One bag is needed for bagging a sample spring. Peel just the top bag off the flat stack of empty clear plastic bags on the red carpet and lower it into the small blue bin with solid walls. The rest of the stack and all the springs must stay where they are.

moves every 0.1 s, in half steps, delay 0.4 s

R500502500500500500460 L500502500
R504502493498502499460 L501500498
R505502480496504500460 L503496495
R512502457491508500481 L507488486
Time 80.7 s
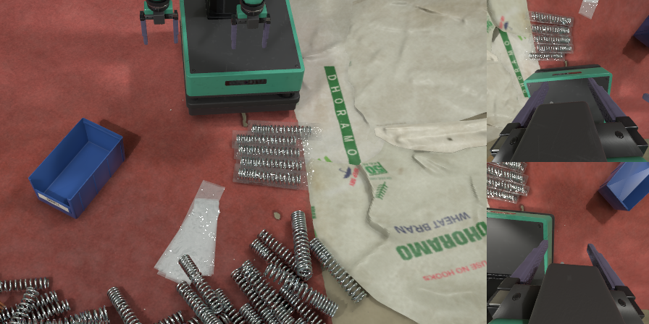C555 R453844600500600500401500488080e471781670 L521833588500600500401500488080e591778608

R520502436489512499500 L511482478
R525502417487514500500 L516476472
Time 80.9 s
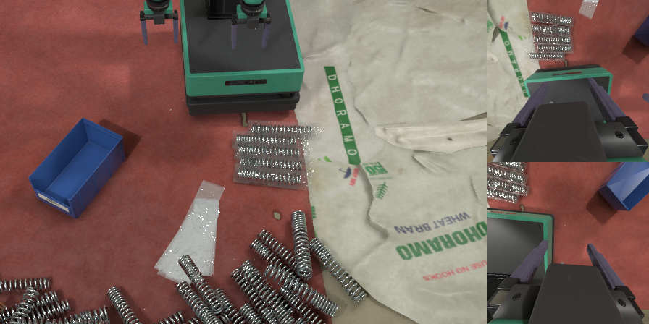C555 R453844600500600500401500488080e471781670 L521833588500600500401500488080e591778608

R531502401485516499500 L519470465
R532502393485520499500 L519466461
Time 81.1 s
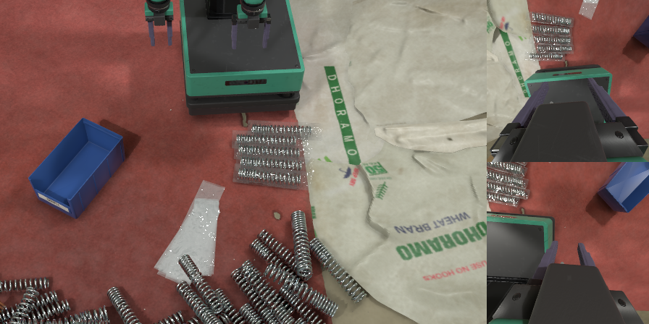C555 R454844597500600498401500490037e472782669 L521832587500600500401500488080e592777608

R532502393487520500500 L521462457
R532502393486520502500e495524424 L523462458
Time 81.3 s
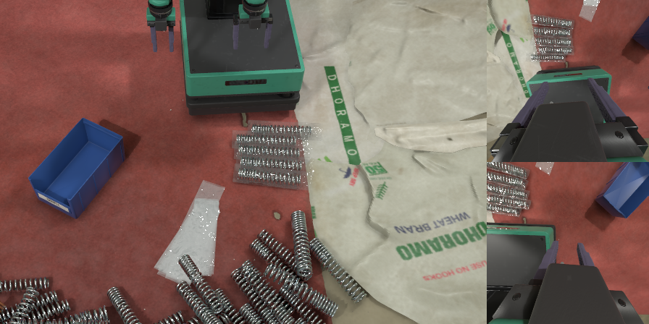C555 R456844591500600495400500493038e472785665 L522830585500600500401500488080e592776607

R532500393487520503500e492518420 L523462458
R530500394490520502500 L523462458e509468478
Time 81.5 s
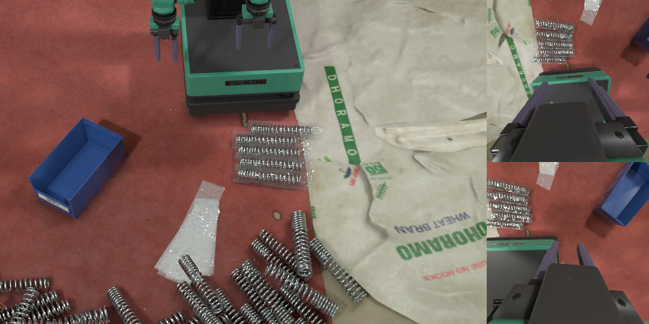C555 R460844578500599489400500501038e474789658 L524826580500600500401500488080e593775606

R530502394491518500500 L520464459e511458472
R531502395491518500500 L518468464e510462476
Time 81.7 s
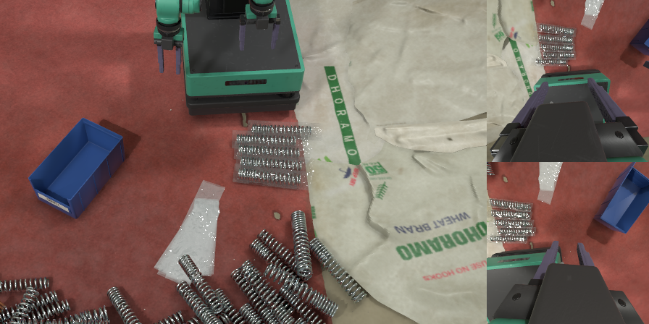C555 R464845566499599484400500509038e476792650 L527821575500600500401500488080e594773605

R531500395493520501500 L515474469e505474485
R531500395495520502500 L511480477e503480488
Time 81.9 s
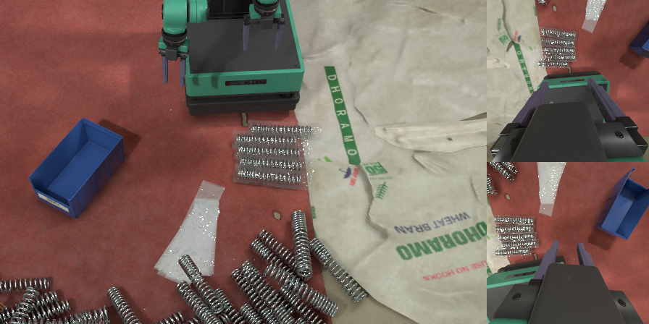C555 R467844555496598481401499516038e475794641 L529817571500600500401500488080e595771603

R531502395495520502500 L508488484e503480488
R530502403496518500500 L506494492e504484493
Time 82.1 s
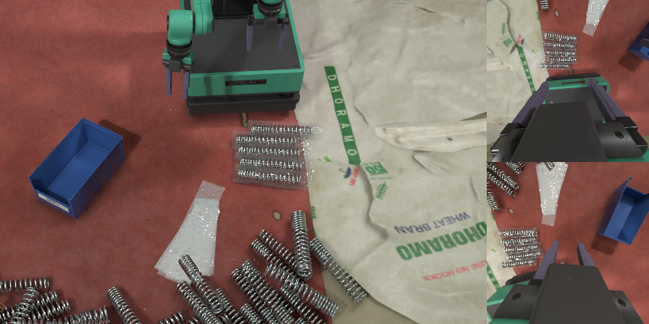C555 R470845544495598479403500523038e477794631 L531813566500600500401500488080e596767601

R526500415496516500500 L503498499
R520500436498512499500
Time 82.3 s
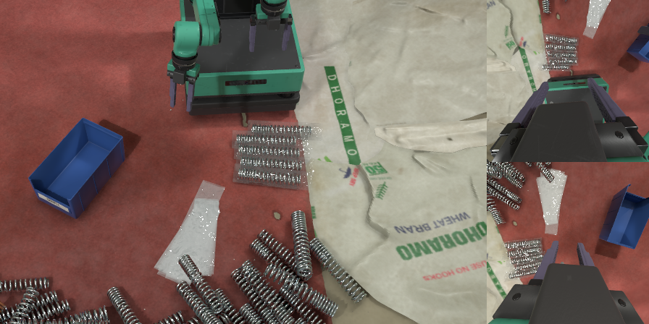C555 R474845532493597478405500530038e479793621 L533811563500600500401500488080e597764599

R513502455498508499500
R508502475
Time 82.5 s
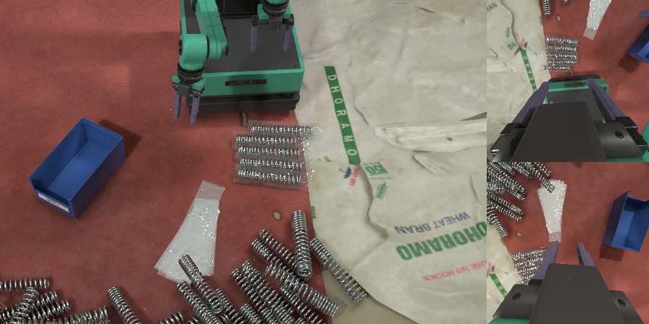C555 R477845521490597477407499537038e480790610 L534809562500600500401500488080e598762598

R503502490498502499500
hold
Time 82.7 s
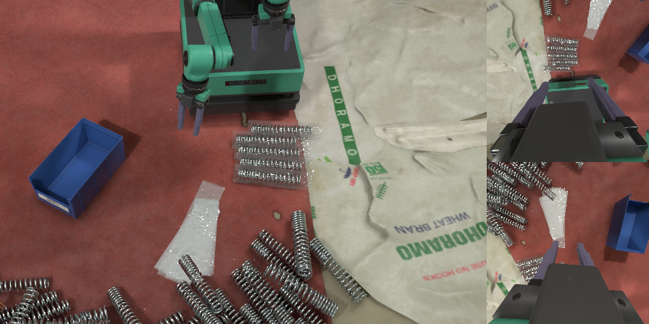C555 R480845513489597477409499542038e481785601 L534809562500600500401500488080e598761598

R499502502
hold
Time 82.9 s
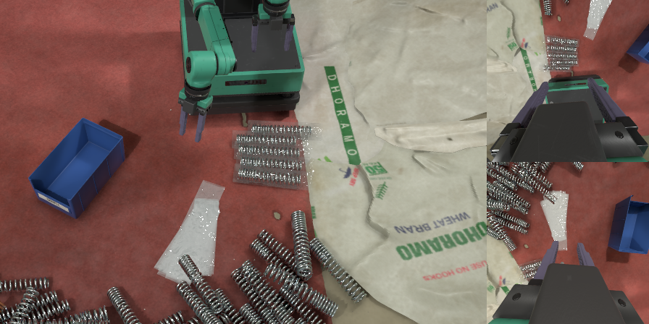C555 R481845509488597478410499544038e482782595 L534809562500600500401500488080e598761598

hold
hold
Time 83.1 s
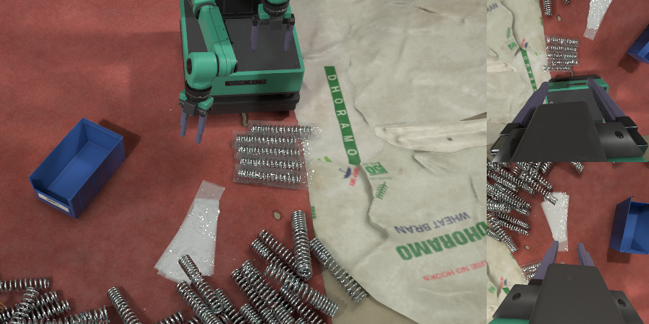C555 R481845508488597477411500545038e482781594 L534809562500600500401500488080e598761598

R502502501
hold
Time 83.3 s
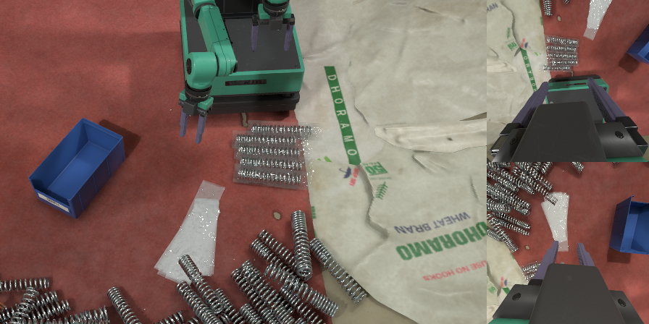C555 R481845508489597477411500545038e482781594 L534809562500600500401500488080e598761598

L499504502
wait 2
L500500500
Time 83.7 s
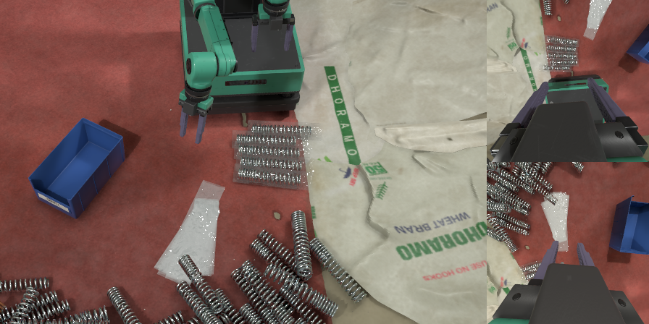C555 R481845508489597477411500545038e482781594 L534809562500600500401500488080e598761598

R504496495498500499500
R515486483495498497500e495496493
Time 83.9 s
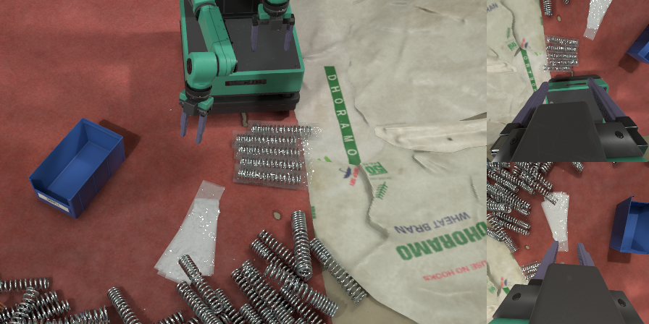C555 R481845508489597477411500545038e482781594 L534809562500600500401500488080e598761598

R527472469491496496500e489492486
R538460459489494495500e486486480
R549452455487492494500e482482473
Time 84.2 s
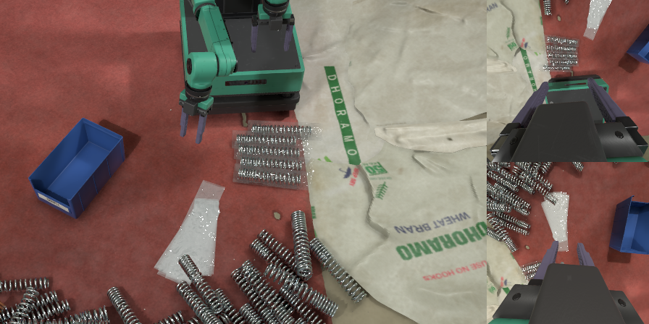C555 R481845508489597477411500545038e482781594 L534809562500600500401500488080e598762598

R555448456487492494500e477478469
R556452463490490493500e474474467
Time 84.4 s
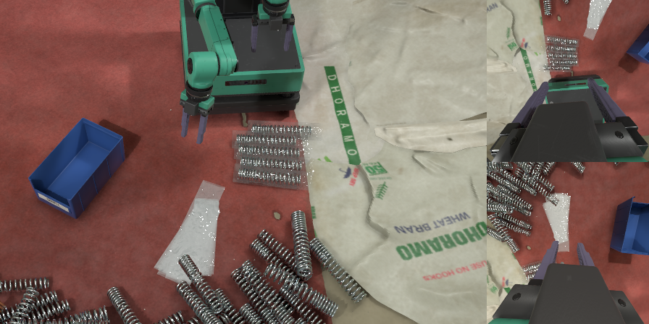C555 R483843507489596475410502544038e482781594 L534809562500600500401500488080e598762598

R551462474494492495500e470470465
R538476485499494497500e467466468
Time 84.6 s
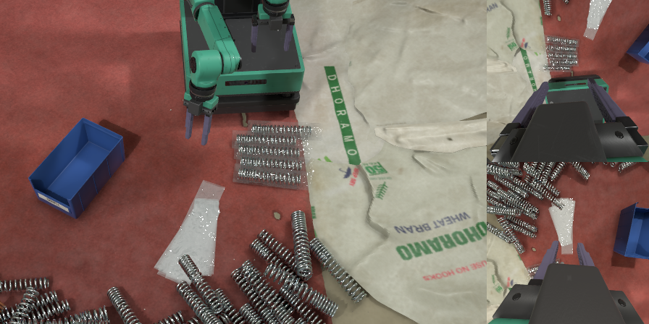C555 R487839502492595471410505542038e480779592 L534809562500600500401500488080e598762598

R521490497503496499500e467466468
R504504506506500501500e465466472
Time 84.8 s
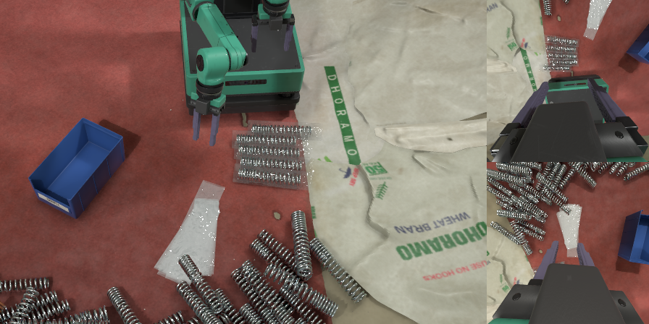C555 R493834498494594467408508539038e478777589 L534809562500600500401500488080e598762598

R485514513510504503500e466468474
R470520516513508504500e468468480
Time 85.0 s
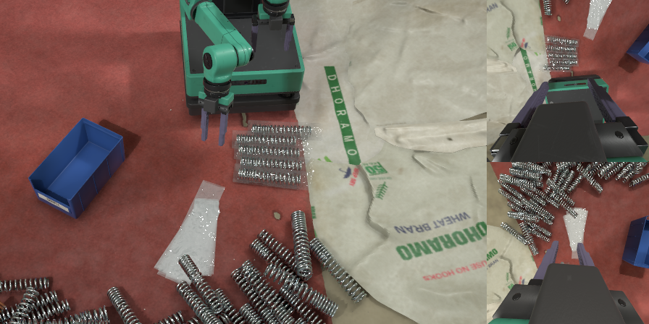C555 R498829494497593464407511536038e475774585 L534809562500600500401500488080e598762598

R464520518513510506500e473472482
R463518515511510505500e478476489
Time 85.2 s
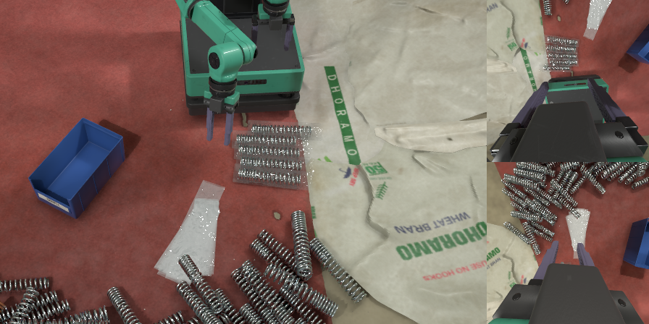C555 R501828494497594465407510535038e472771582 L534809562500600500401500488080e598762598

R470514512507508504500e482482491
R480508508e487490494
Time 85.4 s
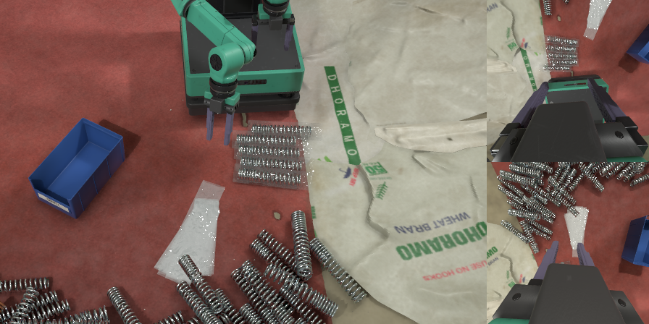C555 R500829495495595468407507537038e468768580 L534809562500600500401500488080e598761598

R491504505502502501500e496494498
hold
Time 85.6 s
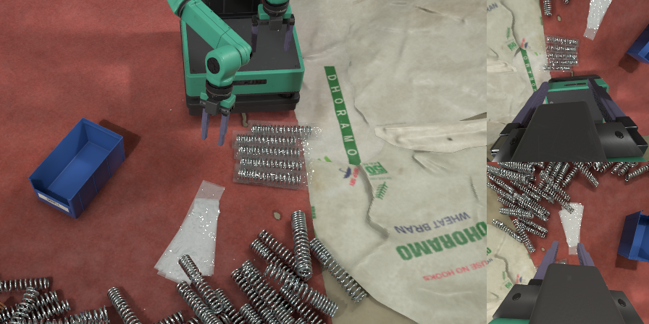C555 R497831496492596472408504540038e466765578 L534809562500600500401500488080e598762598

hold
hold
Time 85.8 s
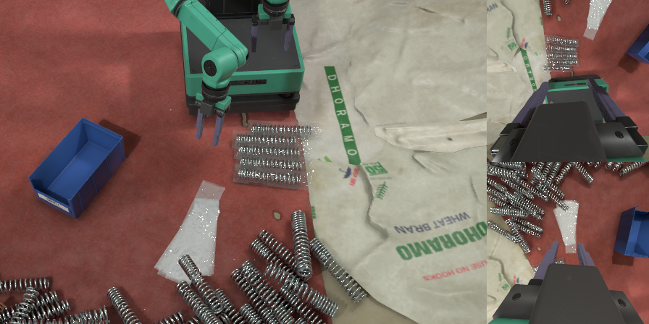C555 R493833498490596475410501543038e464763577 L534809562500600500401500488080e598762598

L499504502
R500506500e499502497 L499508502e499502497
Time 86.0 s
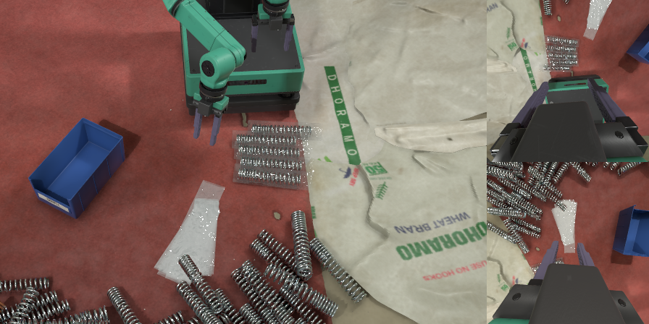C555 R491833498489597476410500544038e463763577 L534809562500600500401500488080e598762598

R500512500e499510497 L500514500e499508497
R499520502e499516497 L502520501e501516498
R499526502e501522498 L502526501e501522498
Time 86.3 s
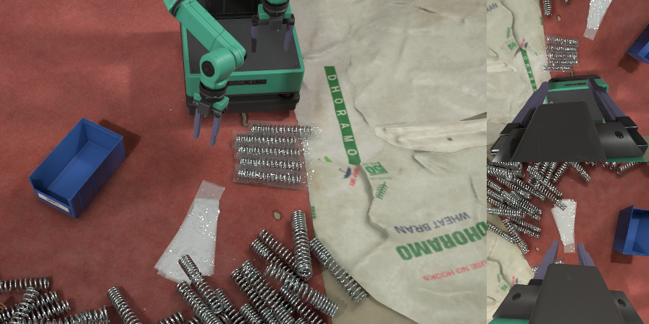C555 R491833498489597477410500544038e463763577 L534809562500600500401500488080e598762598

R500534500e501530498 L499534502e499530497
R500540500e501536498 L500540500e499536497
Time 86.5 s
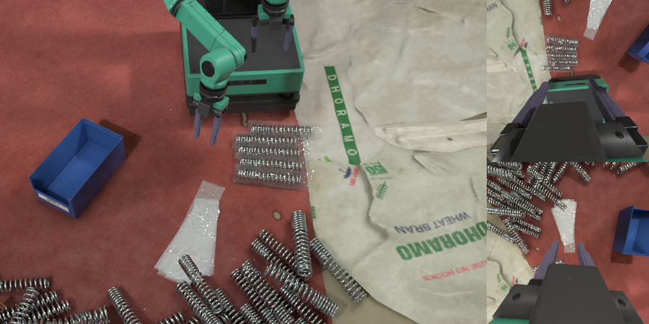C555 R491834498489597477410500544038e463763577 L534810562500600500401500488080e598762598

R500544500e503538499 L500546500e499540497
R500550500e505540498 L500550500e500540500
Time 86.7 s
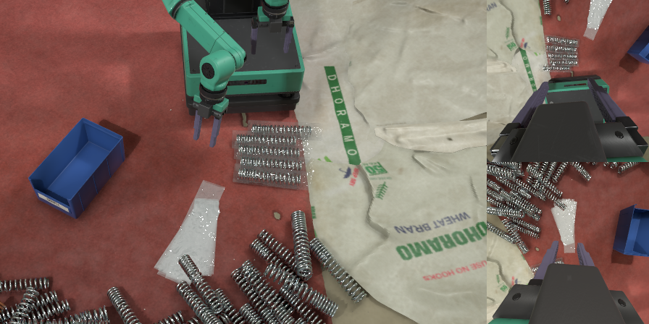C555 R491836498489597477410500544038e463765577 L534812562500600500401500488080e598764598

R502548501e504540497 L499548502e499540497
R501548503e501540498 L499548502e501542498
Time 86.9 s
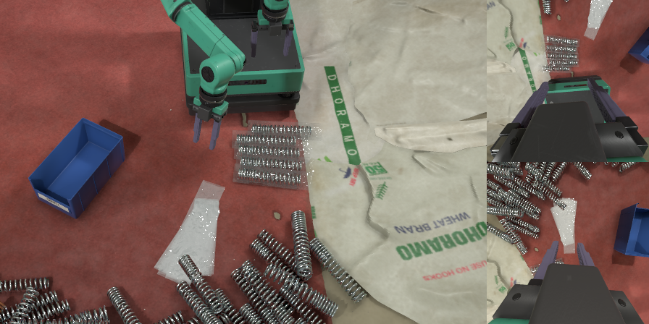C555 R491839499489597477410500544038e463769577 L534815562500600500401500488080e598767598

R499544502e501540498 L499544502e501540498
R500542500e501538498 L500542500e499538497
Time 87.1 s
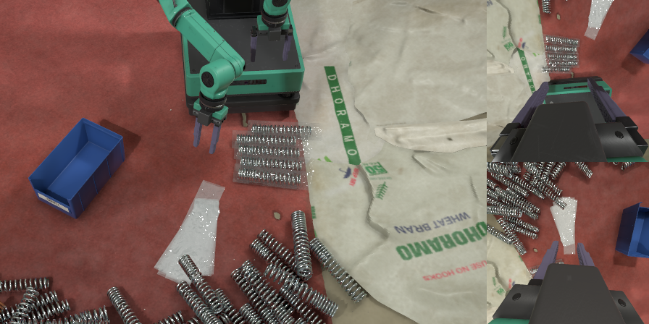C555 R491844498489597477410500544038e463773577 L534820562500600500401500488080e598772598

R500540500e501538498 L500542500e499538497
R500538500e499538497 L502540501e501538498
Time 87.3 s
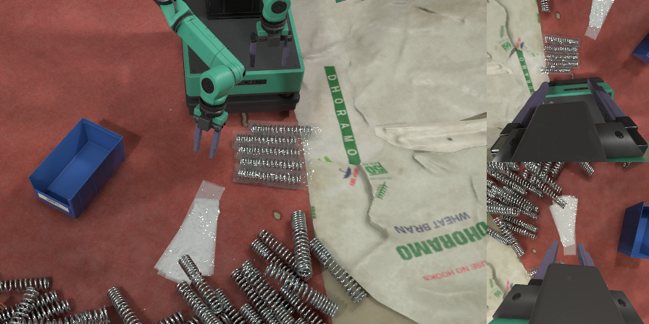C555 R491849498489597477410500544038e464778577 L534825562500600500401500488080e598776598

R500542500e499538497 L501542503e501538498
R500544500e501540498 L499544502e499540497
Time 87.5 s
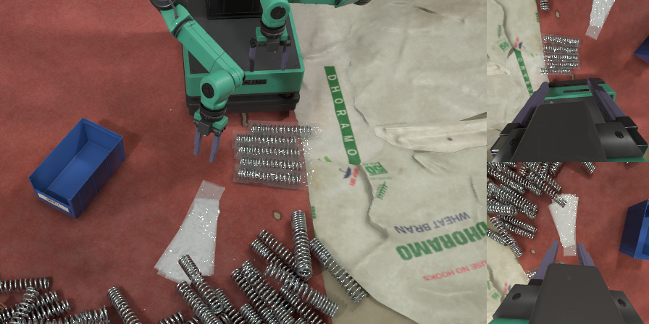C555 R491853499488597477410500544038e464782577 L534829562500600500401500488080e598781598

R500542500e501540498 L500544500e499540497
R499544502e499540497 L500544500e499540497
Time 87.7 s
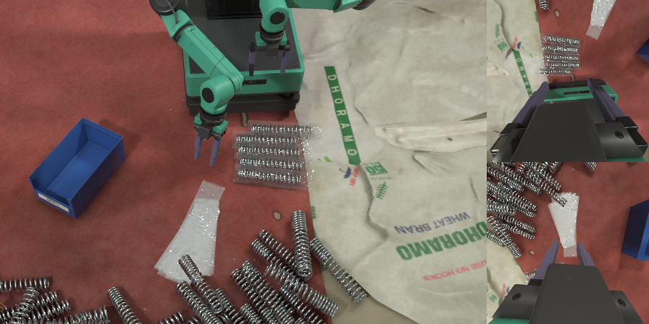C555 R491857498489597477410500544038e464787577 L534833562500600500401500488080e598785598

R499542502e498538499 L500544500e499538497
R500542500e501536498 L499542502e499536497
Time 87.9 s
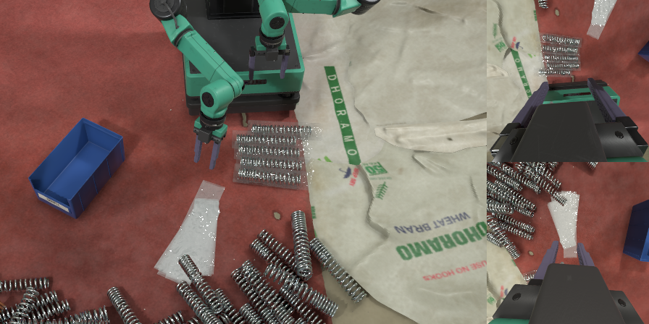C555 R491861498489597477410500544038e464791577 L534837562500600500401500488080e598790598

R500540500e501536498 L499540502e501536498
R500540500e501538498 L500540500e501538498
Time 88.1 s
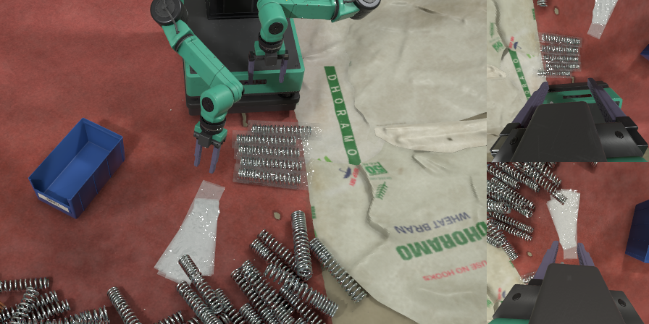C555 R491867498489597477410500544038e464796577 L534843562500600500401500488080e598794598

R500540500e499538497 L500542500e499538497
R500542500e499538497 L500542500e499538497
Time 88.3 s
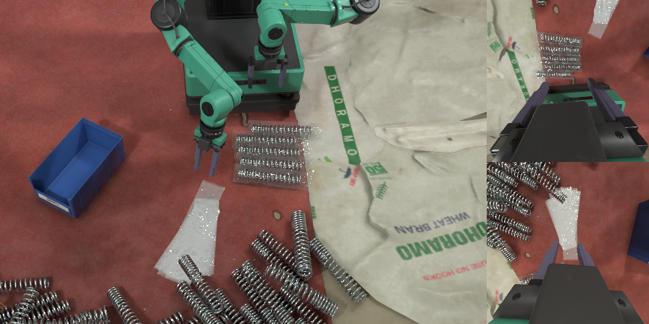C555 R491871499489597477410500544038e464800577 L534847562500600500401500488080e598799598

R500542500e499538497 L500542500e501538498
R500540500e498538499 L502540501e501538498
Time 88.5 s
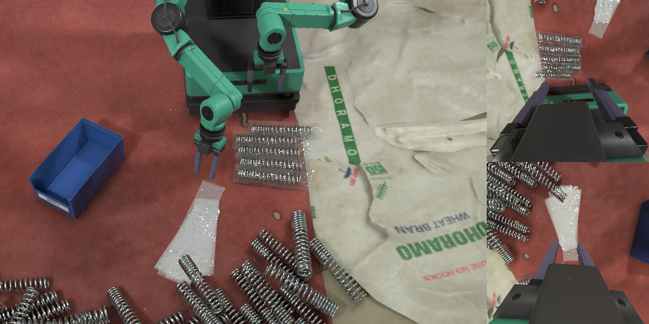C555 R491876499489597477410500544038e464804577 L534852562500600500401500488080e598803598

R500540500e498538499 L502542501e501538498
R500540500e498538499 L499542502e499538497
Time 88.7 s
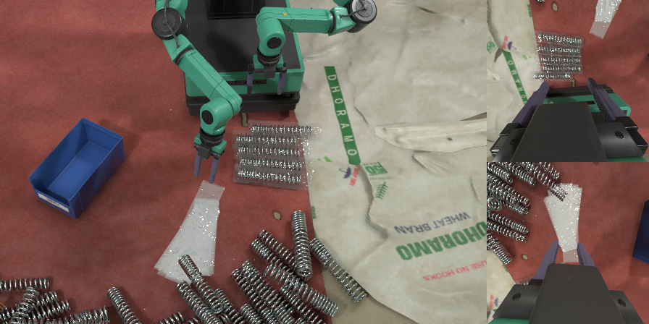C555 R491879498489597477410500544038e464809577 L534855562500600500401500488080e598807598

R500544500e501540498 L499544502e499540497
R500542500e499540497 L500542500e499540497
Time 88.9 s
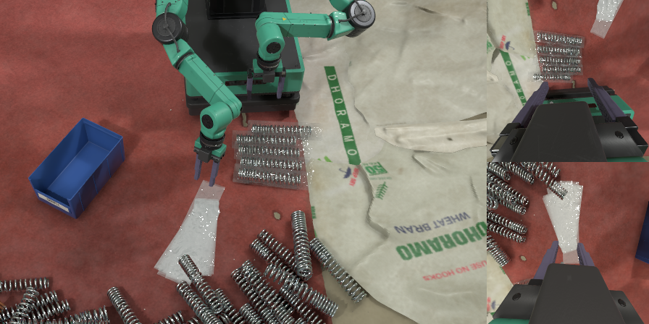C555 R491884499489597477410500544038e464813577 L534860562500600500401500488080e598812598

R500544500e499540497 L500544500e499540497
R500544500e501540498 L500546500e499540497
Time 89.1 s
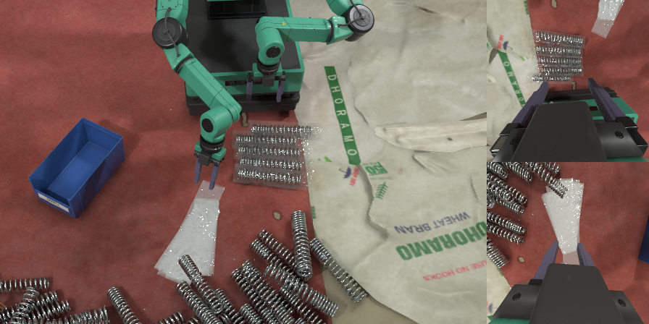C555 R491889498489597477410500544038e464817577 L534865562500600500401500488080e598816598

R500542500e500540500 L500544500e499540497
R500542500e498538499 L500542500e499538497
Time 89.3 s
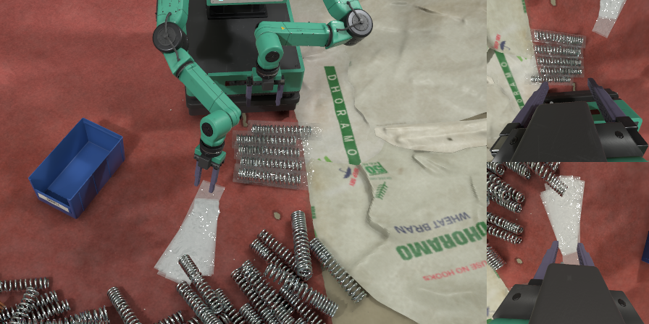C555 R491892499489597477410500544038e464822577 L534868562500600500401500488080e598820598

R500544500e498538499 L500542500e499538497
R500542500e499540497 L500542500e501540498
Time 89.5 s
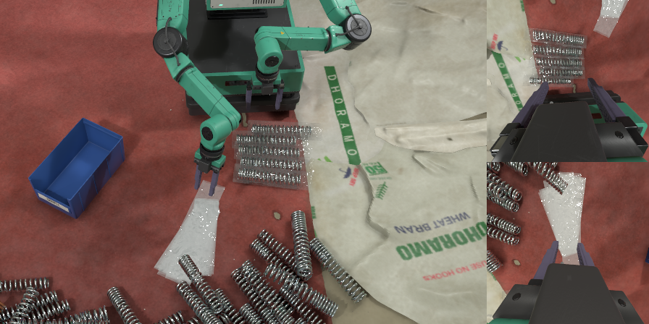C555 R491897498489597477410500544038e464826577 L534873562500600500401500488080e598825598

R500542500e498540499 L500544500e501540498
R500544500e500540500 L499544502e501540498
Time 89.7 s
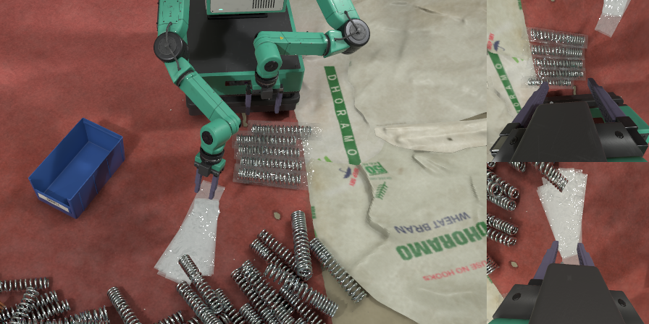C555 R491902498489597477410500544038e464831577 L534879562500600500401500488080e598830598

R500544500e501540498 L500544500e501540498
R500544500e499540497 L500544500e501540498
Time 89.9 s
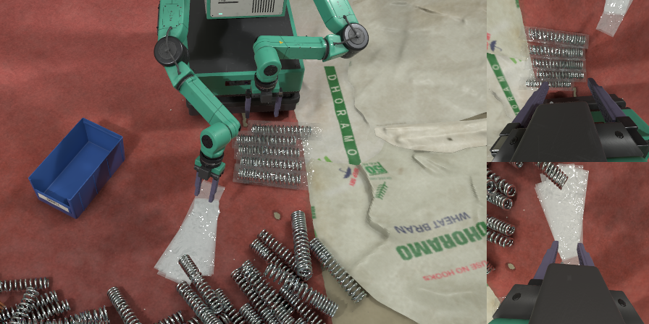C555 R491907499489597477410500544038e464835577 L534883562500600500401500488080e598834598

R500542500e498540499 L500542500e499540497
R500540500e498538499 L500542500e499540497
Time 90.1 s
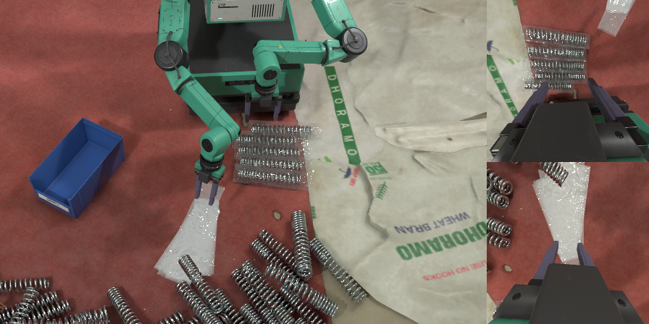C555 R491911499489597477410500544038e464840577 L534887562500600500401500488080e598839598

R500540500e498538499 L500542500e501538498
R500538500e496538498 L500538500e501536498
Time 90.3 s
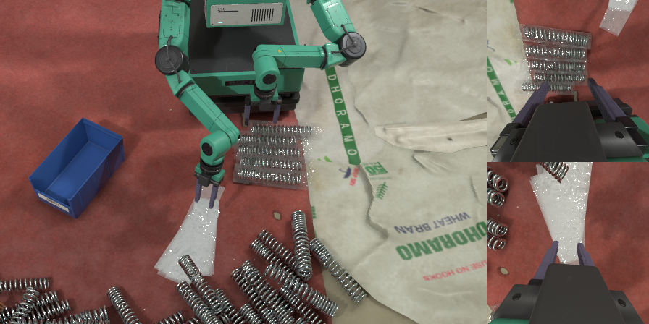C555 R491916499489597477410500544038e464844577 L534892562500600500401500488080e598843598

R500532500e495536497 L500532500e500534496
R500524500e495528497 L500524500e500528496
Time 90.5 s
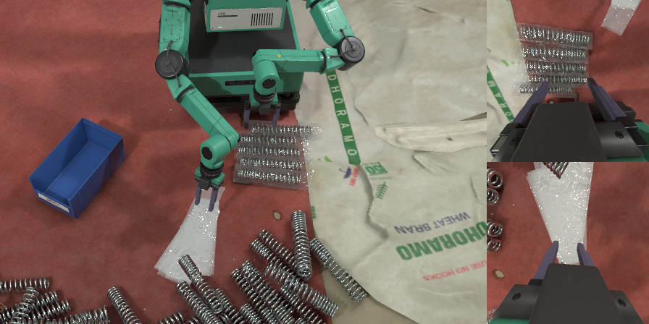C555 R491920499489597477410500544038e464849577 L534896562500600500401500488080e598848598

R500518500e497516496 L500518500e499518497
R501510498e501506498 L499512502e501508498
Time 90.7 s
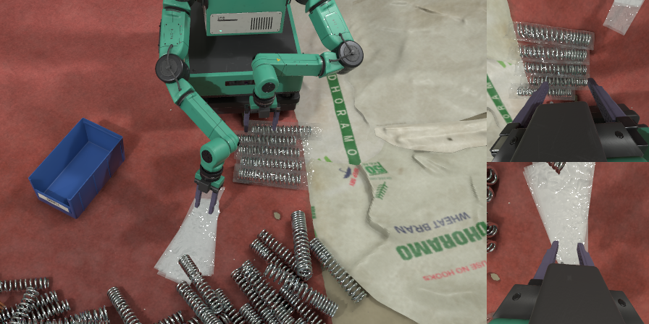C555 R491925499489597477410500544038e464853577 L534901562500600500401500488080e598852598

hold
hold
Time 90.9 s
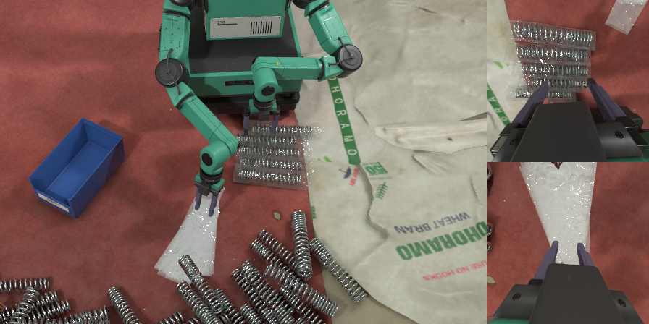C555 R491927499489597477410500544038e463857577 L534903562500600500401500488080e598856598

R500502500
hold
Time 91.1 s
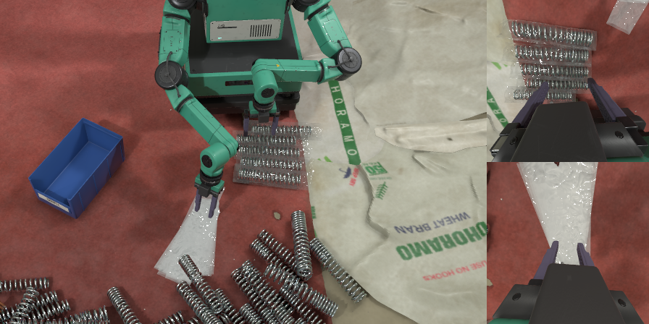C555 R491930499489597477410500544038e463860577 L534906562500600500401500488080e598858598

hold
R500508500 L500502500
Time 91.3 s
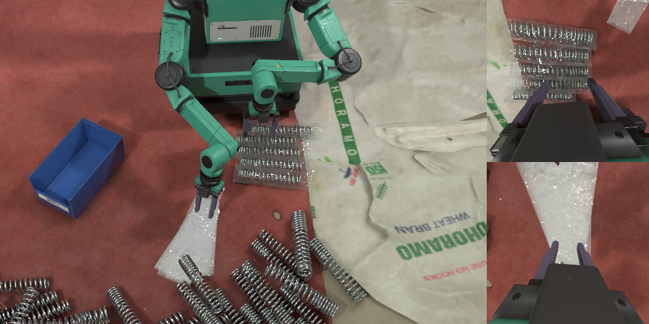C555 R491930498489597477410500544038e463860577 L534906562500600500401500488080e598859598

R498518499503500499500
R496526498505500498500
R497526496504500497500
R499522497
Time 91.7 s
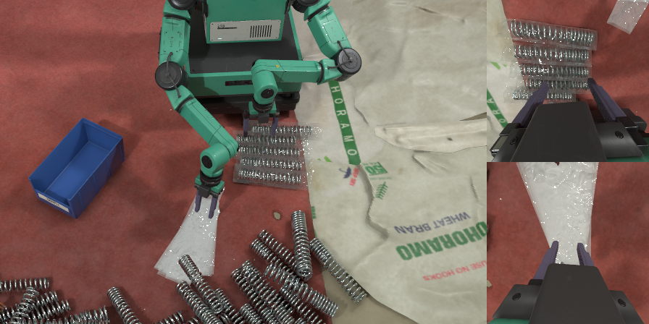C555 R491930498489597477410500544038e463860577 L534906562500600500401500488080e598859598

R497518496501500498500
R497516496
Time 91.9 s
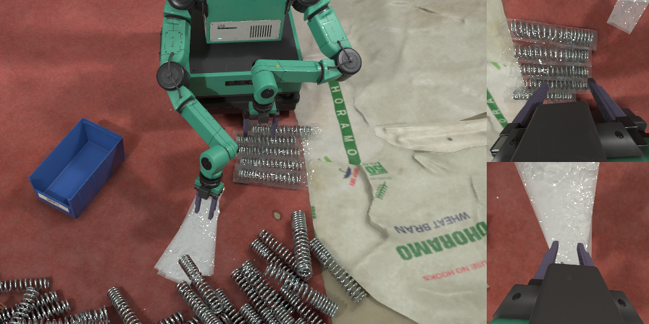C555 R491933498489597478410500544038e464860577 L534906562500600500401500488080e598859598

R497514501
R499512502
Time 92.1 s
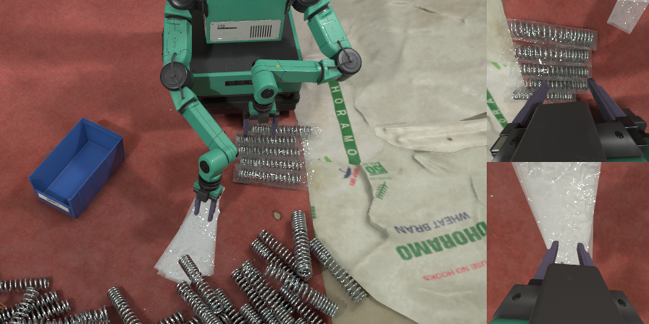C555 R491935498490597479410500544037e467860576 L534906562500600500401500488080e598859598

hold
hold
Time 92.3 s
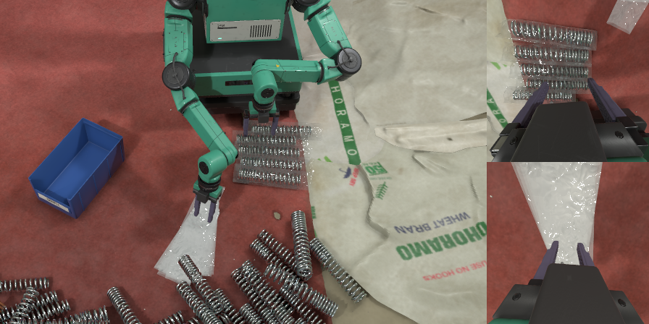C555 R491935498491597479410501544037e469860576 L534906562500600500401500488080e598859598

hold
R499514502500500500490
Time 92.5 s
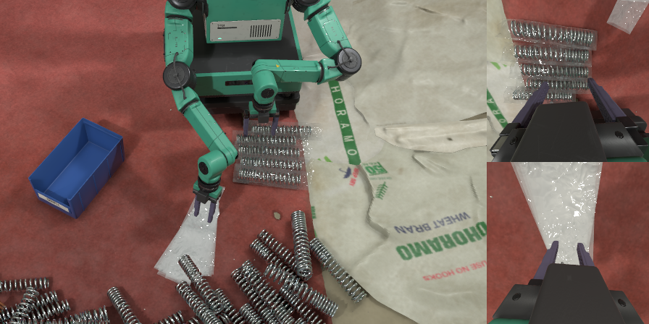C555 R491935498491597480410501544037e469860576 L534906562500600500401500488080e598859598

R499514502500500500490
R499512502500500500490
R498512504500500500490
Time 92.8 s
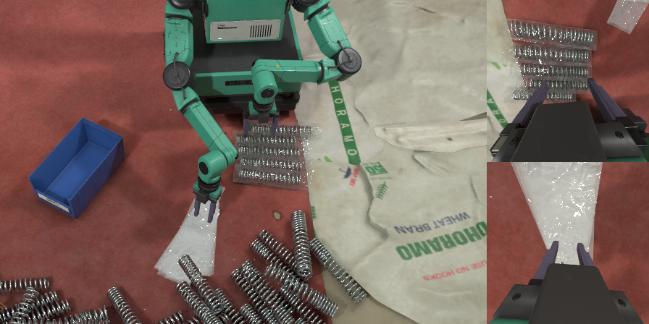C555 R491935498491597480410500544037e469860576 L534906562500600500401500488080e598859598

R498514504502500501490
R499514502502500501491
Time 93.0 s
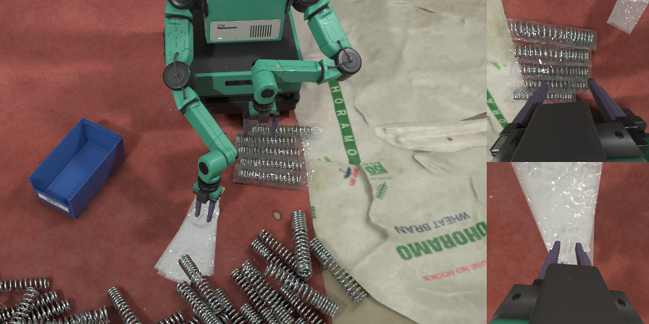C555 R491935497490597480410500544028e469860576 L534906562500600500401500488080e598859598

R499514502500500500494
R498512504500500500495
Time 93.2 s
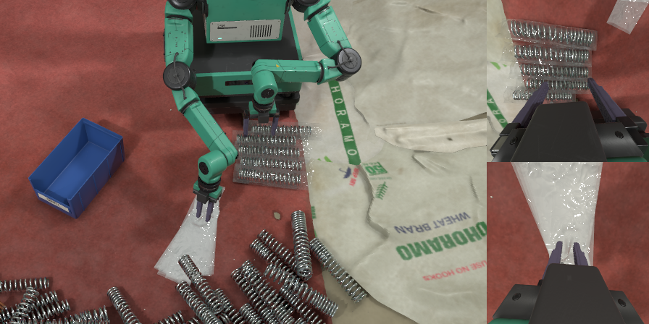C555 R491935497490597479410500544019e469860576 L534906562500600500401500488080e598859598

hold
R498514504
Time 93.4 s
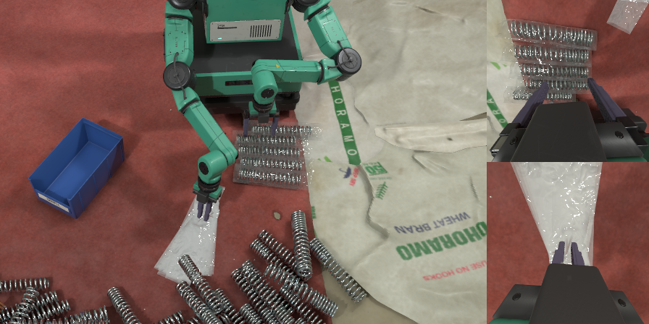C555 R491935497490597480410500544010e469860576 L534906562500600500401500488080e598859598

hold
hold
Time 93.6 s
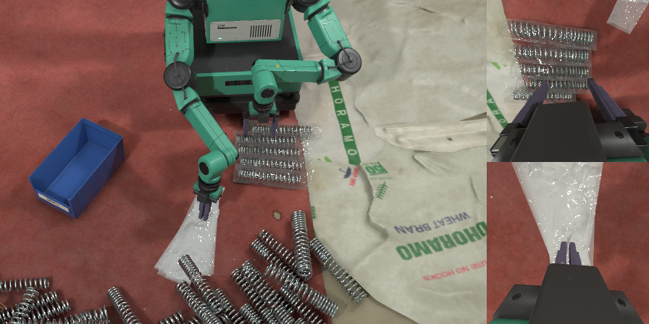C555 R491935497490597479410500544003e470860576 L534906562500600500401500488080e598859598

hold
hold
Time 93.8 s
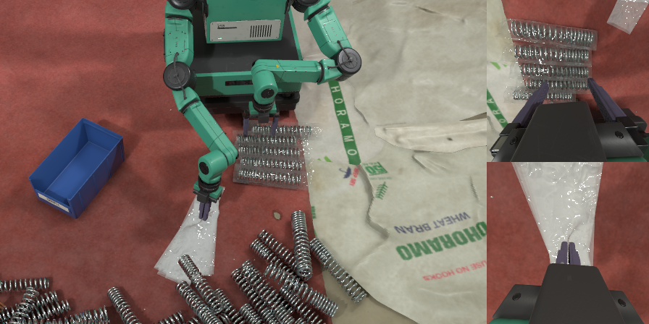C555 R491935497490597479410500544003e469860576 L534906562500600500401500488080e598859598

hold
hold
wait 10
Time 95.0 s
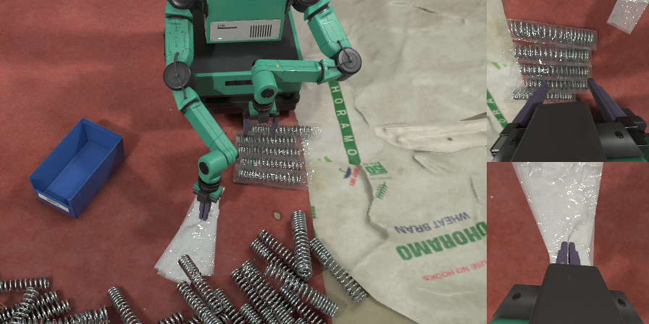C555 R491935497490597479410500544002e470860576 L534906562500600500401500488080e598859598

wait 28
R496498498500500500500
R495492497
R493474492496500500500
R490454484493500501500
R486438473489500499500
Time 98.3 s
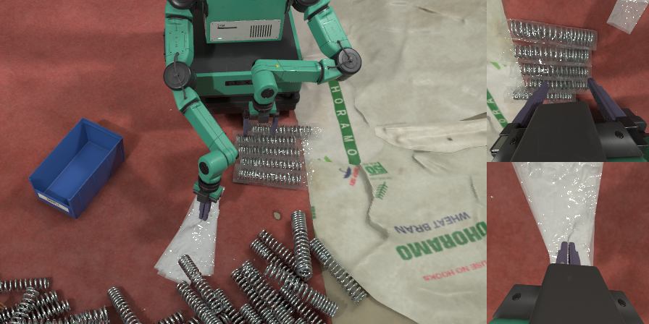C555 R491935497490597479410500544002e470860576 L534906562500600500401500488080e598859598

R484432465487498498500
R477434455482498500500
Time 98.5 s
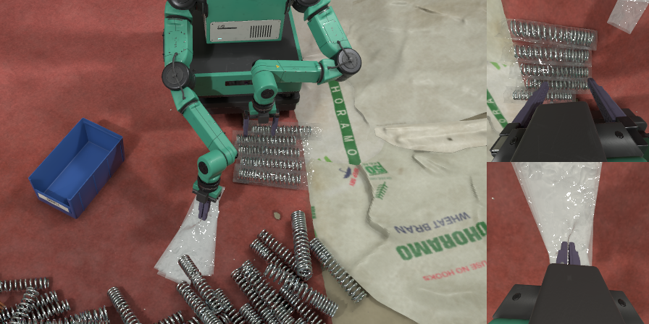C555 R490934497490597479410500543002e468860576 L534907562500600501401500488080e598859598

R475440446479498501500
R472450439478496500500
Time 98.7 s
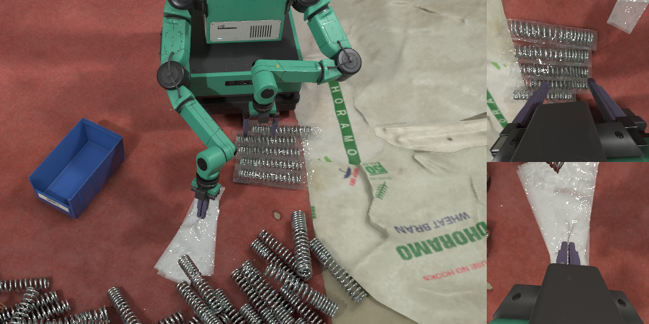C555 R489930496490597477410501543002e465859576 L534906562500600500401500488080e598859598

R468454433476494499500
R468456433474494498500
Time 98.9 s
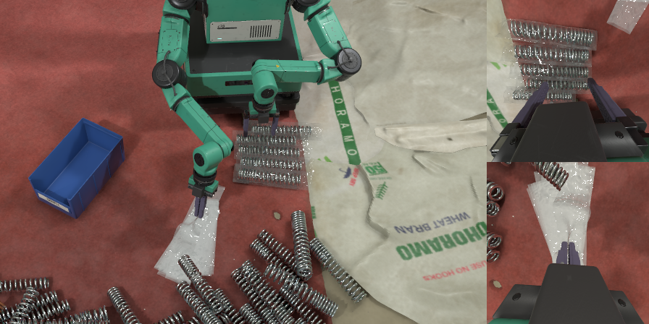C555 R487920491491595471410504542002e462857575 L534906562500600500401500488080e598859598

R471450437476494499500
R477440451479496501500
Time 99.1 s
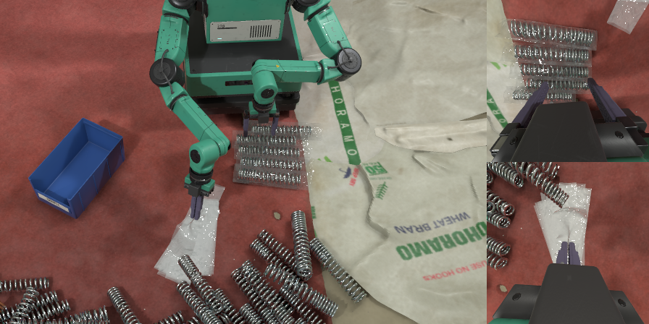C555 R484914485491593463409508541002e460855575 L534906562500600500401500488080e598859598

R485428466484496501500e481472493
R491422482490498502500
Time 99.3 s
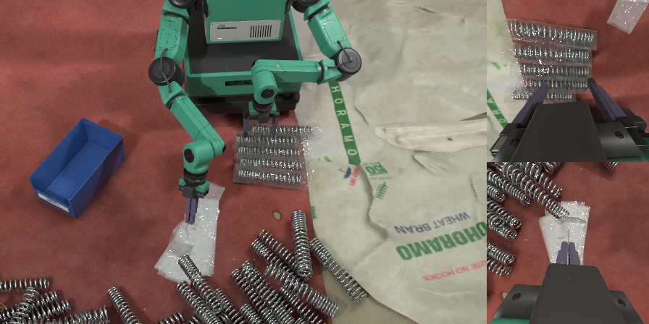C555 R481910477492589455408511538002e459854574 L534906562500600500401500488080e598859598

R496418494493500501500
R501414498496500500500
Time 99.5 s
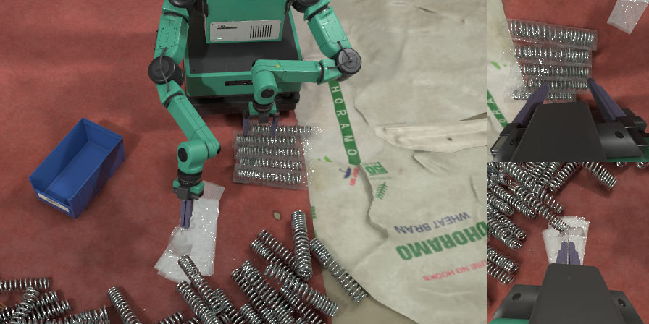C555 R478904471494585448408515535002e459852573 L534906562500600500401500488080e598859598

R500408500
R500400500497498501500
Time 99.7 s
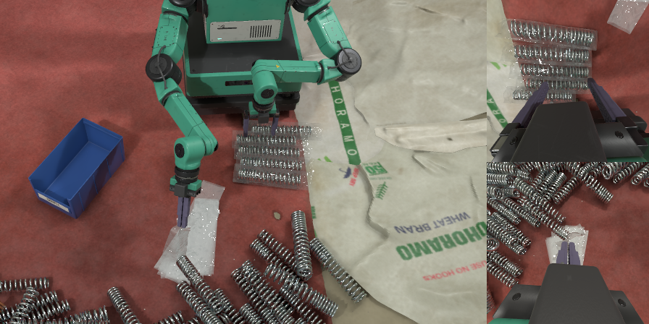C555 R476896468494582444407516534002e458849572 L534907562500600500401500488080e598859598

R496398503
R480404514499502502500
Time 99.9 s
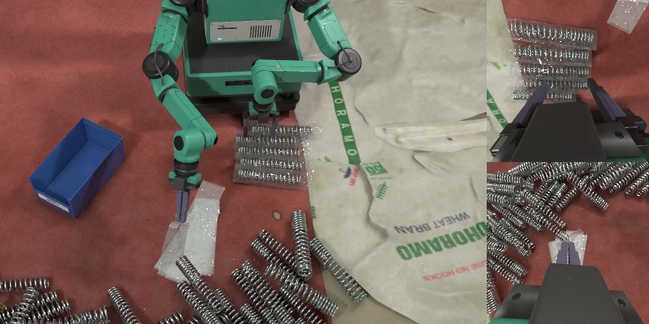C555 R476887468494581442407517533002e455847572 L534906562500600500401500488080e598859598

R461414530e461464507
R437438547504504502500
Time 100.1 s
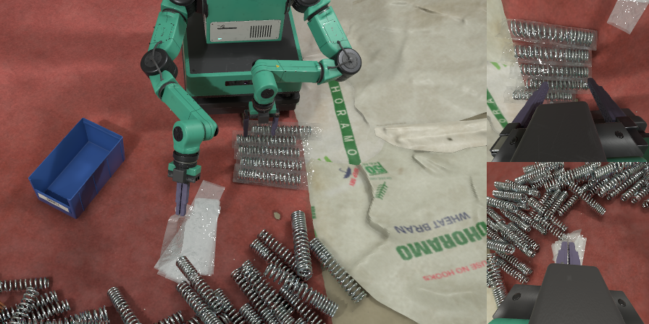C555 R476877467494581442407517533002e455843571 L534906562500600500401500488080e598859598

R421462557505504503500
R411484563507504504500
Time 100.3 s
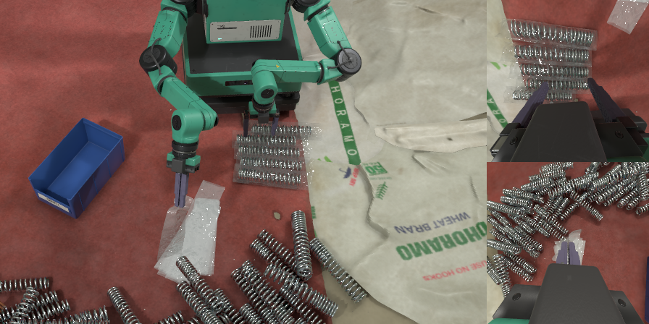C555 R476865468494580441407517532002e454839571 L534906562500600500401500488080e598859598

R408494564509504504500
R407502566509506504500
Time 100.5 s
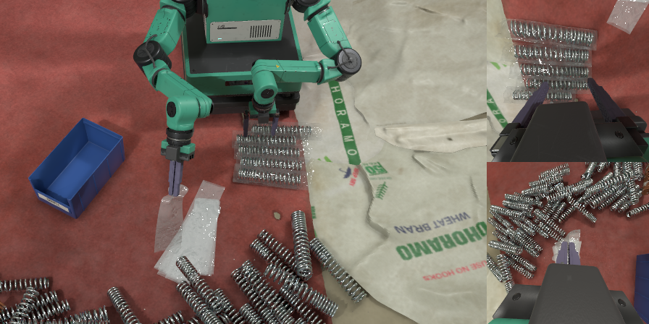C555 R472859470493580441407516533002e450836571 L534906562500600500401500488080e598859598

R409504567510506503500
R409504567510506503500
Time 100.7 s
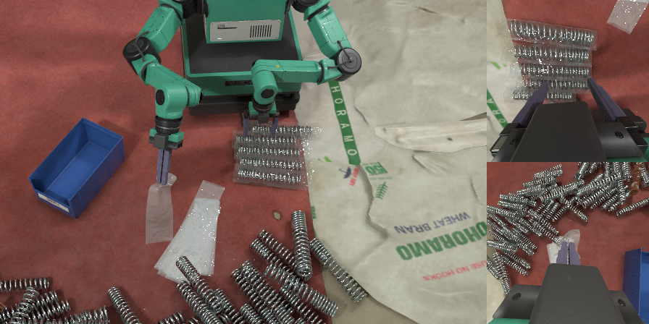C555 R462853478491581442407515535002e442835574 L534907562500600500401500488080e598859598

R409504567509504504500
R407504566509504504500e447482558
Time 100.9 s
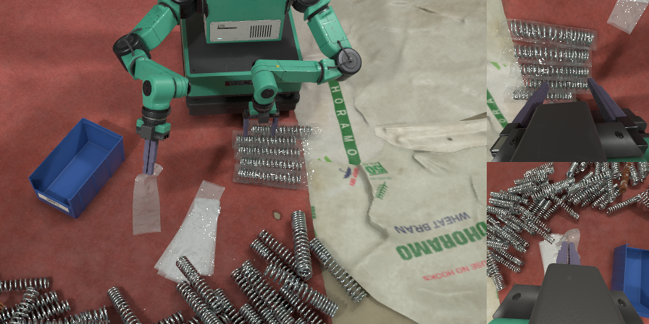C555 R452852484489582444408512537002e434836578 L534906562500600500401500488080e598859598

R407504566510506503500e452478561
R407502566508506502500e459482560
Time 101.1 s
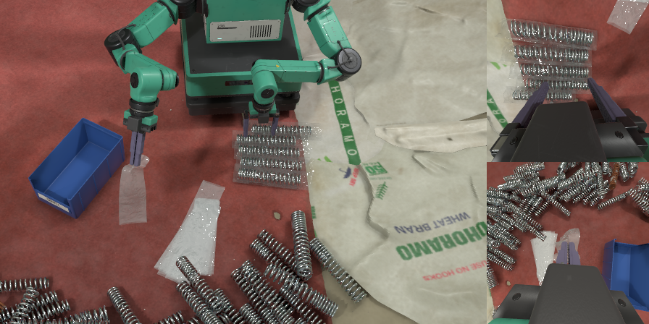C555 R442852491487584447408510539002e427837584 L534906562500600500401500488080e598859598

R409502567507504504500
R409502567509504504500
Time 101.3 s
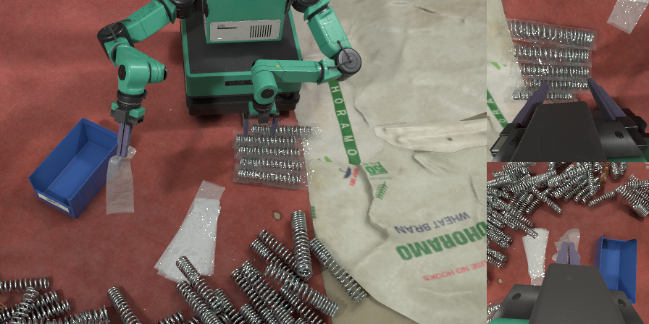C555 R435852497485585449409508540002e421837590 L534907562500600500401500488080e598859598

R412502566509506504500
R415500563507504504500
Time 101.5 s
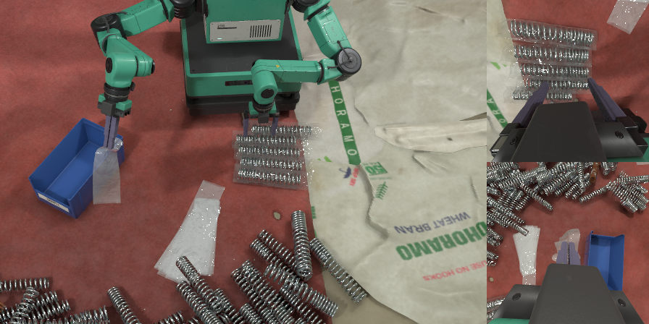C555 R422853505483586452410506543002e415834597 L534906562500600500401500488080e598859598

R422500560507504504500
R433500550506504501500
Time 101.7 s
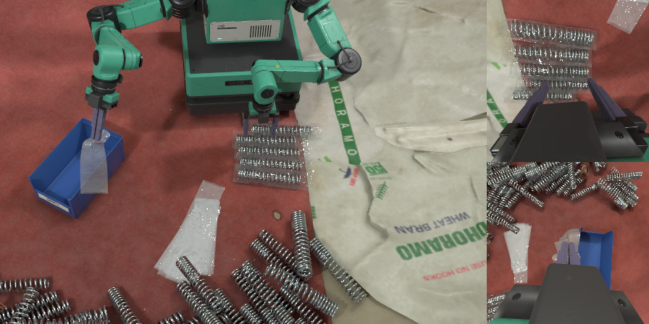C555 R413853512481587454410503544002e411832604 L534906562500600500401500488080e598859598

R447502539506502501500
R462502528504502502500
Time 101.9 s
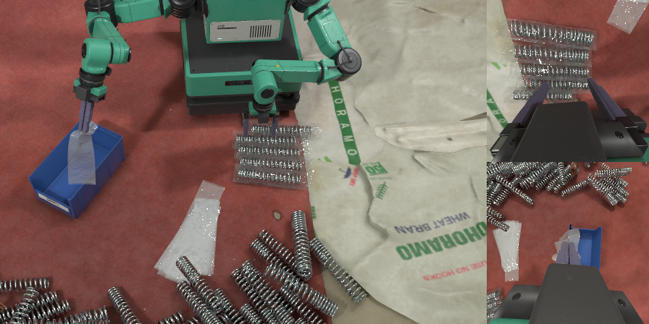C555 R403853519479588457411501545002e408830611 L534906562500600500401500488080e598859598

R475500519
R488500510502502501500
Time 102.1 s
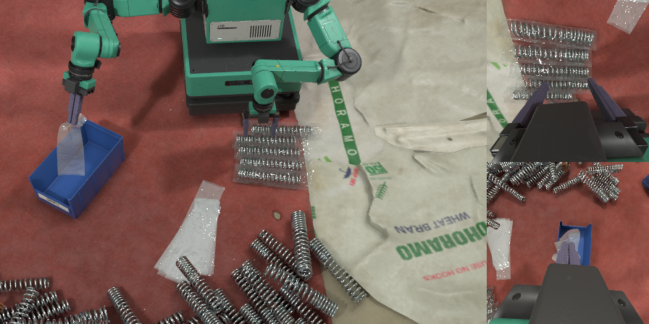C555 R395852524478589459412499547002e406827618 L534906562500600500401500488080e598859598

hold
hold
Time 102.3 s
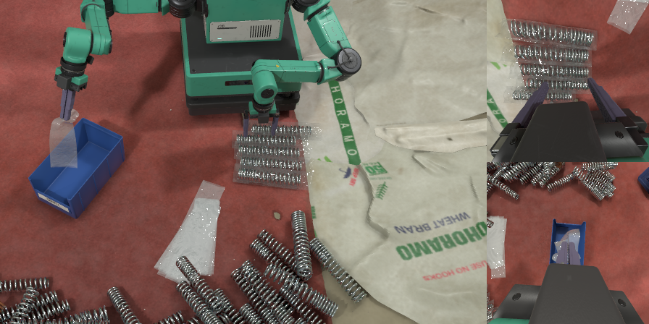C555 R390853528477589461412498547002e406825621 L534906562500600500401500488080e598859598

hold
hold
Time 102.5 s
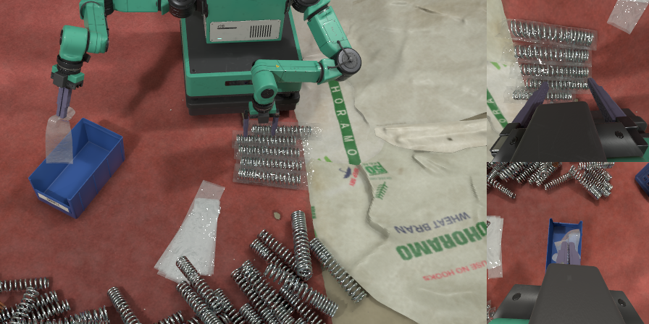C555 R387852530477589461412498548002e405825623 L534906562500600500401500488080e598859598

hold
hold
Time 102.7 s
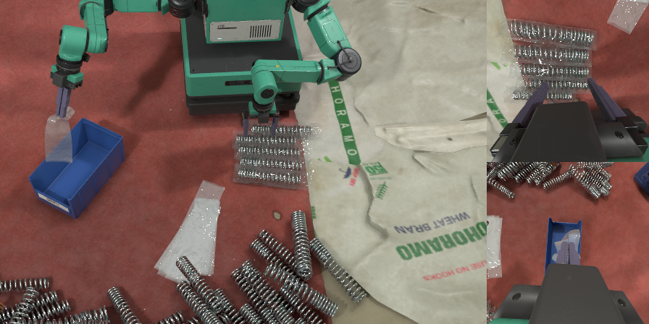C555 R387853530477590462412497548002e405825623 L534907562500600500401500488080e598859598

R502510496
R503522490501498498500
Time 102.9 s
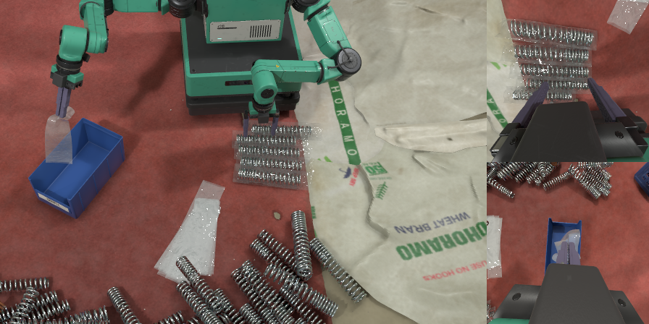C555 R387853530477590462412497548002e406825623 L534906562500600500401500488080e598859598

R504538482502498496500
R505554476505498494500
R503574475508500493500
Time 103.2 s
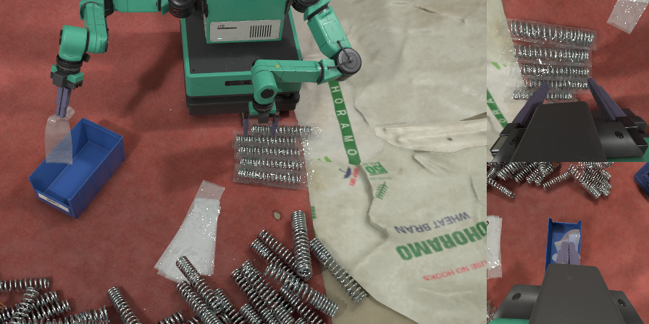C555 R387853530477590462412497548002e406825623 L534906562500600500401500488080e598859598

R501590476508500493500
R497600479510500494500
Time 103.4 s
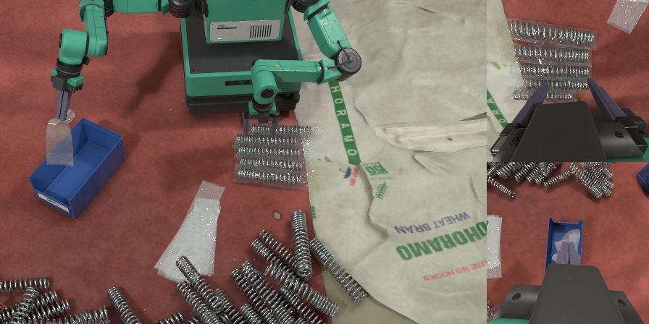C555 R388855529477590462412498547002e406825622 L534906562500600500401500488080e598859598

R498606486512500493500
R504606500514500494500
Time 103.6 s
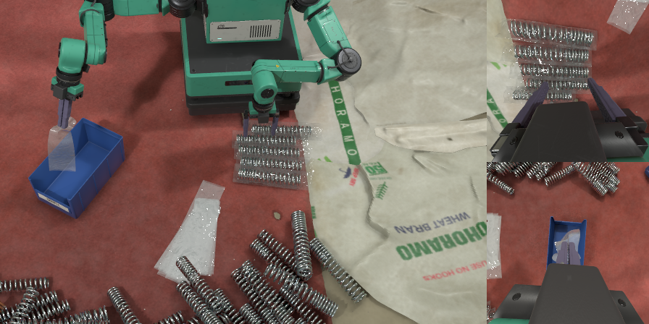C555 R388862525481592465412499547002e406827619 L534906562500600500401500488080e598859598

R510604516514500494500
R515600534512500493500
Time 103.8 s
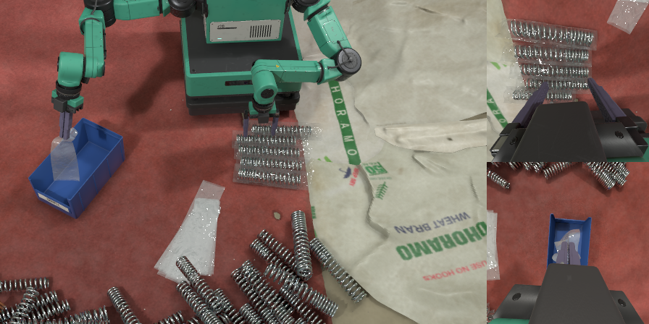C555 R388872523483593468412500547002e407829616 L534906562500600500401500488080e598859598

R518596549512500493500
R523590558512500493500
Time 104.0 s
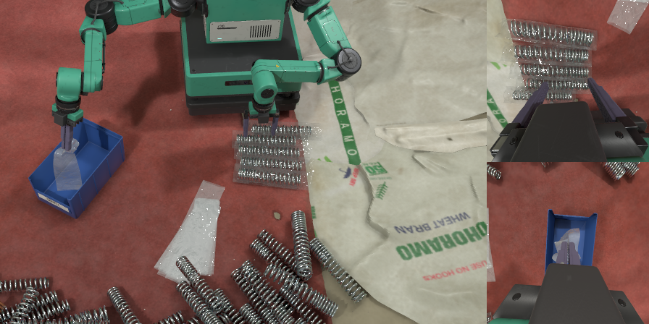C555 R388881521485595472412500547002e408832612 L534906562500600500401500488080e598859598

R526588560512500493500
R526584560512500493500
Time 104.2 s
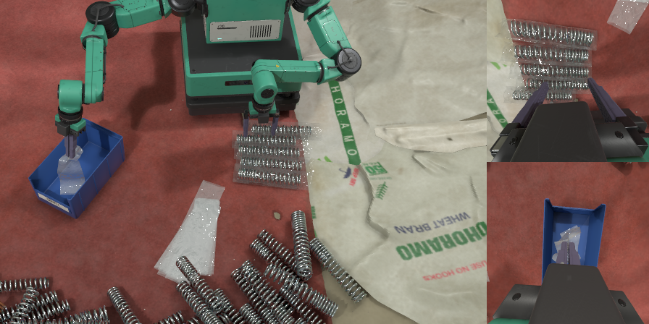C555 R389895524488597479412500547002e409835610 L534906562500600500401500488080e598859598

R523580558512500493500
R520570550512500495500
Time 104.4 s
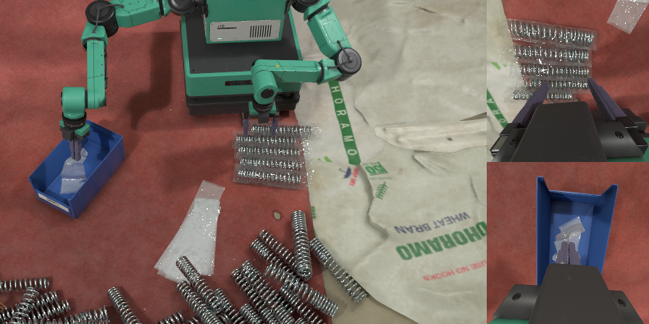C555 R391905529491598483412500547002e408835612 L534906562500600500401500488080e598859598

R518556540509500495500
R513540529506500496500
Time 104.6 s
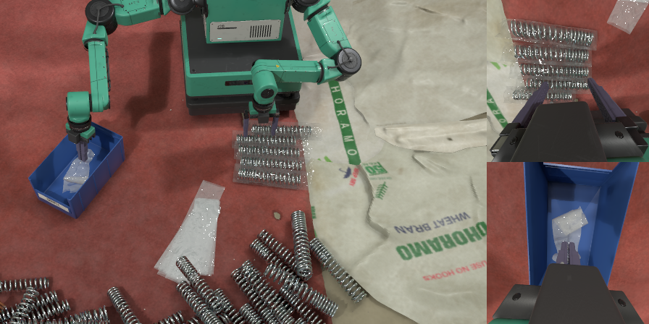C555 R394914536493599488412500547002e407835614 L534906562500600500401500488080e598859598

R506526519504500497500
R503512508
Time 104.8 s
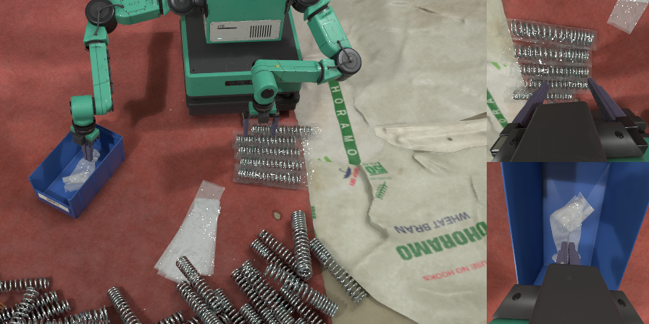C555 R396921540495599491412500547002e407835615 L534906562500600500401500488080e598859598

hold
R500500500
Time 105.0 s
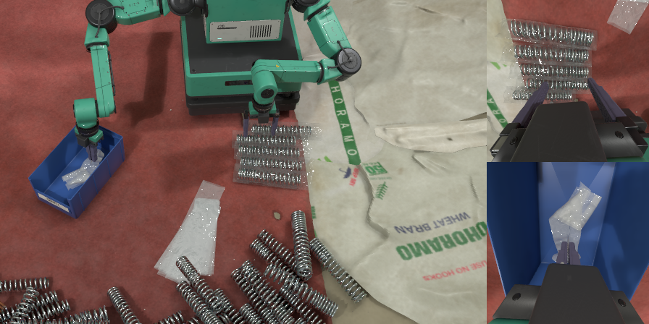C555 R398928546497600495412499547002e407836615 L534906562500600500401500488080e598859598

hold
hold
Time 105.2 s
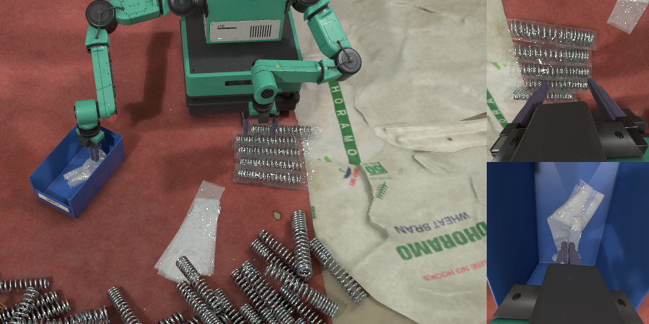C555 R399930547498600496412500547002e407837615 L534906562500600500401500488080e598859598

hold
R498500499
hold
R501500498
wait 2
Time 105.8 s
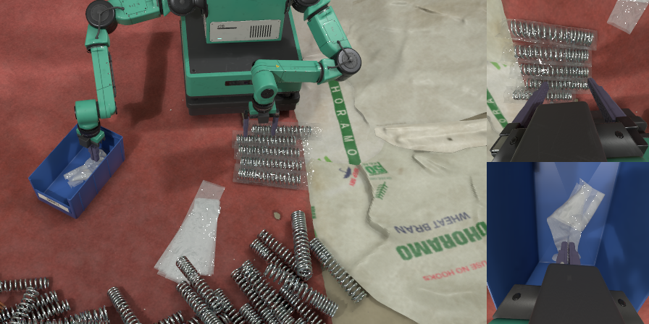C555 R399930547498600496412500547002e407837615 L534906562500600500401500488080e598859598

hold
R500500500500500500540
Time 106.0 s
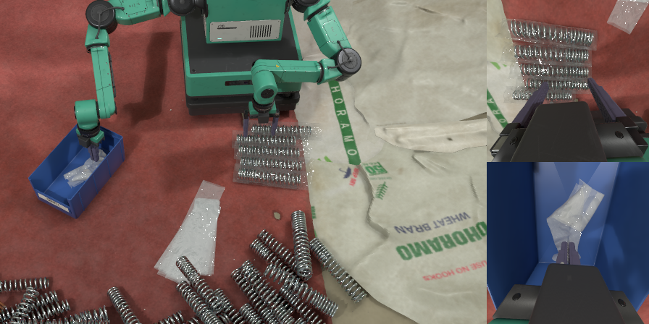C555 R398930547498600496412500547002e407837615 L534906562500600500401500488080e598859598

R498500499500500500540
R498500499500500500540
R500500500500500500531
hold
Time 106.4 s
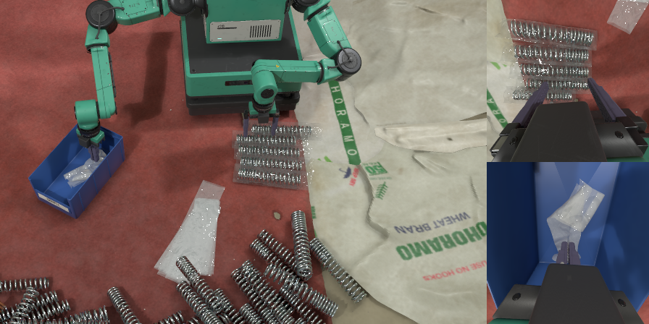C555 R399930547498600496412500547002e407837615 L534906562500600500401500488080e598859598

hold
R500494500
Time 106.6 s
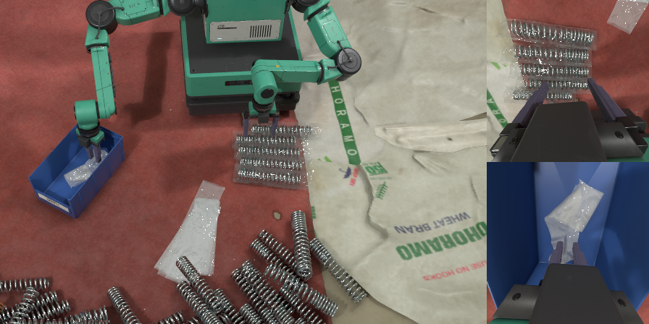C555 R398930547498600497412500547035e407837615 L534906562500600500401500488080e598859598

R500484500
R500468500
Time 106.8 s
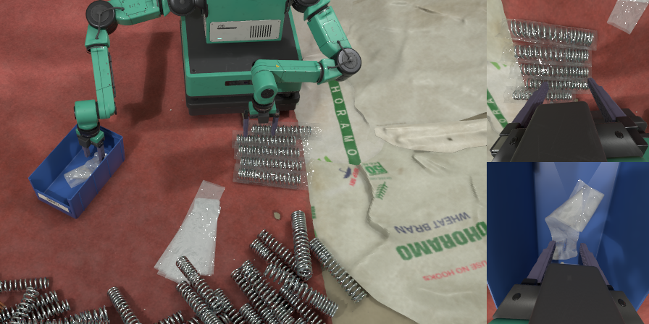C555 R398930547498600497412500547050e407837615 L534906562500600500401500488080e598859598

R500450500
R500430500
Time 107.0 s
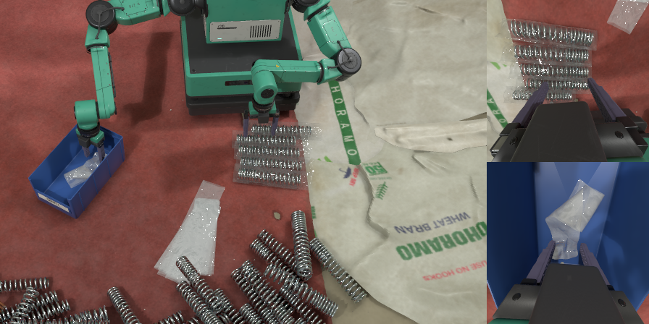C555 R398930547498600497412500547050e407837615 L534907562500600500401500488080e598859598

R500414500
R500404500
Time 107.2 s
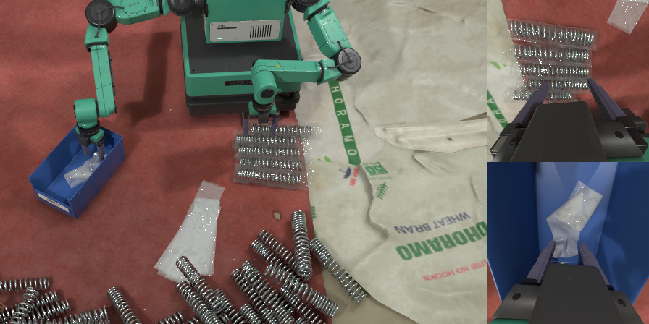C555 R398928547498600497412500547050e407836615 L534907562500600500401500488080e598859598

R500402500
R500410500
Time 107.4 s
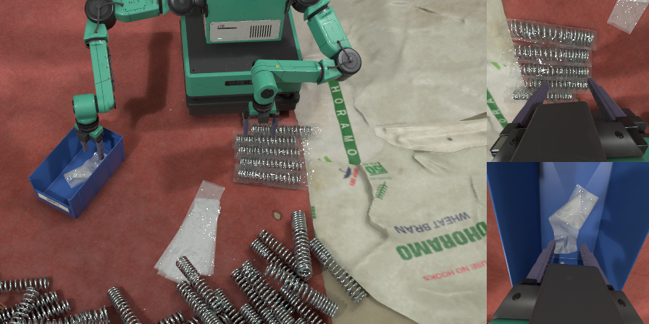C555 R399922547498600497412500547050e407834617 L534907562500600500401500488080e598859598

R500422500
R502440501
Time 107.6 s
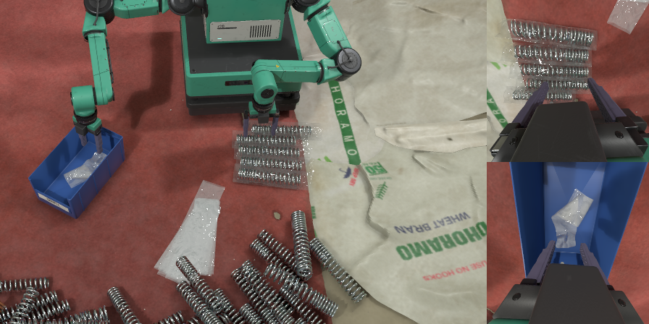C555 R398912547498600496412500547050e406830619 L534907562500600500401500488080e598859598

R502458501e498502504
R500476500
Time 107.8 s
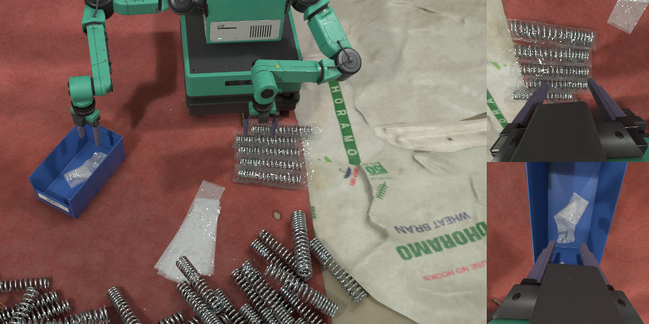C555 R398901547498600496412500547050e406826621 L534907562500600500401500488080e598859598

hold
hold
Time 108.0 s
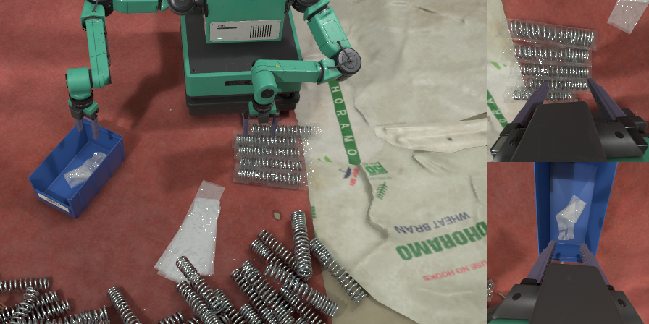C555 R398893547498600496412500547050e406825623 L534907562500600500401500488080e598859598

hold
hold
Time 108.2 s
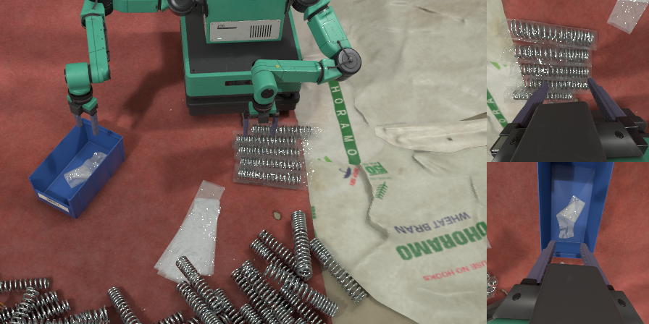C555 R399890547498600496412500547050e405824623 L534906562500600500401500488080e598859598

hold
hold
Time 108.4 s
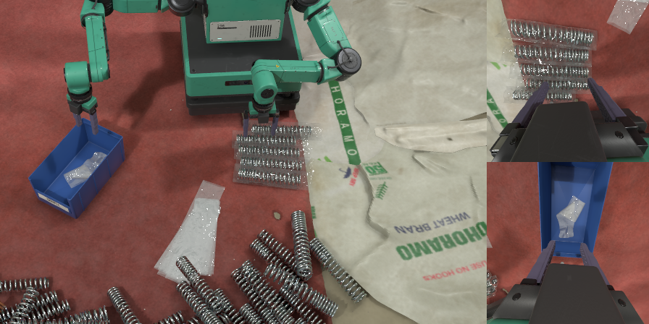C555 R398889547498600497412500547050e405825623 L534906562500600500401500488080e598859598

hold
hold
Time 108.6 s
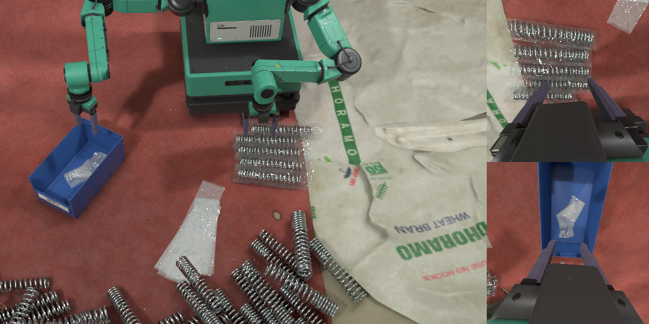C555 R398889547498600497412500547050e405825623 L534907562500600500401500488080e598859598

hold
hold
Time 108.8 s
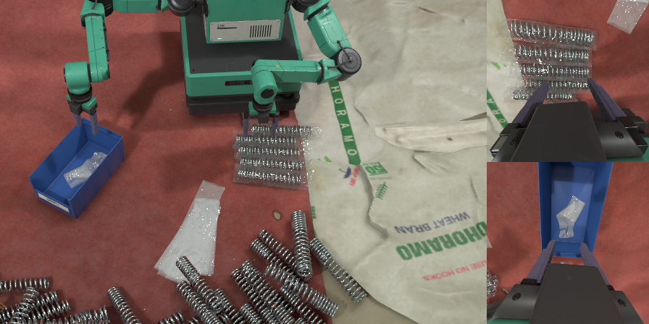C555 R398889547498600497412500547050e405825623 L534907562500600500401500488080e598859598

hold
hold
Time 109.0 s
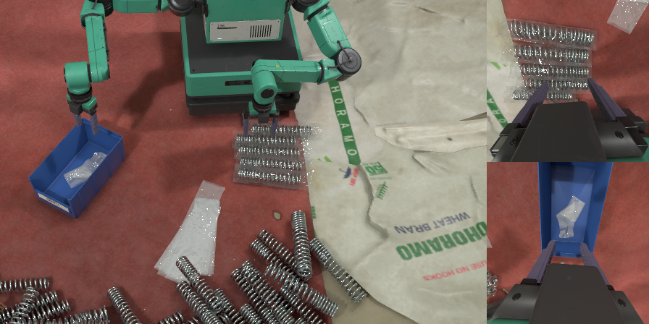C555 R398889547498600497412500547050e405825623 L534907562500600500401500488080e598859598

done
